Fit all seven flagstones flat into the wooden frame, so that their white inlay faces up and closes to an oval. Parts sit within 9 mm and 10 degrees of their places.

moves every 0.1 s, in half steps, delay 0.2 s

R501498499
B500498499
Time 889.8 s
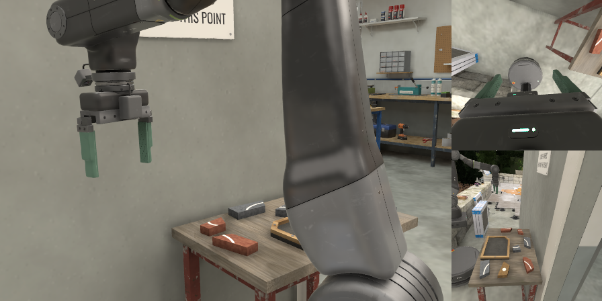C511 R457543426500600500554500584110e522460364

B499492497
B499483493
B498474490
B497466487
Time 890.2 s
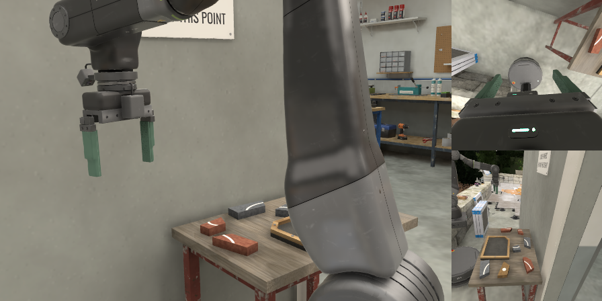C511 R460543429500600500555500583110e524460367

B496459484
B496453481
B495447479
B494442477
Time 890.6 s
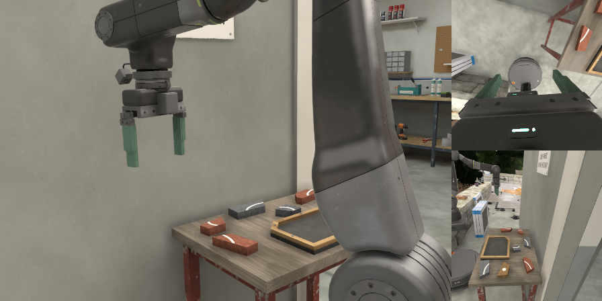C511 R475543447500600500559500581110e536460382

B494437476
R503500500 B494434474
B493432473
B493431473
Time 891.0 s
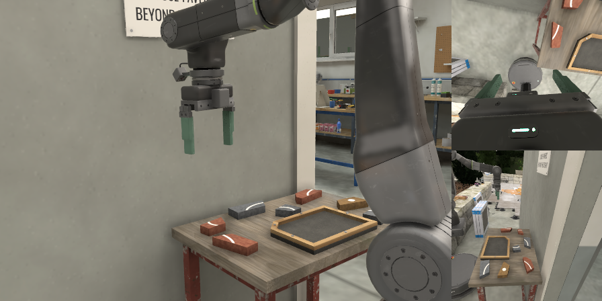C511 R500543474500600500565500576110e556460405

B493431473
B493432473
B493434474
B494437475
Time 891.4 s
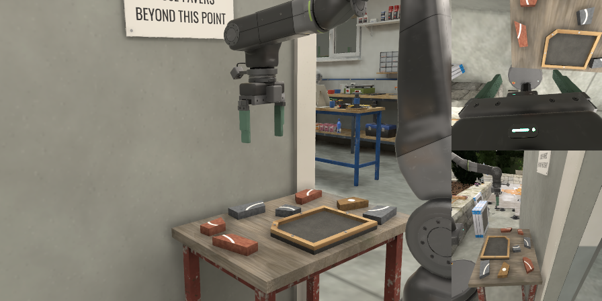C511 R531543502500600500571500570110e581460428

B494441476
B495446478
B495451481
B496458484
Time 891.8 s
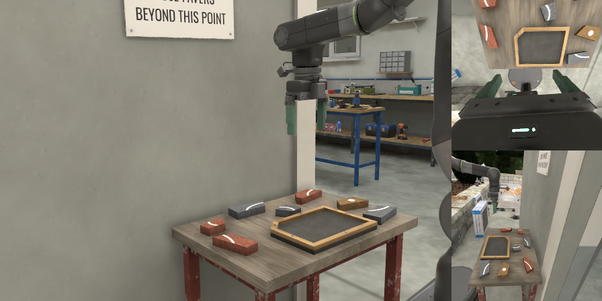C511 R560543524500600500576500565110e603460446

B497465487
B498473489
B498481492
B499489495
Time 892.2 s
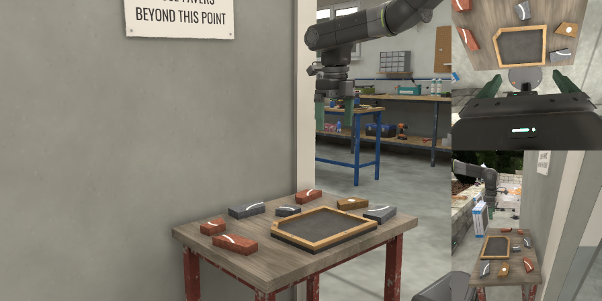C511 R577543536500600500579500562110e618460456

hold
hold
hold
hold
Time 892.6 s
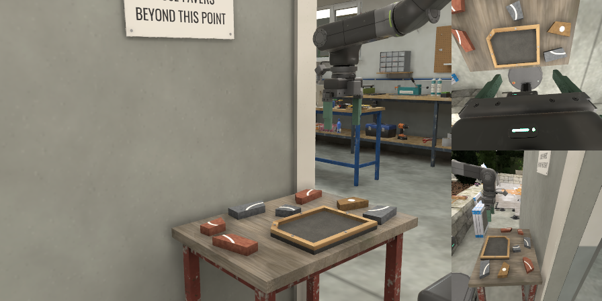C511 R580543538500600500579500561110e621460458

hold
R494512505500508500494
R484530512500520500483
R471558524500536500500
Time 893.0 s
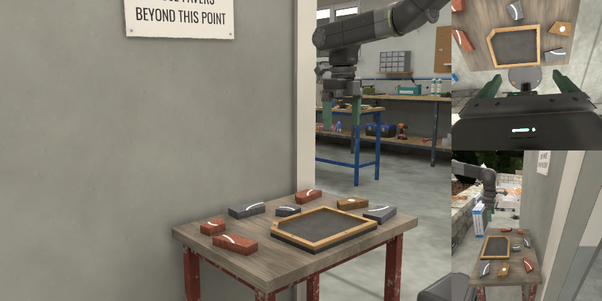C511 R580544538500600500581500559110e620460459

R458580537500550500480
R449596545500560500500
R446604548501566501495
R446608548501570501500
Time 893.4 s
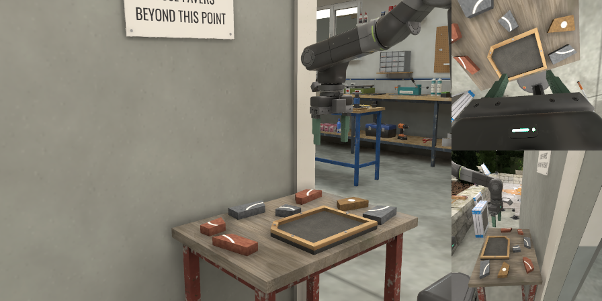C511 R571560546500600499596500527082e610465471

R445608549501570501500
R445608549500568500500
R446606548500568500500
R449600545503564500500
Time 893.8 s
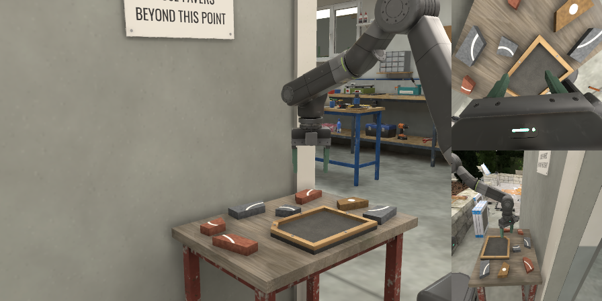C511 R559584557501600499597499475077e595477488

R453588541503558500500
R468562530501542501500
R481538518501526501500
R491514508501512501500
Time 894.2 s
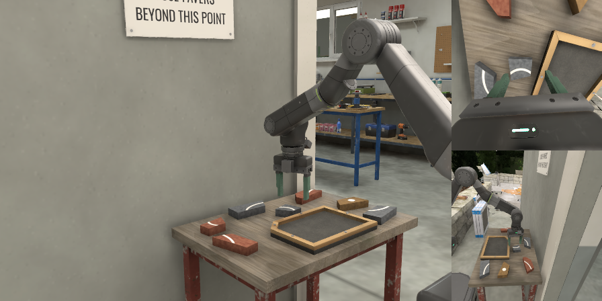C511 R549604566501600499578499438077e584491499

hold
hold
hold
hold
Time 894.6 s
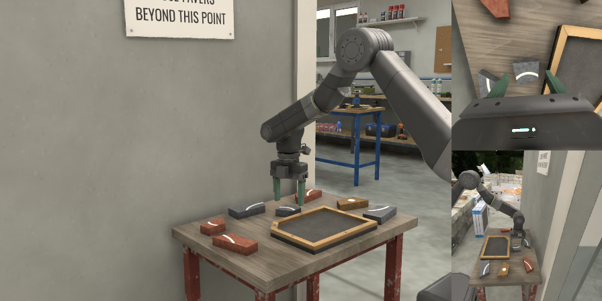C511 R548606567500600500575500434077e583493501

hold
R503498497
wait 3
R499510499
R497522497501500501500
R497528497
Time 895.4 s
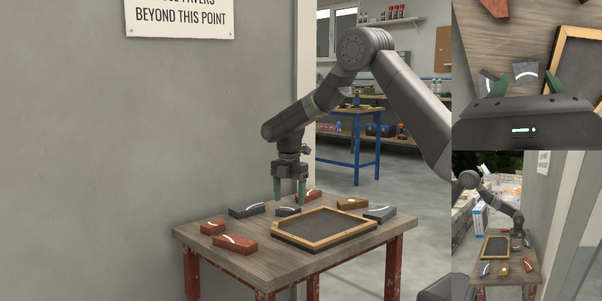C511 R548606567500600500575500434077e583493501

R500524497
R501512499
R501502499
R501498499500500500477
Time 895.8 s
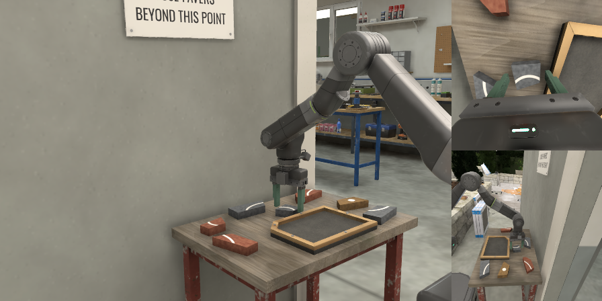C511 R548612567500600500575500434077e581495502

hold
hold
hold
hold
hold
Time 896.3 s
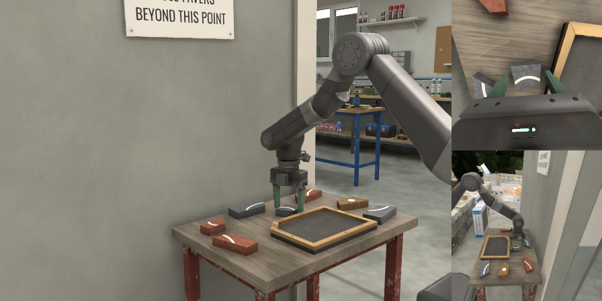C511 R548612567500600500575500434058e581496502

hold
R501498499500500500496
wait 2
R501486499500500500508
R501472499
R502452496501494501500
R500440492501486501500
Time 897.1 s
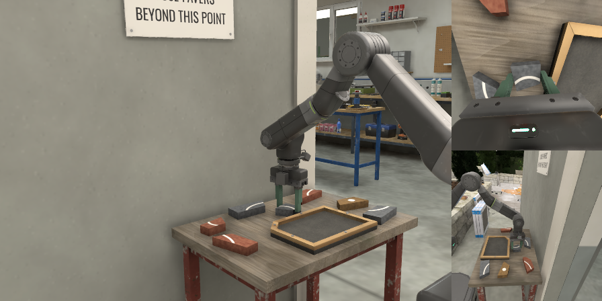C511 R548609567500600500575500434057e582494501

R502450479500466500500
R501468466500444500500
R502482455500424500500
R502488446500410500500
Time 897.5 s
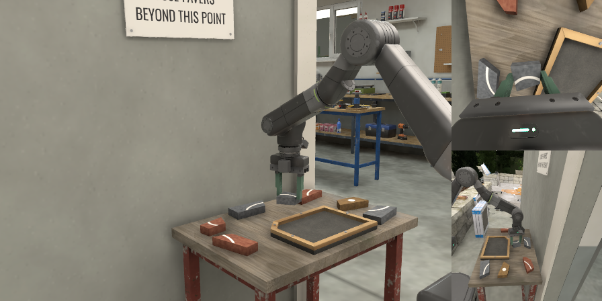C511 R548599563499600500589501455057e585488496

R502492443500404500500
R502492443501402499500
R502494443501402499500
R502494443500402500500
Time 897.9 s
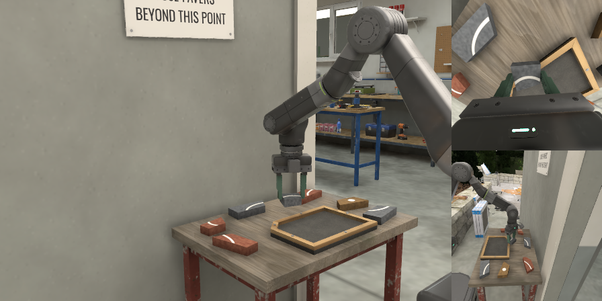C511 R548598551500600501597500524058e587482488

R503496445500402500500
R503498445499402499500
R502500443499402499500
R502502443500402500500
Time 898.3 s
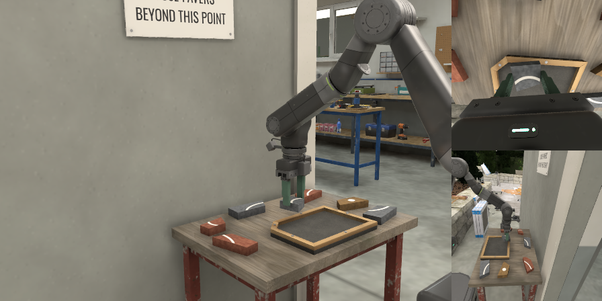C511 R548597539500600500554500584058e588478481

R502504443500402500500
R503504445500402500500
R502504449500408500500
R503504453500418500500
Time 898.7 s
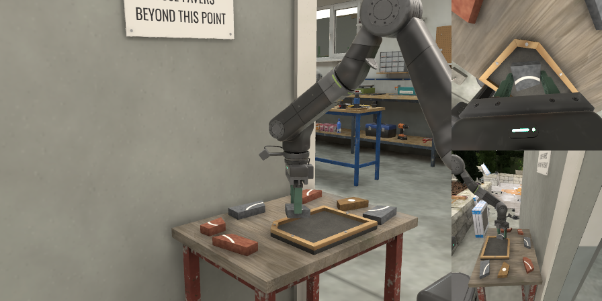C511 R548599527500600500483500599058e589475475

R504504466500440500500
R502500479499464501500
R502498490499484501500
hold
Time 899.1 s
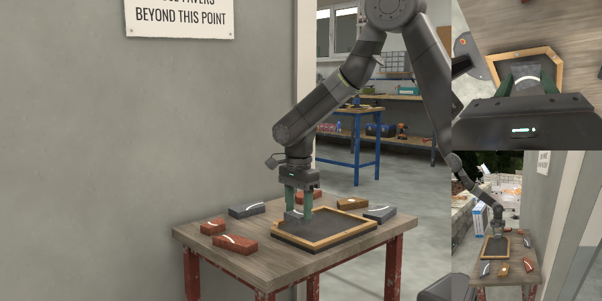C511 R548600519500600500440500580058e589473471

hold
R501506499501500499500
R501512499
R501520499
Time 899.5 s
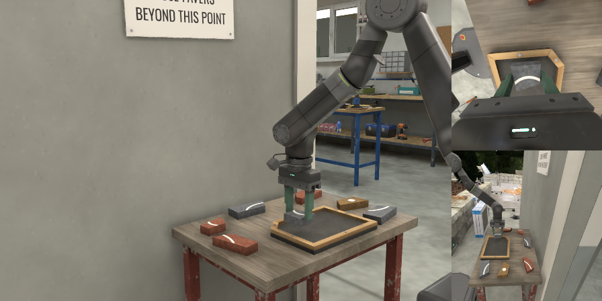C511 R548600519500600500439500579058e588473471

R501524499
R501524499
R501522499
R503516497
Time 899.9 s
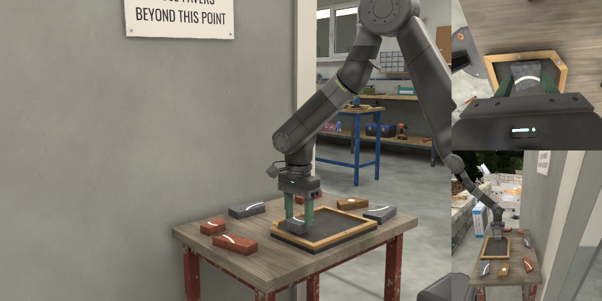C511 R548606519500600500439500579058e585476473

R501512499500500500512
hold
hold
hold
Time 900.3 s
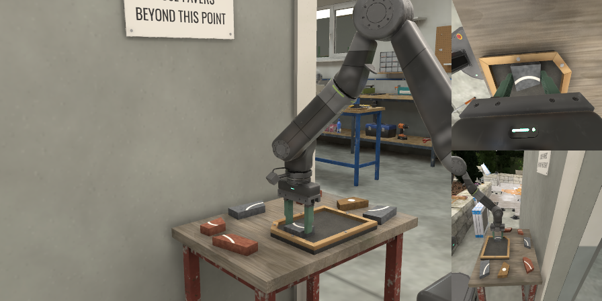C511 R548609519500600500439500579058e584477474

hold
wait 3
R503488497
R501476501
R495460513
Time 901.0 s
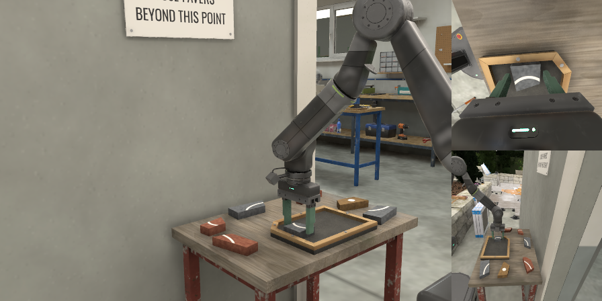C511 R548609519500600500439500579070e584477474

R483450529
R465458560501502501500
R450472585501504501503
R440486603500504500500
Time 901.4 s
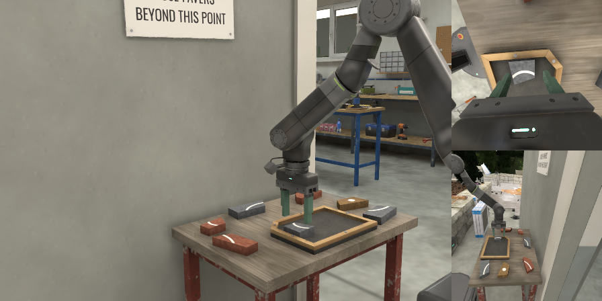C511 R545600524500600500439500579070e586476475

R434494611500504500500
R434506614500504500500
R435514612500504500500
R438526604501504501500
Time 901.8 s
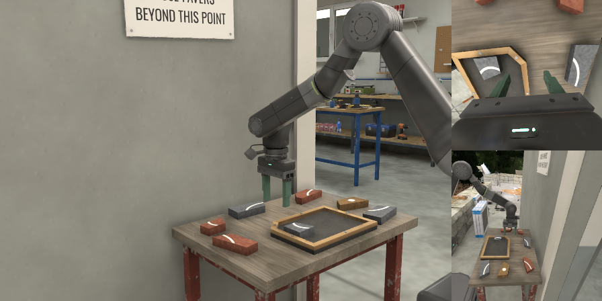C511 R532597547500600500441500581073e577488489

R444534593501504501500
R459530568501504501500
R476520542
R491508517
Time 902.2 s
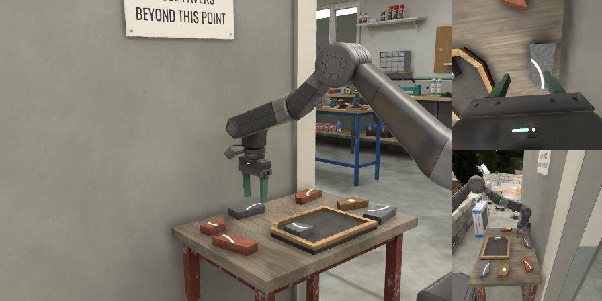C511 R519604569501600500444501583073e568508502

hold
R501498499
hold
R500500500
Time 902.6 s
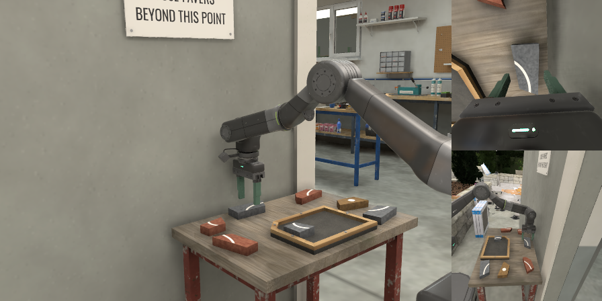C511 R517606573500600500444500583073e567510503

R500512500
R500524500
R501528499
R501522499
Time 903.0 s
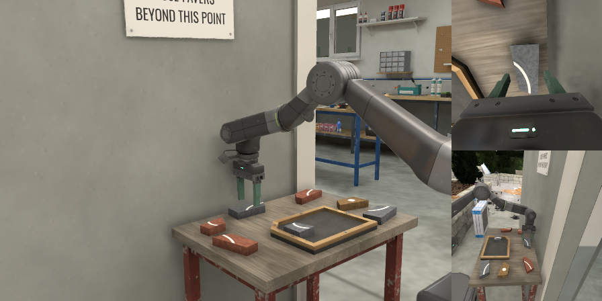C511 R517608573500600500444500583073e566512504

R501512499
R501504499
hold
R501498499500500500478
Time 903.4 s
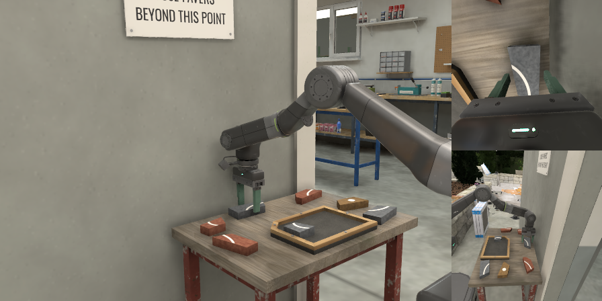C511 R517612573500600500444500583073e566514504

hold
hold
hold
hold
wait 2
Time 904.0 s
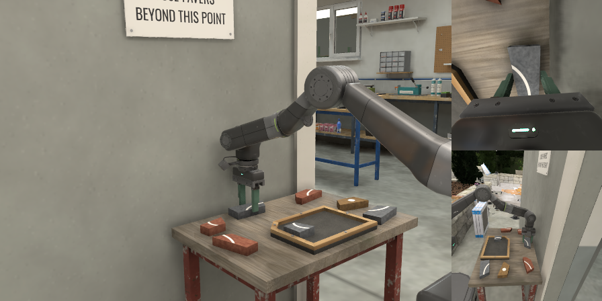C511 R517612573500600500444500583054e566514504

hold
R501486499
R503472497
R506450497501506501500
R513436493500514500500
R529444481500534500500
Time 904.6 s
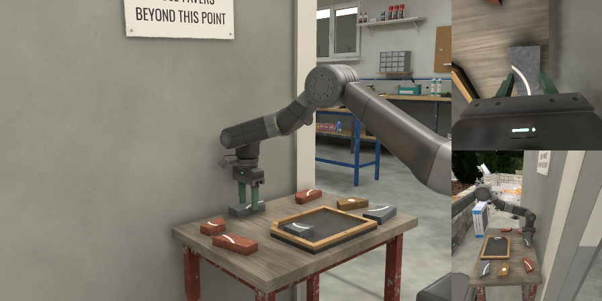C511 R517608573500600500445500583054e567511503

R546466470500558500500
R562480461500580500500
R574486456499594501500
R578488452499600501500
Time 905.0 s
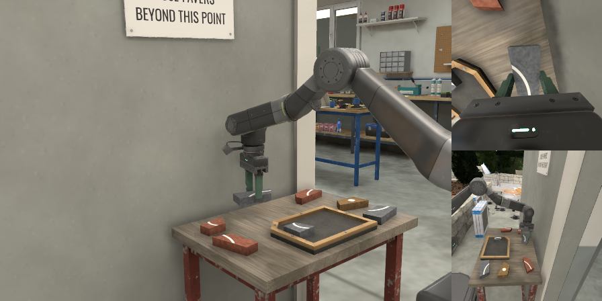C511 R524599568500600500476500597054e573499498

R580490450500600500500
R580492450499600499500
R578494452499600499500
R577496450500602500500
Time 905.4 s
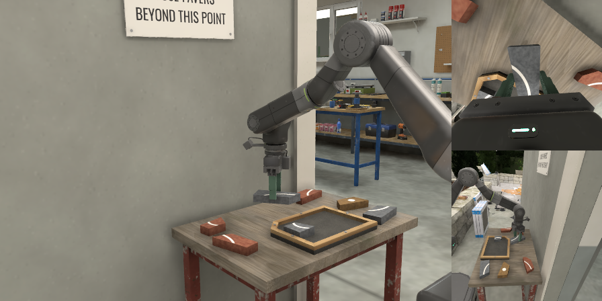C511 R541598558500600501549500587054e584486491

R577498450500602500500
R578498452500600500500
R578500452499600501500
R578502452499602501500
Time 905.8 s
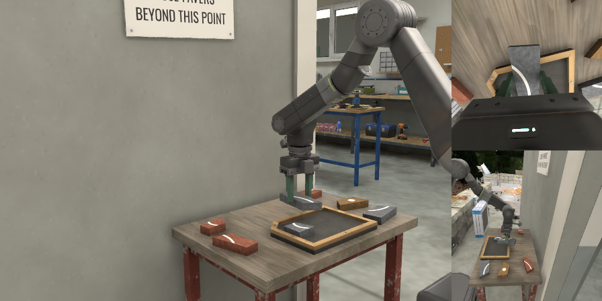C511 R558598547500600501596500529054e593477485

R578504452499600499500
R572504454499594499500
R564504460500584500500
R548502469500562500500
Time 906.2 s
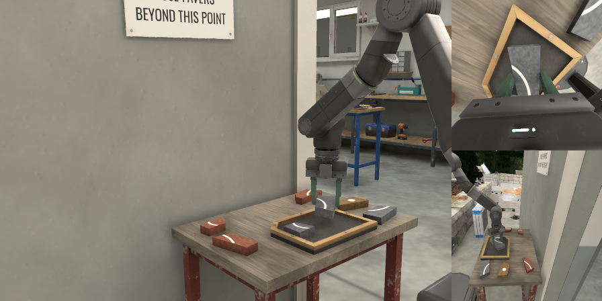C511 R574599536500600500589500455054e601471479

R528500480500538500500
R513498491500518500500
hold
hold
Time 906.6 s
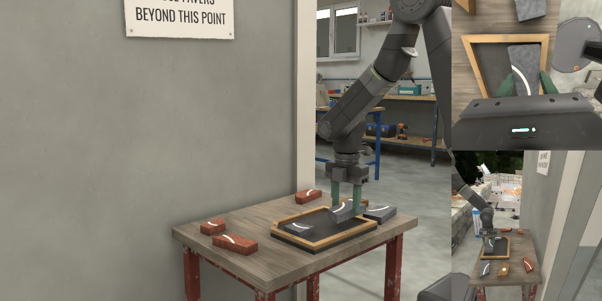C511 R583600531500600500564500423054e605469477

hold
R501502499
R501510499
R501518499
R501524499
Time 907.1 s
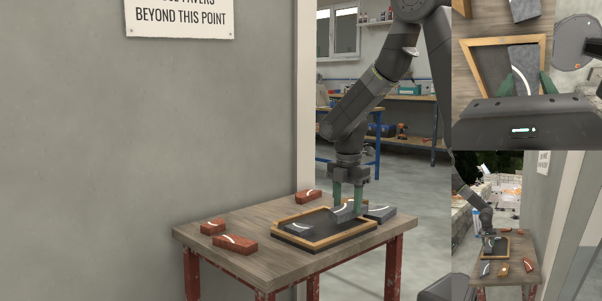C511 R583601531500600500563500422054e604469478

R501524499
R500522497
R502514496
R501510499500500500512
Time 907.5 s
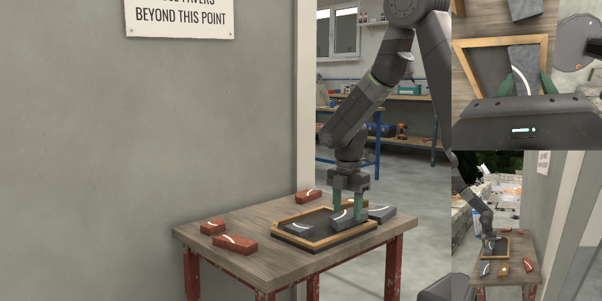C511 R583607531500600500563500422054e601472482

R501504499
hold
hold
hold
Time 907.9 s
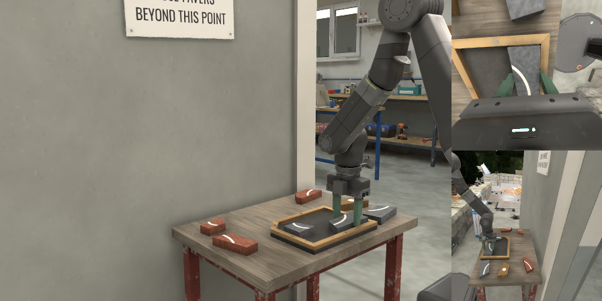C511 R583609531500600500563500422065e601473483

hold
R501488499
R503476500
R512460508500498500500
R525450518500496500504
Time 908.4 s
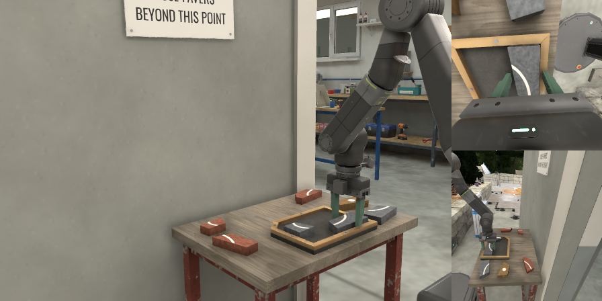C511 R583607531500600500563500423066e602472481

R546458534500494500500
R566472550500492500507
R580492562500490500500
R583510568501488499500
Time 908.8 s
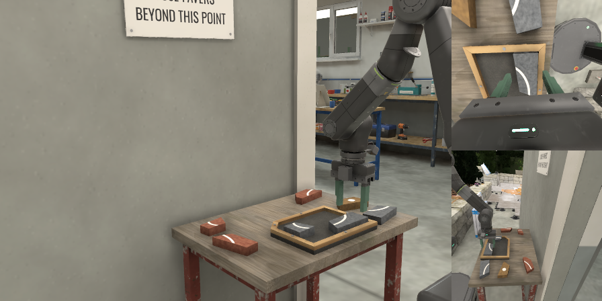C511 R591598536500600500566500425073e610469480

R580528565501488499500
R573536558500490500500
R554530540500494500500
R533520524501496499500
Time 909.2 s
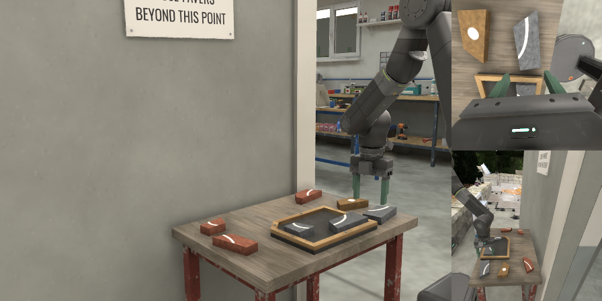C511 R609602550499600500572500431073e615473492

R514510509
hold
hold
hold
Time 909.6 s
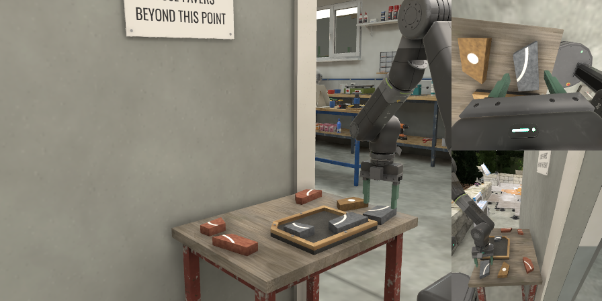C511 R615606556500600500574500433073e617476496

R500498497
hold
R499498496
hold
hold
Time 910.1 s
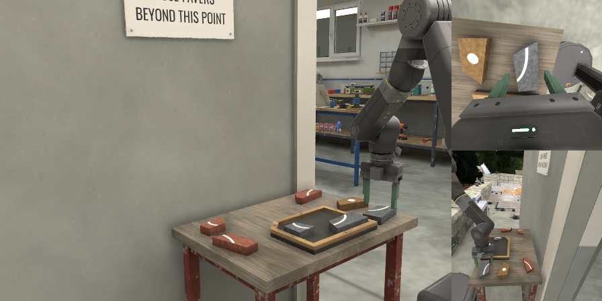C511 R615606555500600500574500433073e616476496

hold
R501512499
R501524499
R501528499
R500524497
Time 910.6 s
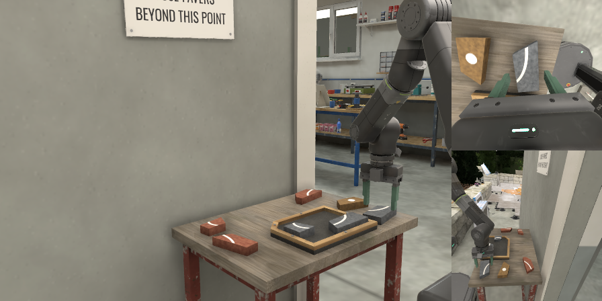C511 R615609555500600500574500433073e616477498

R500512497
hold
R500498497
R500498497500500500478
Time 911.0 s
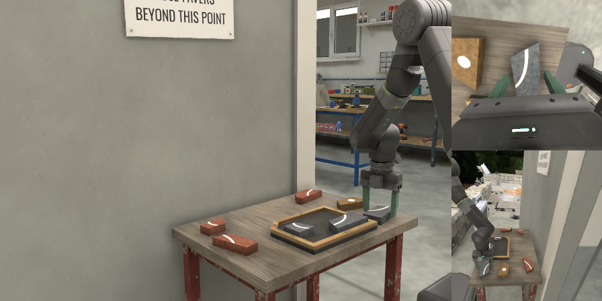C511 R615612555500600500574500433073e615478500

hold
hold
hold
hold
hold
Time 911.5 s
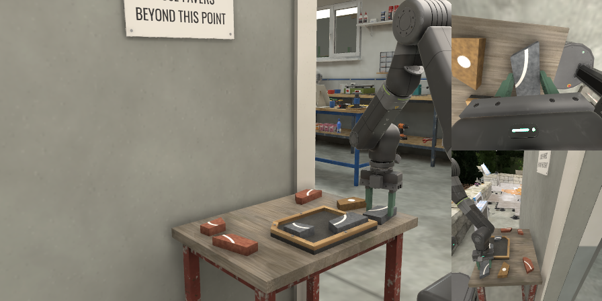C511 R615612555500600500574500433055e615479500

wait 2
R500486500500500500507
R499472499
R497452497501496501500
R493438496500486500500
R483448497501466499500
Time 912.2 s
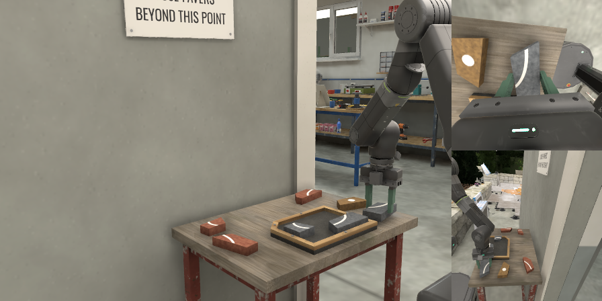C511 R615607555499600500575500433055e616476497

R469468496501444499500
R458480496500424500500
R451486494500410500500
R448490494500404500500
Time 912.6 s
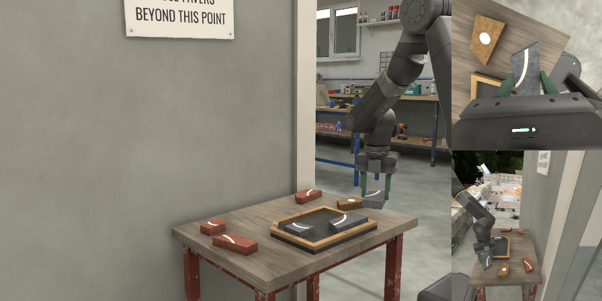C511 R608599555500600500595500468055e615473491

R446492493500402500500
R446492493500402500500
R449494493500402500500
R449496493500402500500
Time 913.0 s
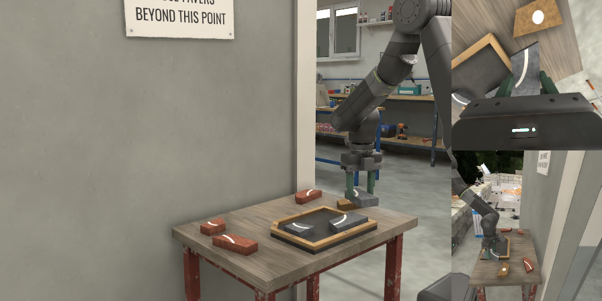C511 R597598554500600500591500541055e610473490

R448498494501402501500
R448498494501402501500
R448500494500404500500
R448502494500404500500
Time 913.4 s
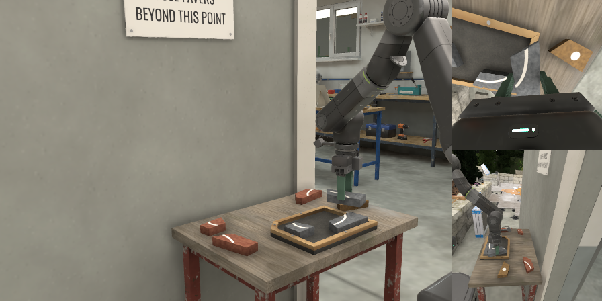C511 R585598553500600500539500592055e605474489

R448504494500404500500
R452504493500408500500
R456504494500418500500
R469502496500440500500
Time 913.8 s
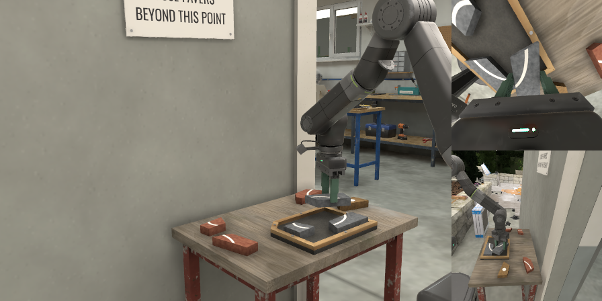C511 R574599552500600500469500595055e599477489

R483500497501464501500
R493496498501484501500
hold
R501496499
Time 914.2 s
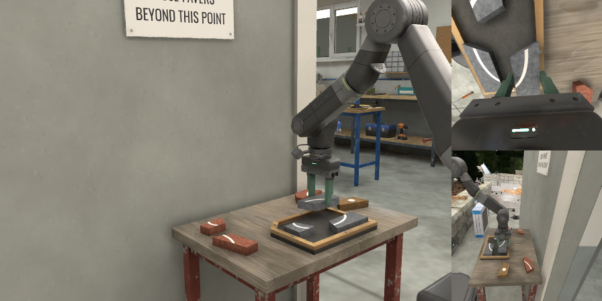C511 R569600552500600500441500580055e596478489

R501498499500500500500
hold
R501504499
R502512496
R500518497
R500522500
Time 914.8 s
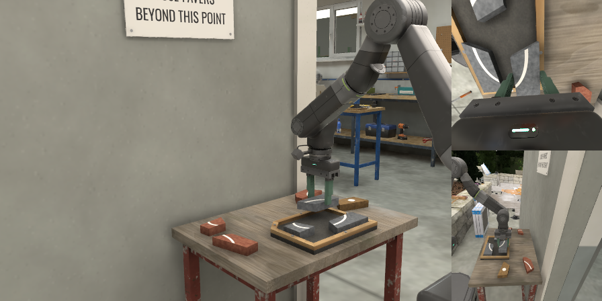C511 R569602552500600500440500580055e595479490

R501524499
R503522497
R501516499
R501512499500500500512
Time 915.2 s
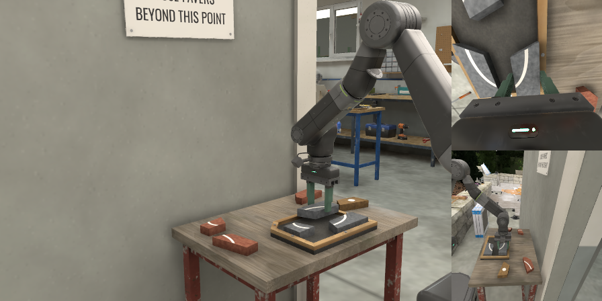C511 R569607552500600500440500580055e593481493

hold
hold
hold
hold
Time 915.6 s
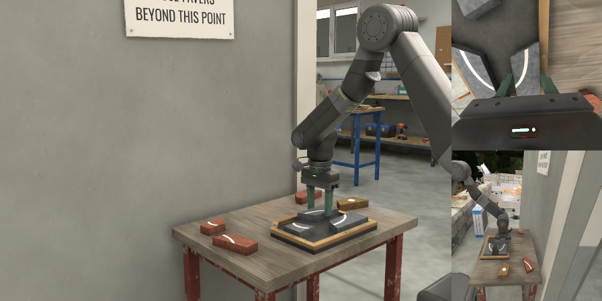C511 R569609552500600500440500580067e593482494

hold
hold
hold
R501500499
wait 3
R501488499
R501474501
R501458513500498500500
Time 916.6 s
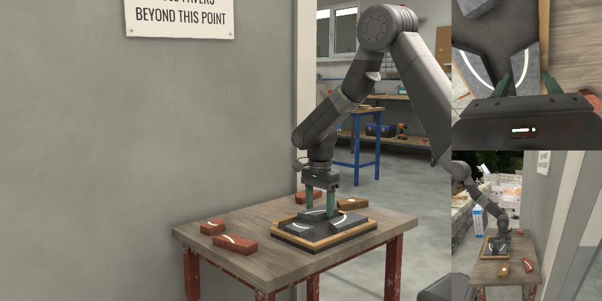C511 R569608552500600500440500580067e593482493

R500448530500496500500
R499456561500494500500
R500472588500492500503
R501488606500490500500
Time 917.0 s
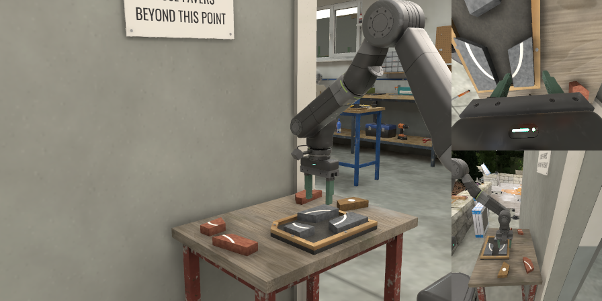C511 R569599559500600500438500579067e596481494

R500494615500490500500
R499504616500490500500
R500514615501490501500
R502528608501490501500
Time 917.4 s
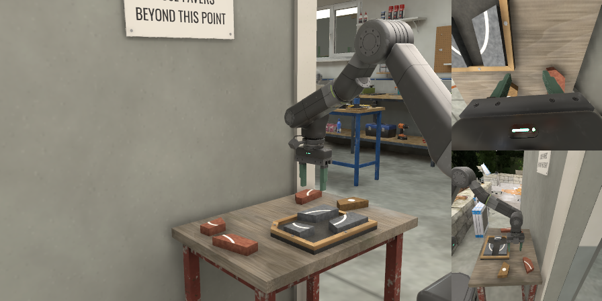C511 R569598584500600499432501574070e594493508

R501534595501492501500
R499530569503494500500
R500520541501496499500
R499506517
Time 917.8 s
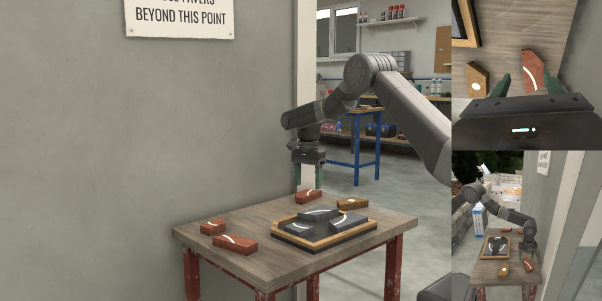C511 R569605605500600500428500569070e593510522

hold
R500498497
hold
hold
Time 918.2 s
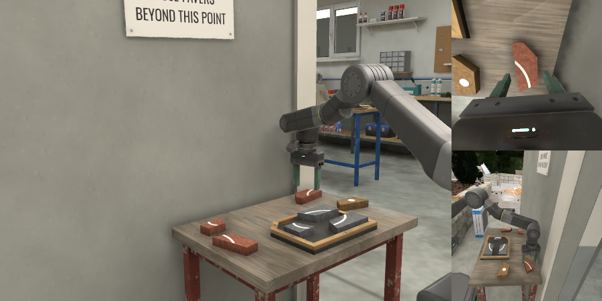C511 R569606607500600500427500569070e592513524

hold
R497498497
hold
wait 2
R500512497
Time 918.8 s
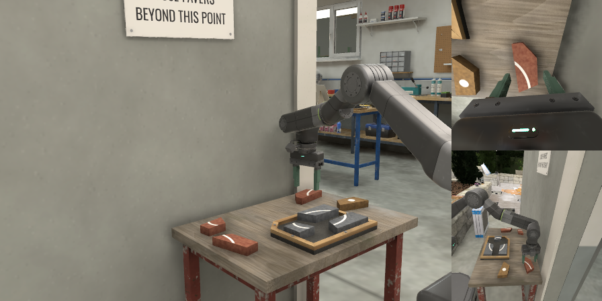C511 R569606607500600500427500569070e592513524

R502524496
R500528497
R501522499
R501512499501500501500
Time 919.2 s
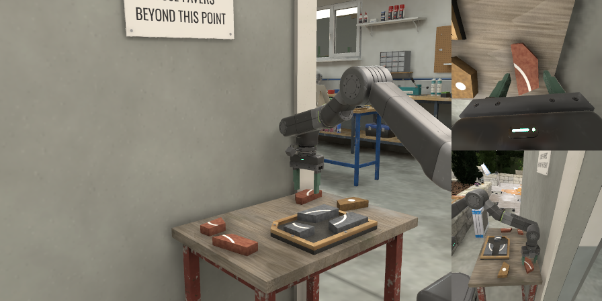C511 R569610607500600500427500569070e592515525

hold
hold
R500498497500500500478
hold
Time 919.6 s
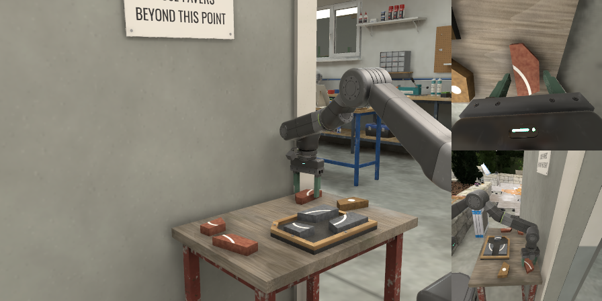C511 R569612607500600500427500569070e592515525

hold
hold
hold
hold
hold
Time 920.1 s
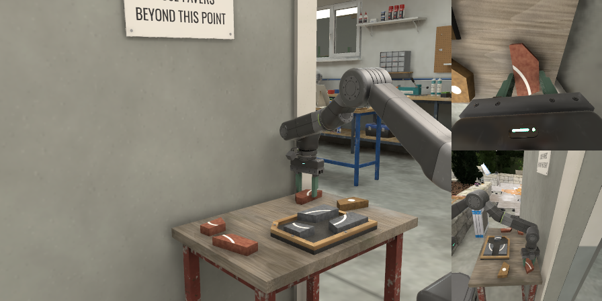C511 R569612607500600500427500569052e592515525

hold
R499486499
R500470497
R497448491
R495436480500502500500
R486446450500504500500
R477464420500506500500
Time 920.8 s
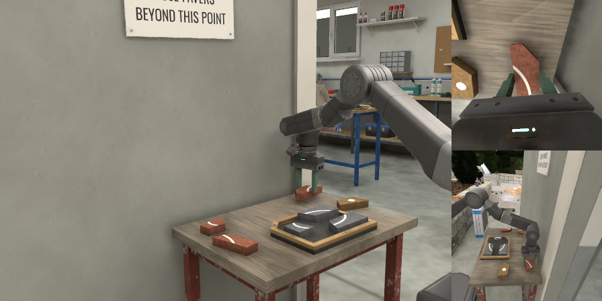C511 R569605606500600500428500569052e593510522

R470476391500508500500
R465484374500508500500
R463490367500508500500
R462494366499510499500
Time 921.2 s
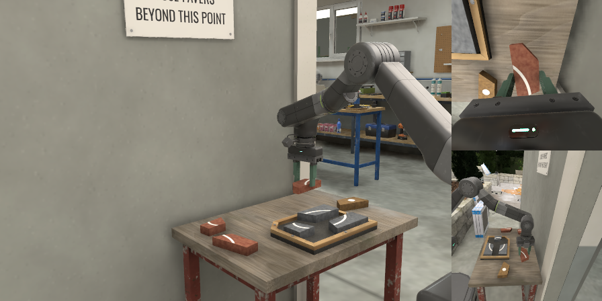C511 R563598587499600500431499573052e591494508

R462498366499510499500
R463502367499508501500
R466506376499508501500
R470506389499508499500
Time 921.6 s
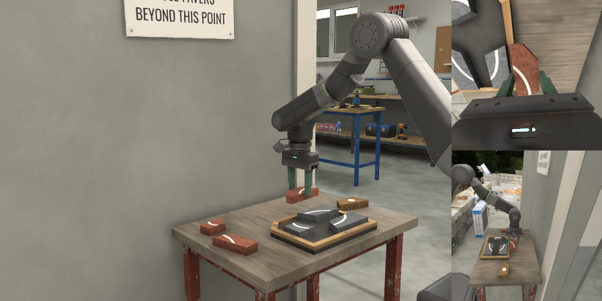C511 R554598558500600501436500577052e589482490

R477504420499506499500
R488502451499504501500
R495500477
hold
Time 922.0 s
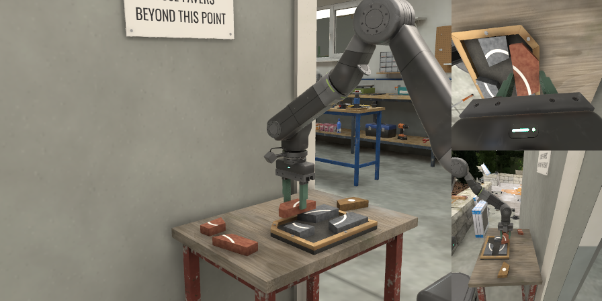C511 R548600537500600500441500580052e587478481

hold
hold
hold
hold
R503496500
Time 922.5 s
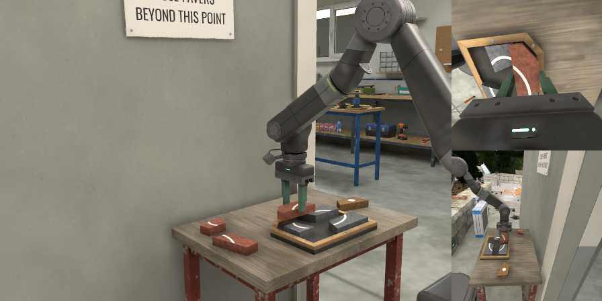C511 R547600536500600500441500581052e587478481

hold
R501498501
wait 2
R503502497
R503510497500498500500
R501520499
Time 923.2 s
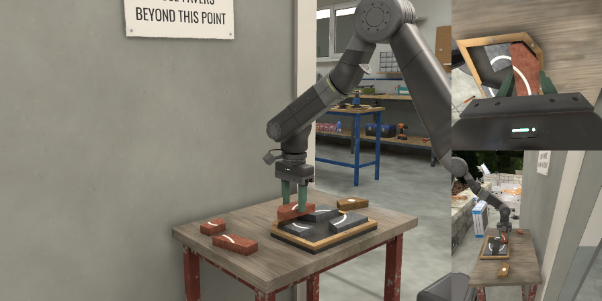C511 R547600536500600500441500581052e587478481

R500524500
R500524500
R501522499
R501516499
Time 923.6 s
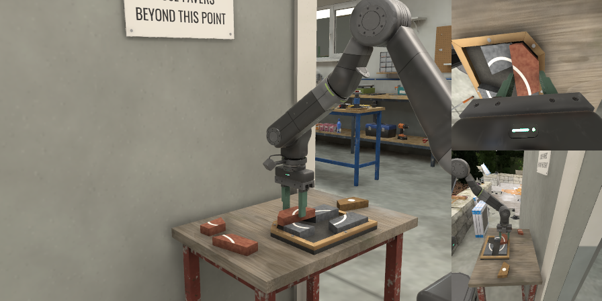C511 R547605536500600500440500580052e584481483

R501510499500500500511
R503504497
hold
hold
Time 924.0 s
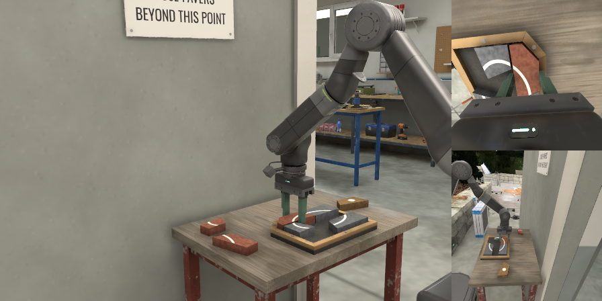C511 R547609536500600500440500580052e583482484

R501498499
hold
hold
hold
R501488499
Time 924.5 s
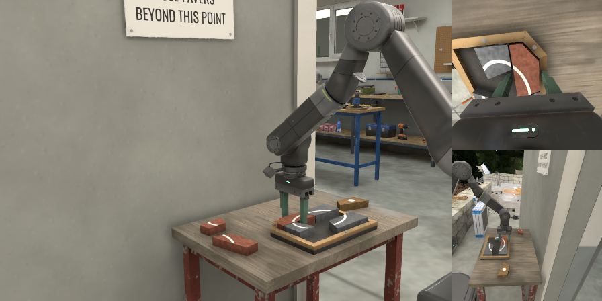C511 R547609536500600500440500580063e583482484

R500474497
R489458491501510501500
R474448484501524501503
R450458470500542500500
R429472457500560500504
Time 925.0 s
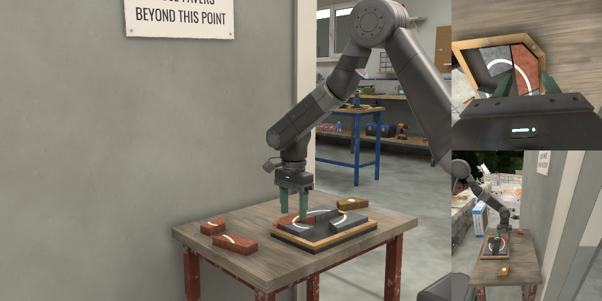C511 R545602535499600500445499583063e585479480

R414486449499574499500
R407494444500582500500
R406506443500584500500
R407514442499584501500
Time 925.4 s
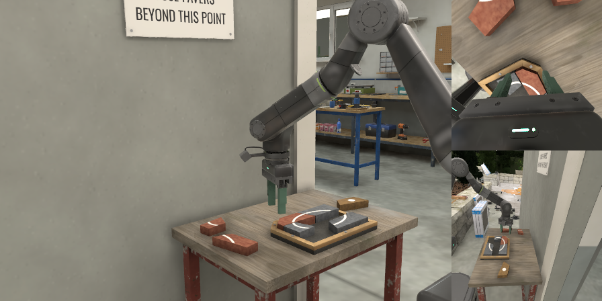C511 R529597526500600500490500599067e578480474

R413526447499578501500
R422534452500570503500
R443530466501552501500
R467520479500532500500
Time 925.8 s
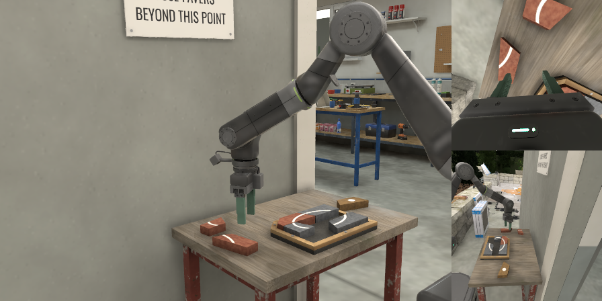C511 R509602514501600500548500588067e566488469

R488508492499514501500
R499500499
hold
hold
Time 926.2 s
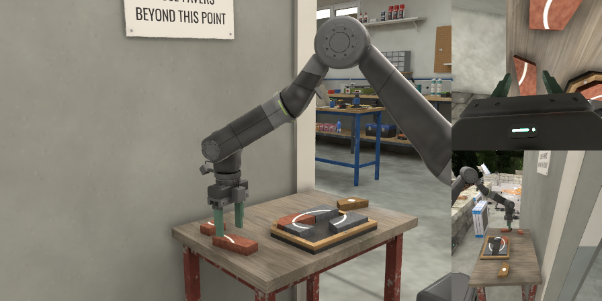C511 R501606510500600500565500576067e562491468

R501512499
R501524499
R501528499
R503522500
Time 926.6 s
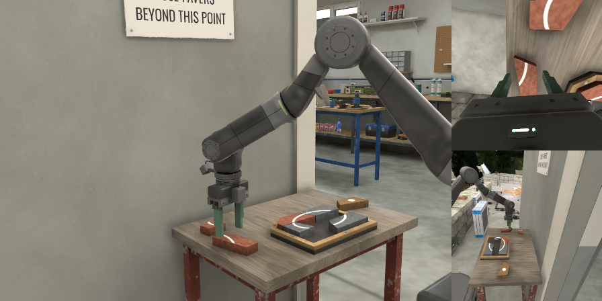C511 R501608510500600500565500576067e561492469

R503512500
hold
hold
R503498500500502500478
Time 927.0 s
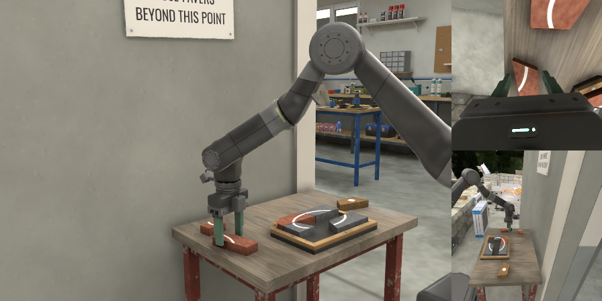C511 R501612510500600500565500576067e560494469

hold
hold
hold
hold
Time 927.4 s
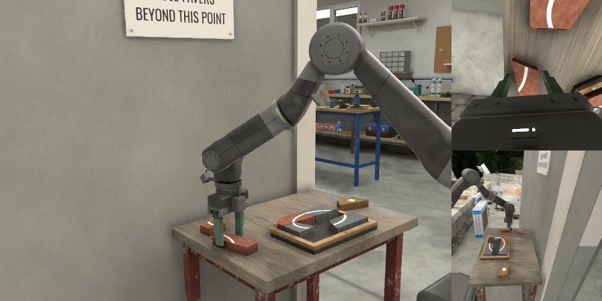C511 R501612510500600500566500575067e560494469

hold
hold
hold
R501486499500500500490
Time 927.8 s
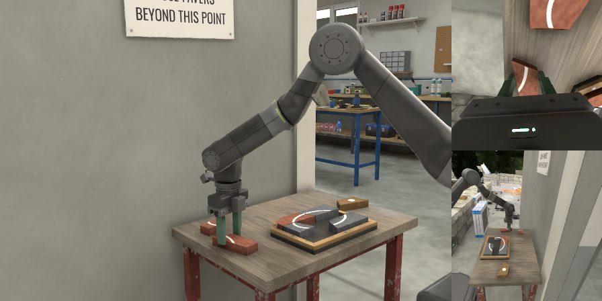C511 R501612510500600500566500575048e560494469

R503470500500500500490
R508450500500504500490
R518438502500512500500
R545448504500532500500
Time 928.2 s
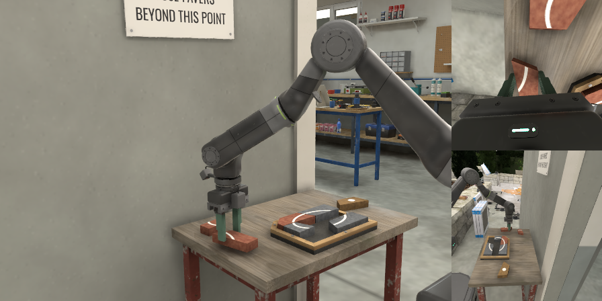C511 R502607510500600500567500575048e562491468

R572464507500554500500
R597478510500574500500
R613484512500586500500
R621490513500592500500
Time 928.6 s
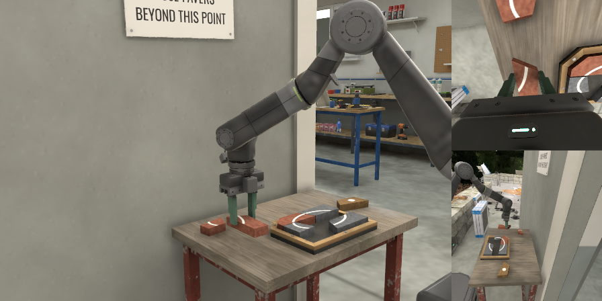C511 R516598512500600500590500544048e573481467

R623494511500594500500
R621500513500592500500
R618504513499592499500
R611506511499588499500
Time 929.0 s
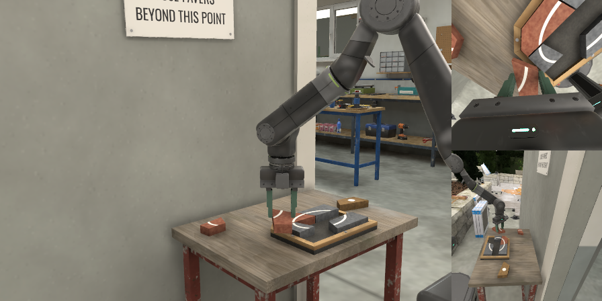C511 R542598514500600501597501475048e588473468

R600506510500578500500
R573504505500556500500
R545502502500534500500
R520500501500516500500
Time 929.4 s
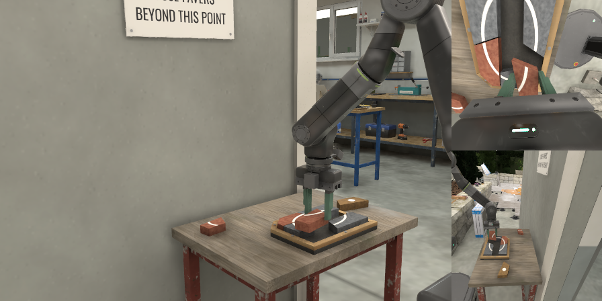C511 R564600516500600500568500427048e597469469

R507498499
R501498499
hold
hold
R501504499
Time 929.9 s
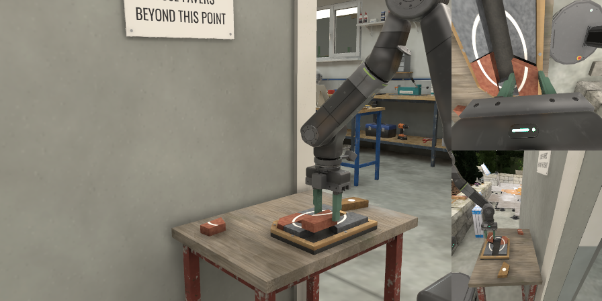C511 R566600516500600500563500422048e598468469

R501512499
R501520499
R501524499
R501524499
R500522500
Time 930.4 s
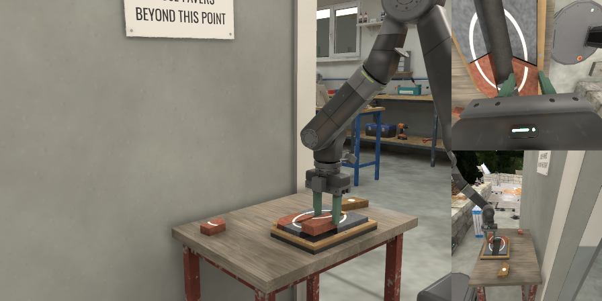C511 R566604516500600500563500422048e595470471

R501516499
R501510499500500500510
R501504499500500500506
R501500499
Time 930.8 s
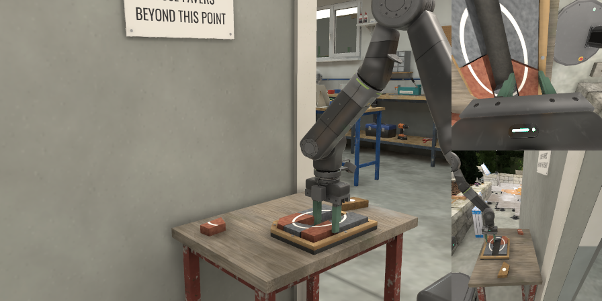C511 R566609516500600500563500422048e592472474

hold
hold
hold
hold
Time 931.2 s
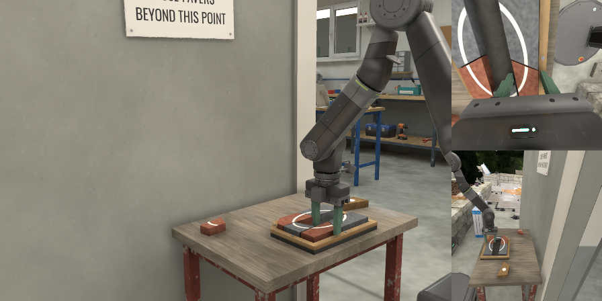C511 R566609516500600500563500422054e592472474

hold
R501488499
R499474499
R486458502
R467450509500498500504
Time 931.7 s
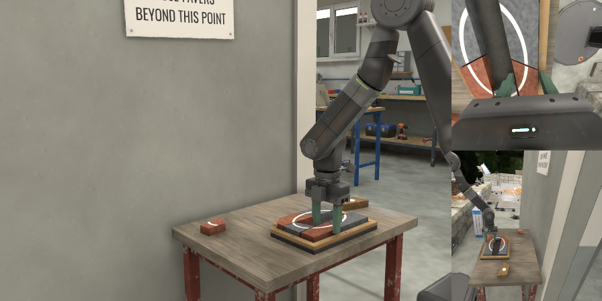C511 R566607516500600500563500422054e594471472

R434460518
R403474525500496500507
R382486529500494500500
R373492531
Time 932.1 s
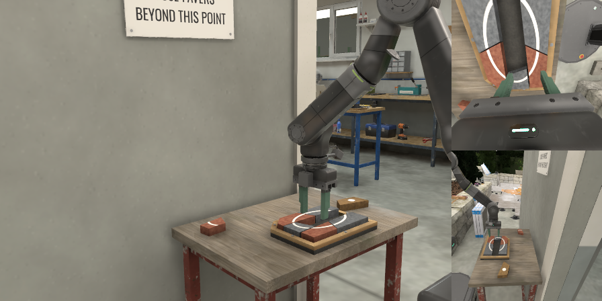C511 R552598520500600500564500423061e591472471

R370496534500496503500
R370500534500494503500
R372506532501494501500
R374516533501496501500
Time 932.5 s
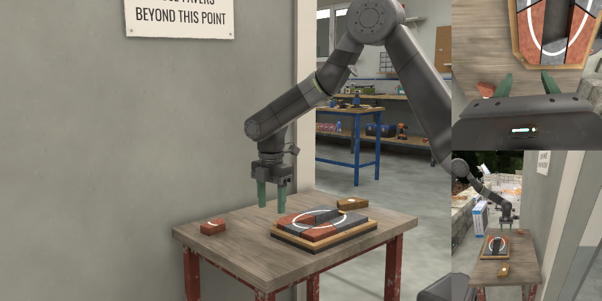C511 R523597528500600500567500426061e576483476

R381526531500496500500
R394534528499496501500
R423530520500496503500
R454520513
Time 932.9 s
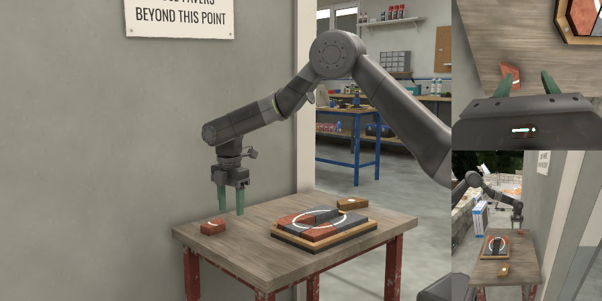C511 R497603535501600499569499428061e559501482

R480506505
hold
R503498500
hold
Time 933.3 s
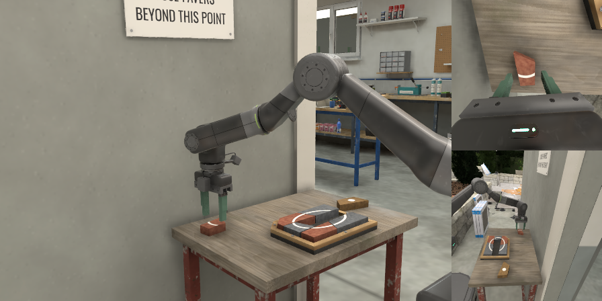C511 R490606537500600500570500429061e555507483

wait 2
R503508500
R501516501
R501520501
R503516500
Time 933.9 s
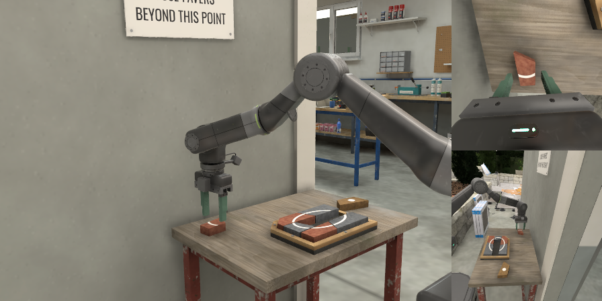C511 R491607537500600500570500429061e554508484

R501510499
hold
R503500500
R503498500500500500478
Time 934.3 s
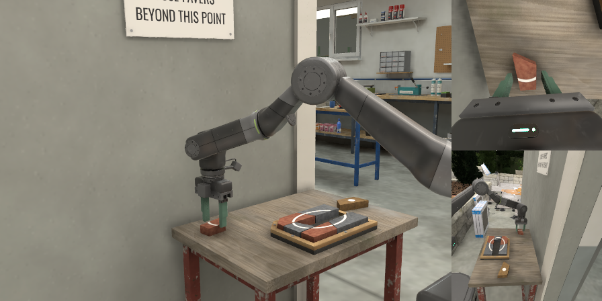C511 R490610537500600500570500429061e554509484

hold
hold
hold
hold
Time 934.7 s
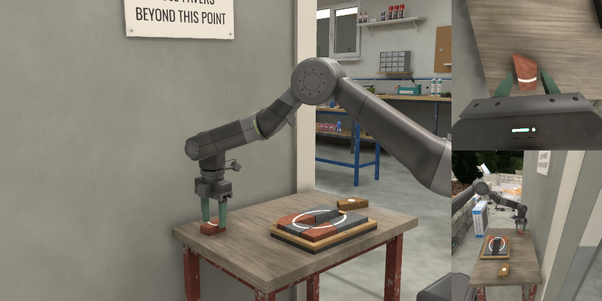C511 R490611537500600500570500429042e554509484

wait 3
R503486500
R504472499500498500500
R508450500501494501500
R517440501501486501500
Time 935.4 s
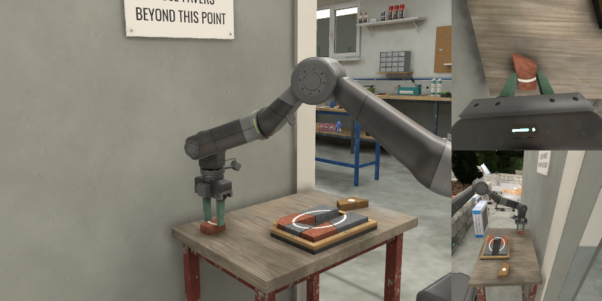C511 R490608537500600500571500429043e554508484

R538450503500466500500
R562468505499444499500
R585480509500422500500
R599486509500406500500
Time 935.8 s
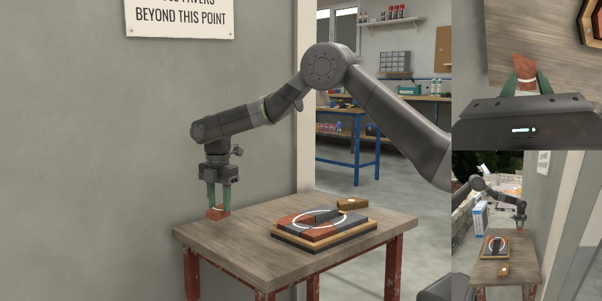C511 R498598538500600500586500450043e561499482

R604490509500400500500
R604492509501400499500
R604494509501400499500
R604494506500400500500
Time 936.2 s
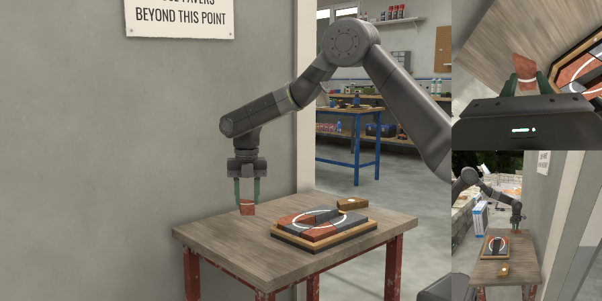C511 R520597540499600500598501520043e574487482

R606496508499400499500
R604498509501398499500
R602502509501398499500
R603502508501400499500
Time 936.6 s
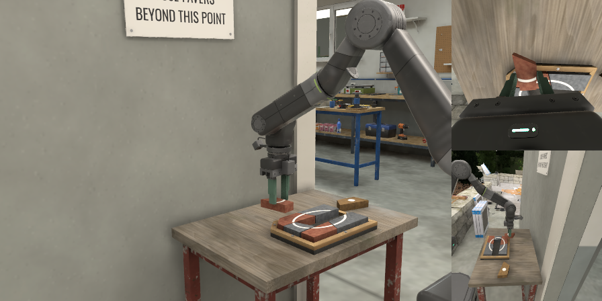C511 R543596541499600500557500582043e586480482

R604504509501400499500
R603504508500400500500
R596504506500406500500
R586504507501416499500
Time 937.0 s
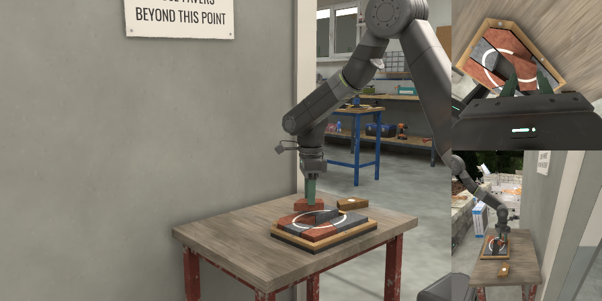C511 R565598543499600500484500599043e596475483

R562504505501438499500
R538502503501462499500
R517498501500482500500
R506498497500494500500
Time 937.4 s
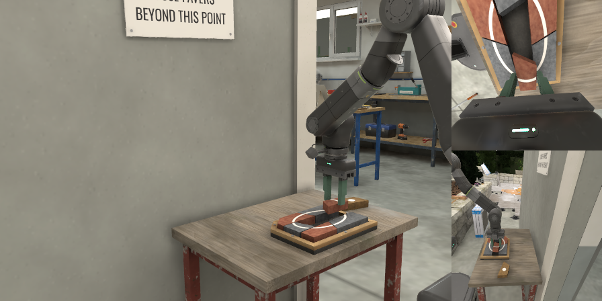C511 R579599544500600500441499580043e602473484

hold
hold
hold
hold
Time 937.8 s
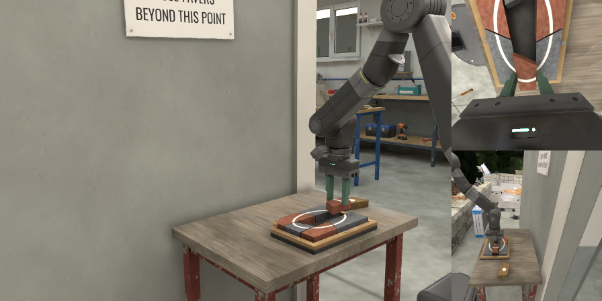C511 R580599544500600500438500579043e603473484

R499502499
R499510499
R500516497500502500500
R501520499
R501522499500500500500
R501520499
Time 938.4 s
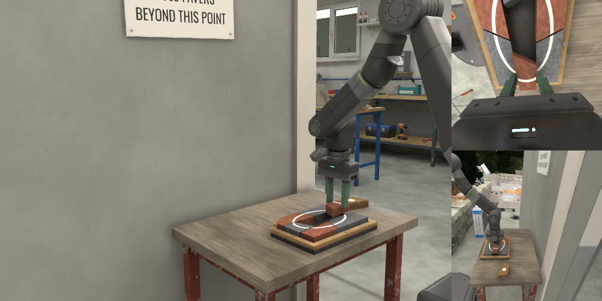C511 R580602544500600500439500579043e601474486

R501514499
R500508497500500500510
R500504497
hold
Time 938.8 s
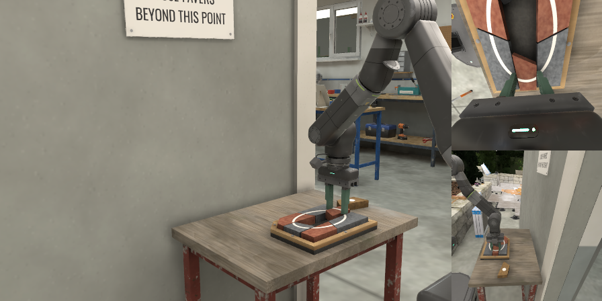C511 R580606544500600500439500579043e600476489

hold
hold
hold
hold
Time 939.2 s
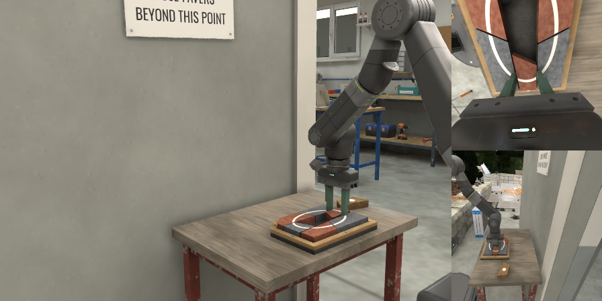C511 R580607544500600500439500579043e599476489

hold
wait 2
R501490499
R503480500500500500503
R508468512500502500500
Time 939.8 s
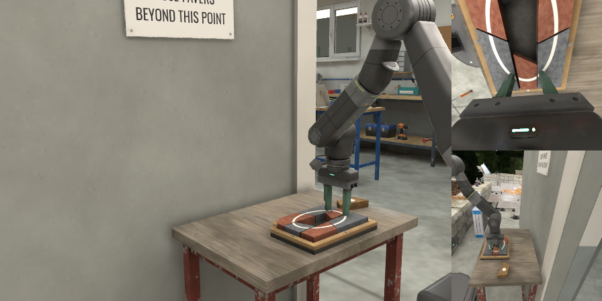C511 R580606544500600500439500579053e600476488

R516460529500506500510
R529466555500510500500
R543478578500512500507
R552496594500516500500
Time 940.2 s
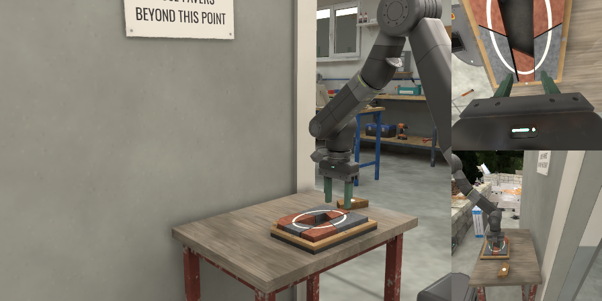C511 R582599549500600500441500581063e604475489

R555510602500518500500
R552526599501516499500
R548534587501514499500
R535530561503510500500
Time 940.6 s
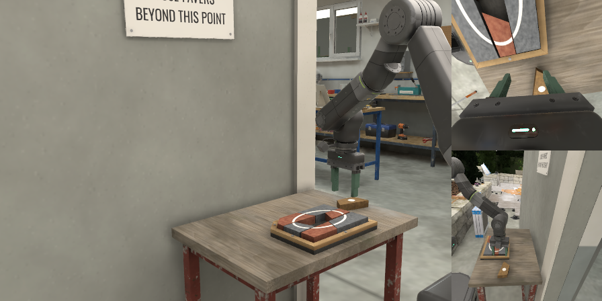C511 R594600570500600499452500588070e607483503

R521520538503506500500
R509508516
hold
R499498496500500500500
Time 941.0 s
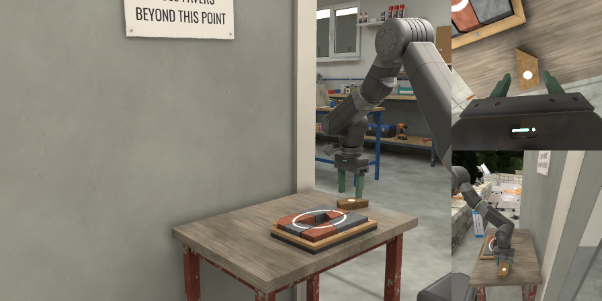C511 R601606582500600500457500591070e609489511

hold
R499500499
R499508499
R500516497
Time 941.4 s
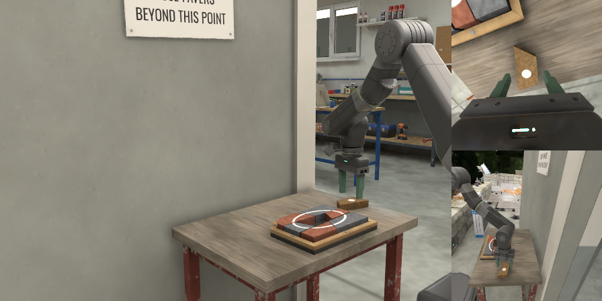C511 R601606582500600500458500591070e609489511

R500518497
R500516497
R500510497
R500504497
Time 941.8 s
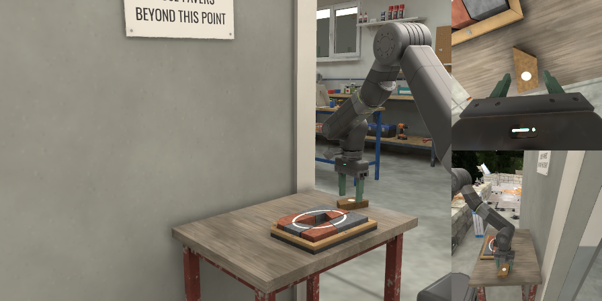C511 R600609582500600500457500591070e608491513

hold
hold
R500498497500500500477
hold
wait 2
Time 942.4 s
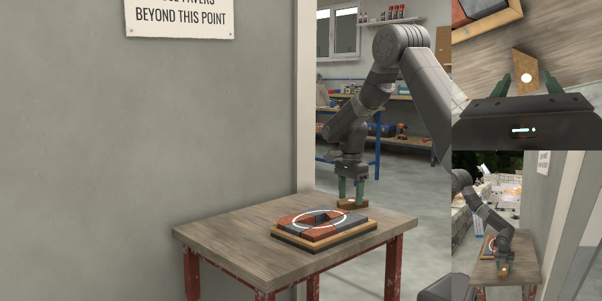C511 R600611582500600500457500591070e608491513

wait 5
R499498499
hold
R497498497
hold
R500498497
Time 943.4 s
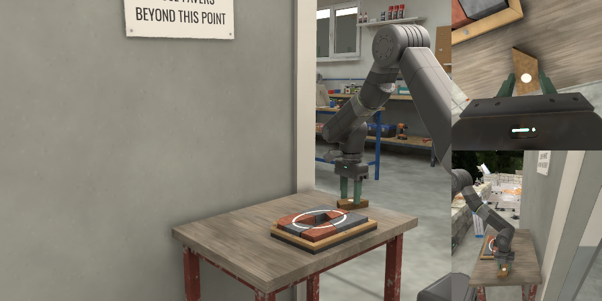C511 R600611582500600500458500591051e608491513

hold
R500496497500500500504
R500486497
R500470497
R499452496501506501500
R495440489500514500500
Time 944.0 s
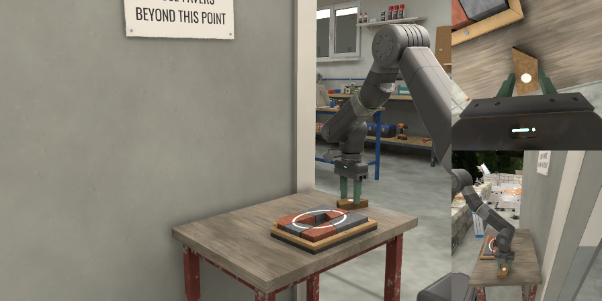C511 R600609582500600499458500591050e608490512

R485448475500534500500
R474466464500554500500
R466480452500574500500
R460488442500590500500
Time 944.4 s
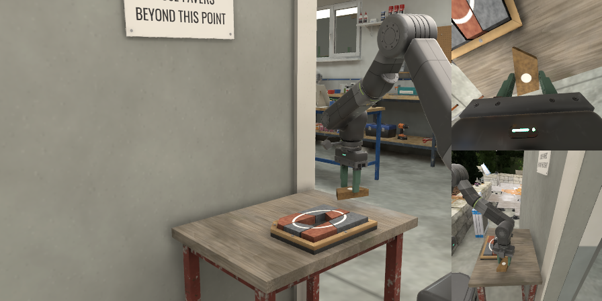C511 R598599579500600500476500597050e609483504

R458490438500596500500
R458492438500596500500
R458494438499596501500
R458494438499598501500
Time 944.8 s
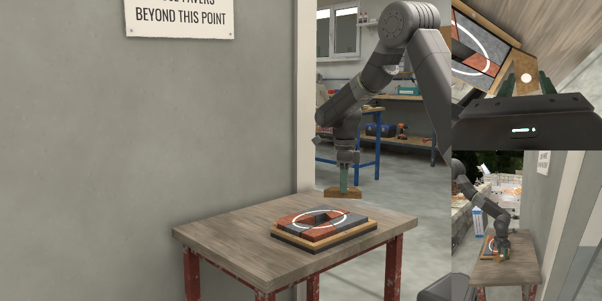C511 R589597567500600501541500591050e605478496

R458496438500598500500
R458498438500596500500
R458500438499596501500
R460500439499598501500
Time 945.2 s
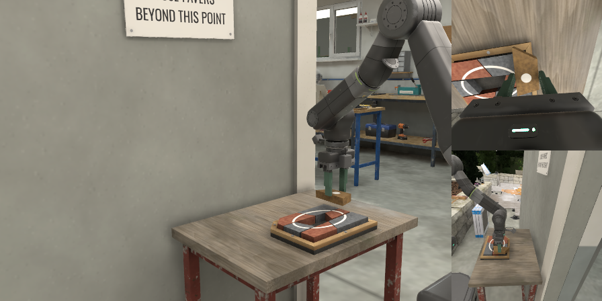C511 R579596554500600501592500540050e602475488

R458502441499598501500
R458504441500596500500
R462504442500590500500
R465504448500580500500
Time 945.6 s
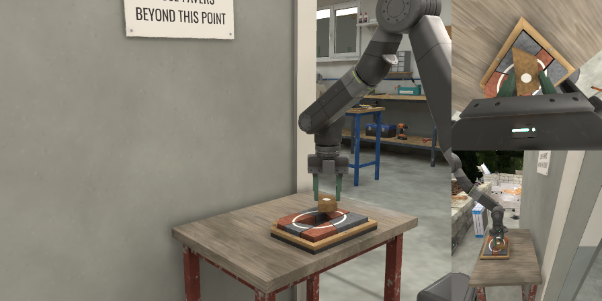C511 R570597541500600500595500468050e598473481

R476502462499560501500
R487500477499538501500
R495498489500518500500
R499498496
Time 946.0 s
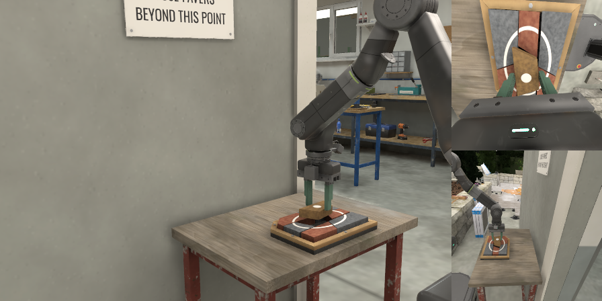C511 R563598531500600500566500424050e596472477

hold
hold
hold
hold
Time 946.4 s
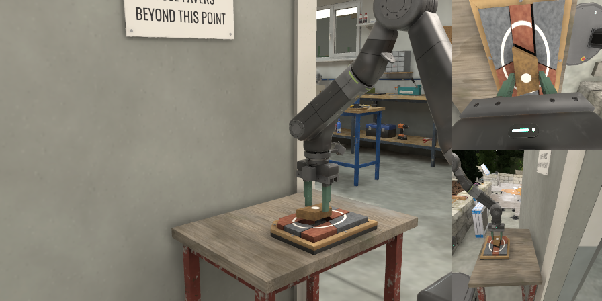C511 R562599530500600500562500421050e595472477

R503498500
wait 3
R501502499
R501510499503498500500
R501516499
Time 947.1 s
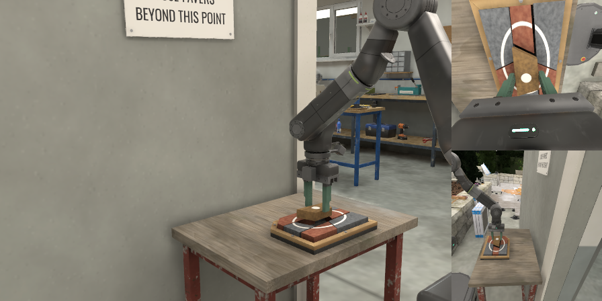C511 R563599531500600500562500422050e595472477

R501520499501500499500
R501522499
R501520499
R501512499
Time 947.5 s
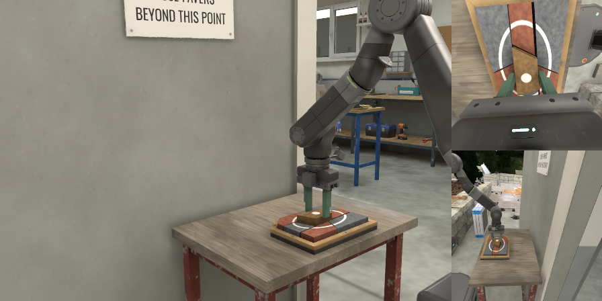C511 R563604531501600501562500422050e593474479

R501508499500500500510
hold
R501500499
hold
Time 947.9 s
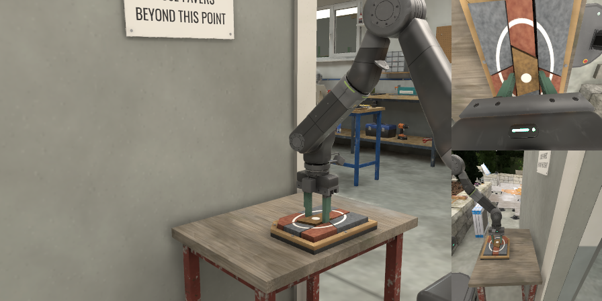C511 R563607531501600501562500422050e591475480

hold
hold
R501482499499500501500
R503460497497500503520
R506430492
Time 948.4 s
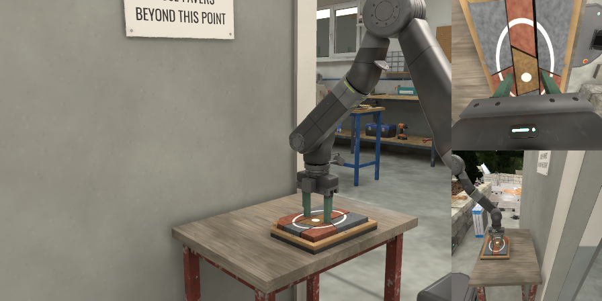C511 R563605531501600501562500422060e592475480

R513410482
R531400463
R544404448500500500500
R540428452
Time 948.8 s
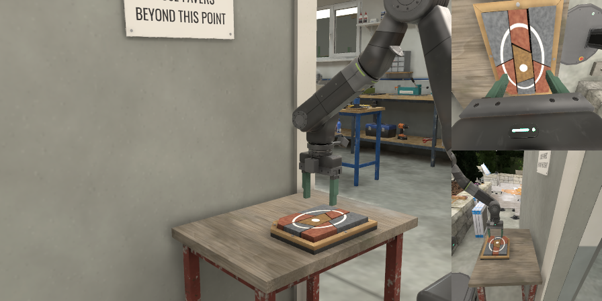C511 R566587526500600500562500422080e604466469

R528458466
R515484484
R504496496
hold
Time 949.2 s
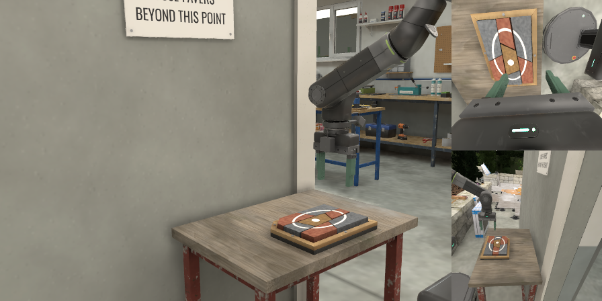C511 R572576519500600500562500422080e614461458

hold
hold
hold
hold
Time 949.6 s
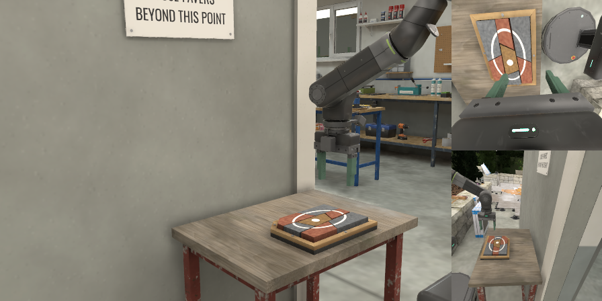C511 R572577519500600500562500422080e614461458

hold
hold
hold
hold
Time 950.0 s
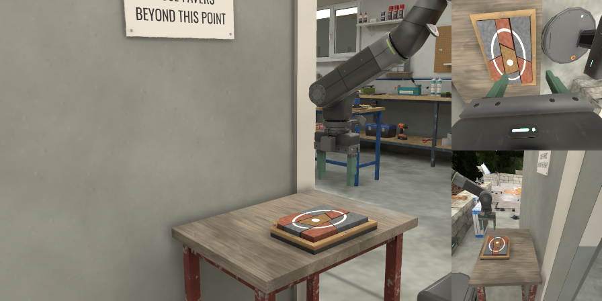C511 R572577519500600500562500422080e614461458

hold
hold
hold
hold
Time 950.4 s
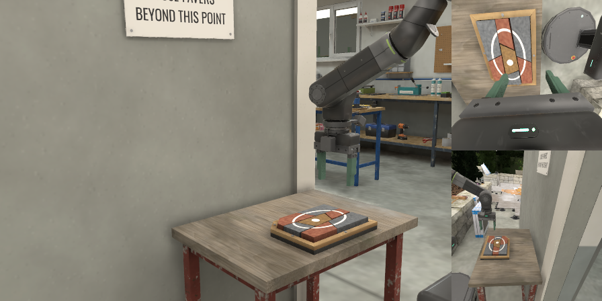C511 R572577519500600500562500422080e614461458

done
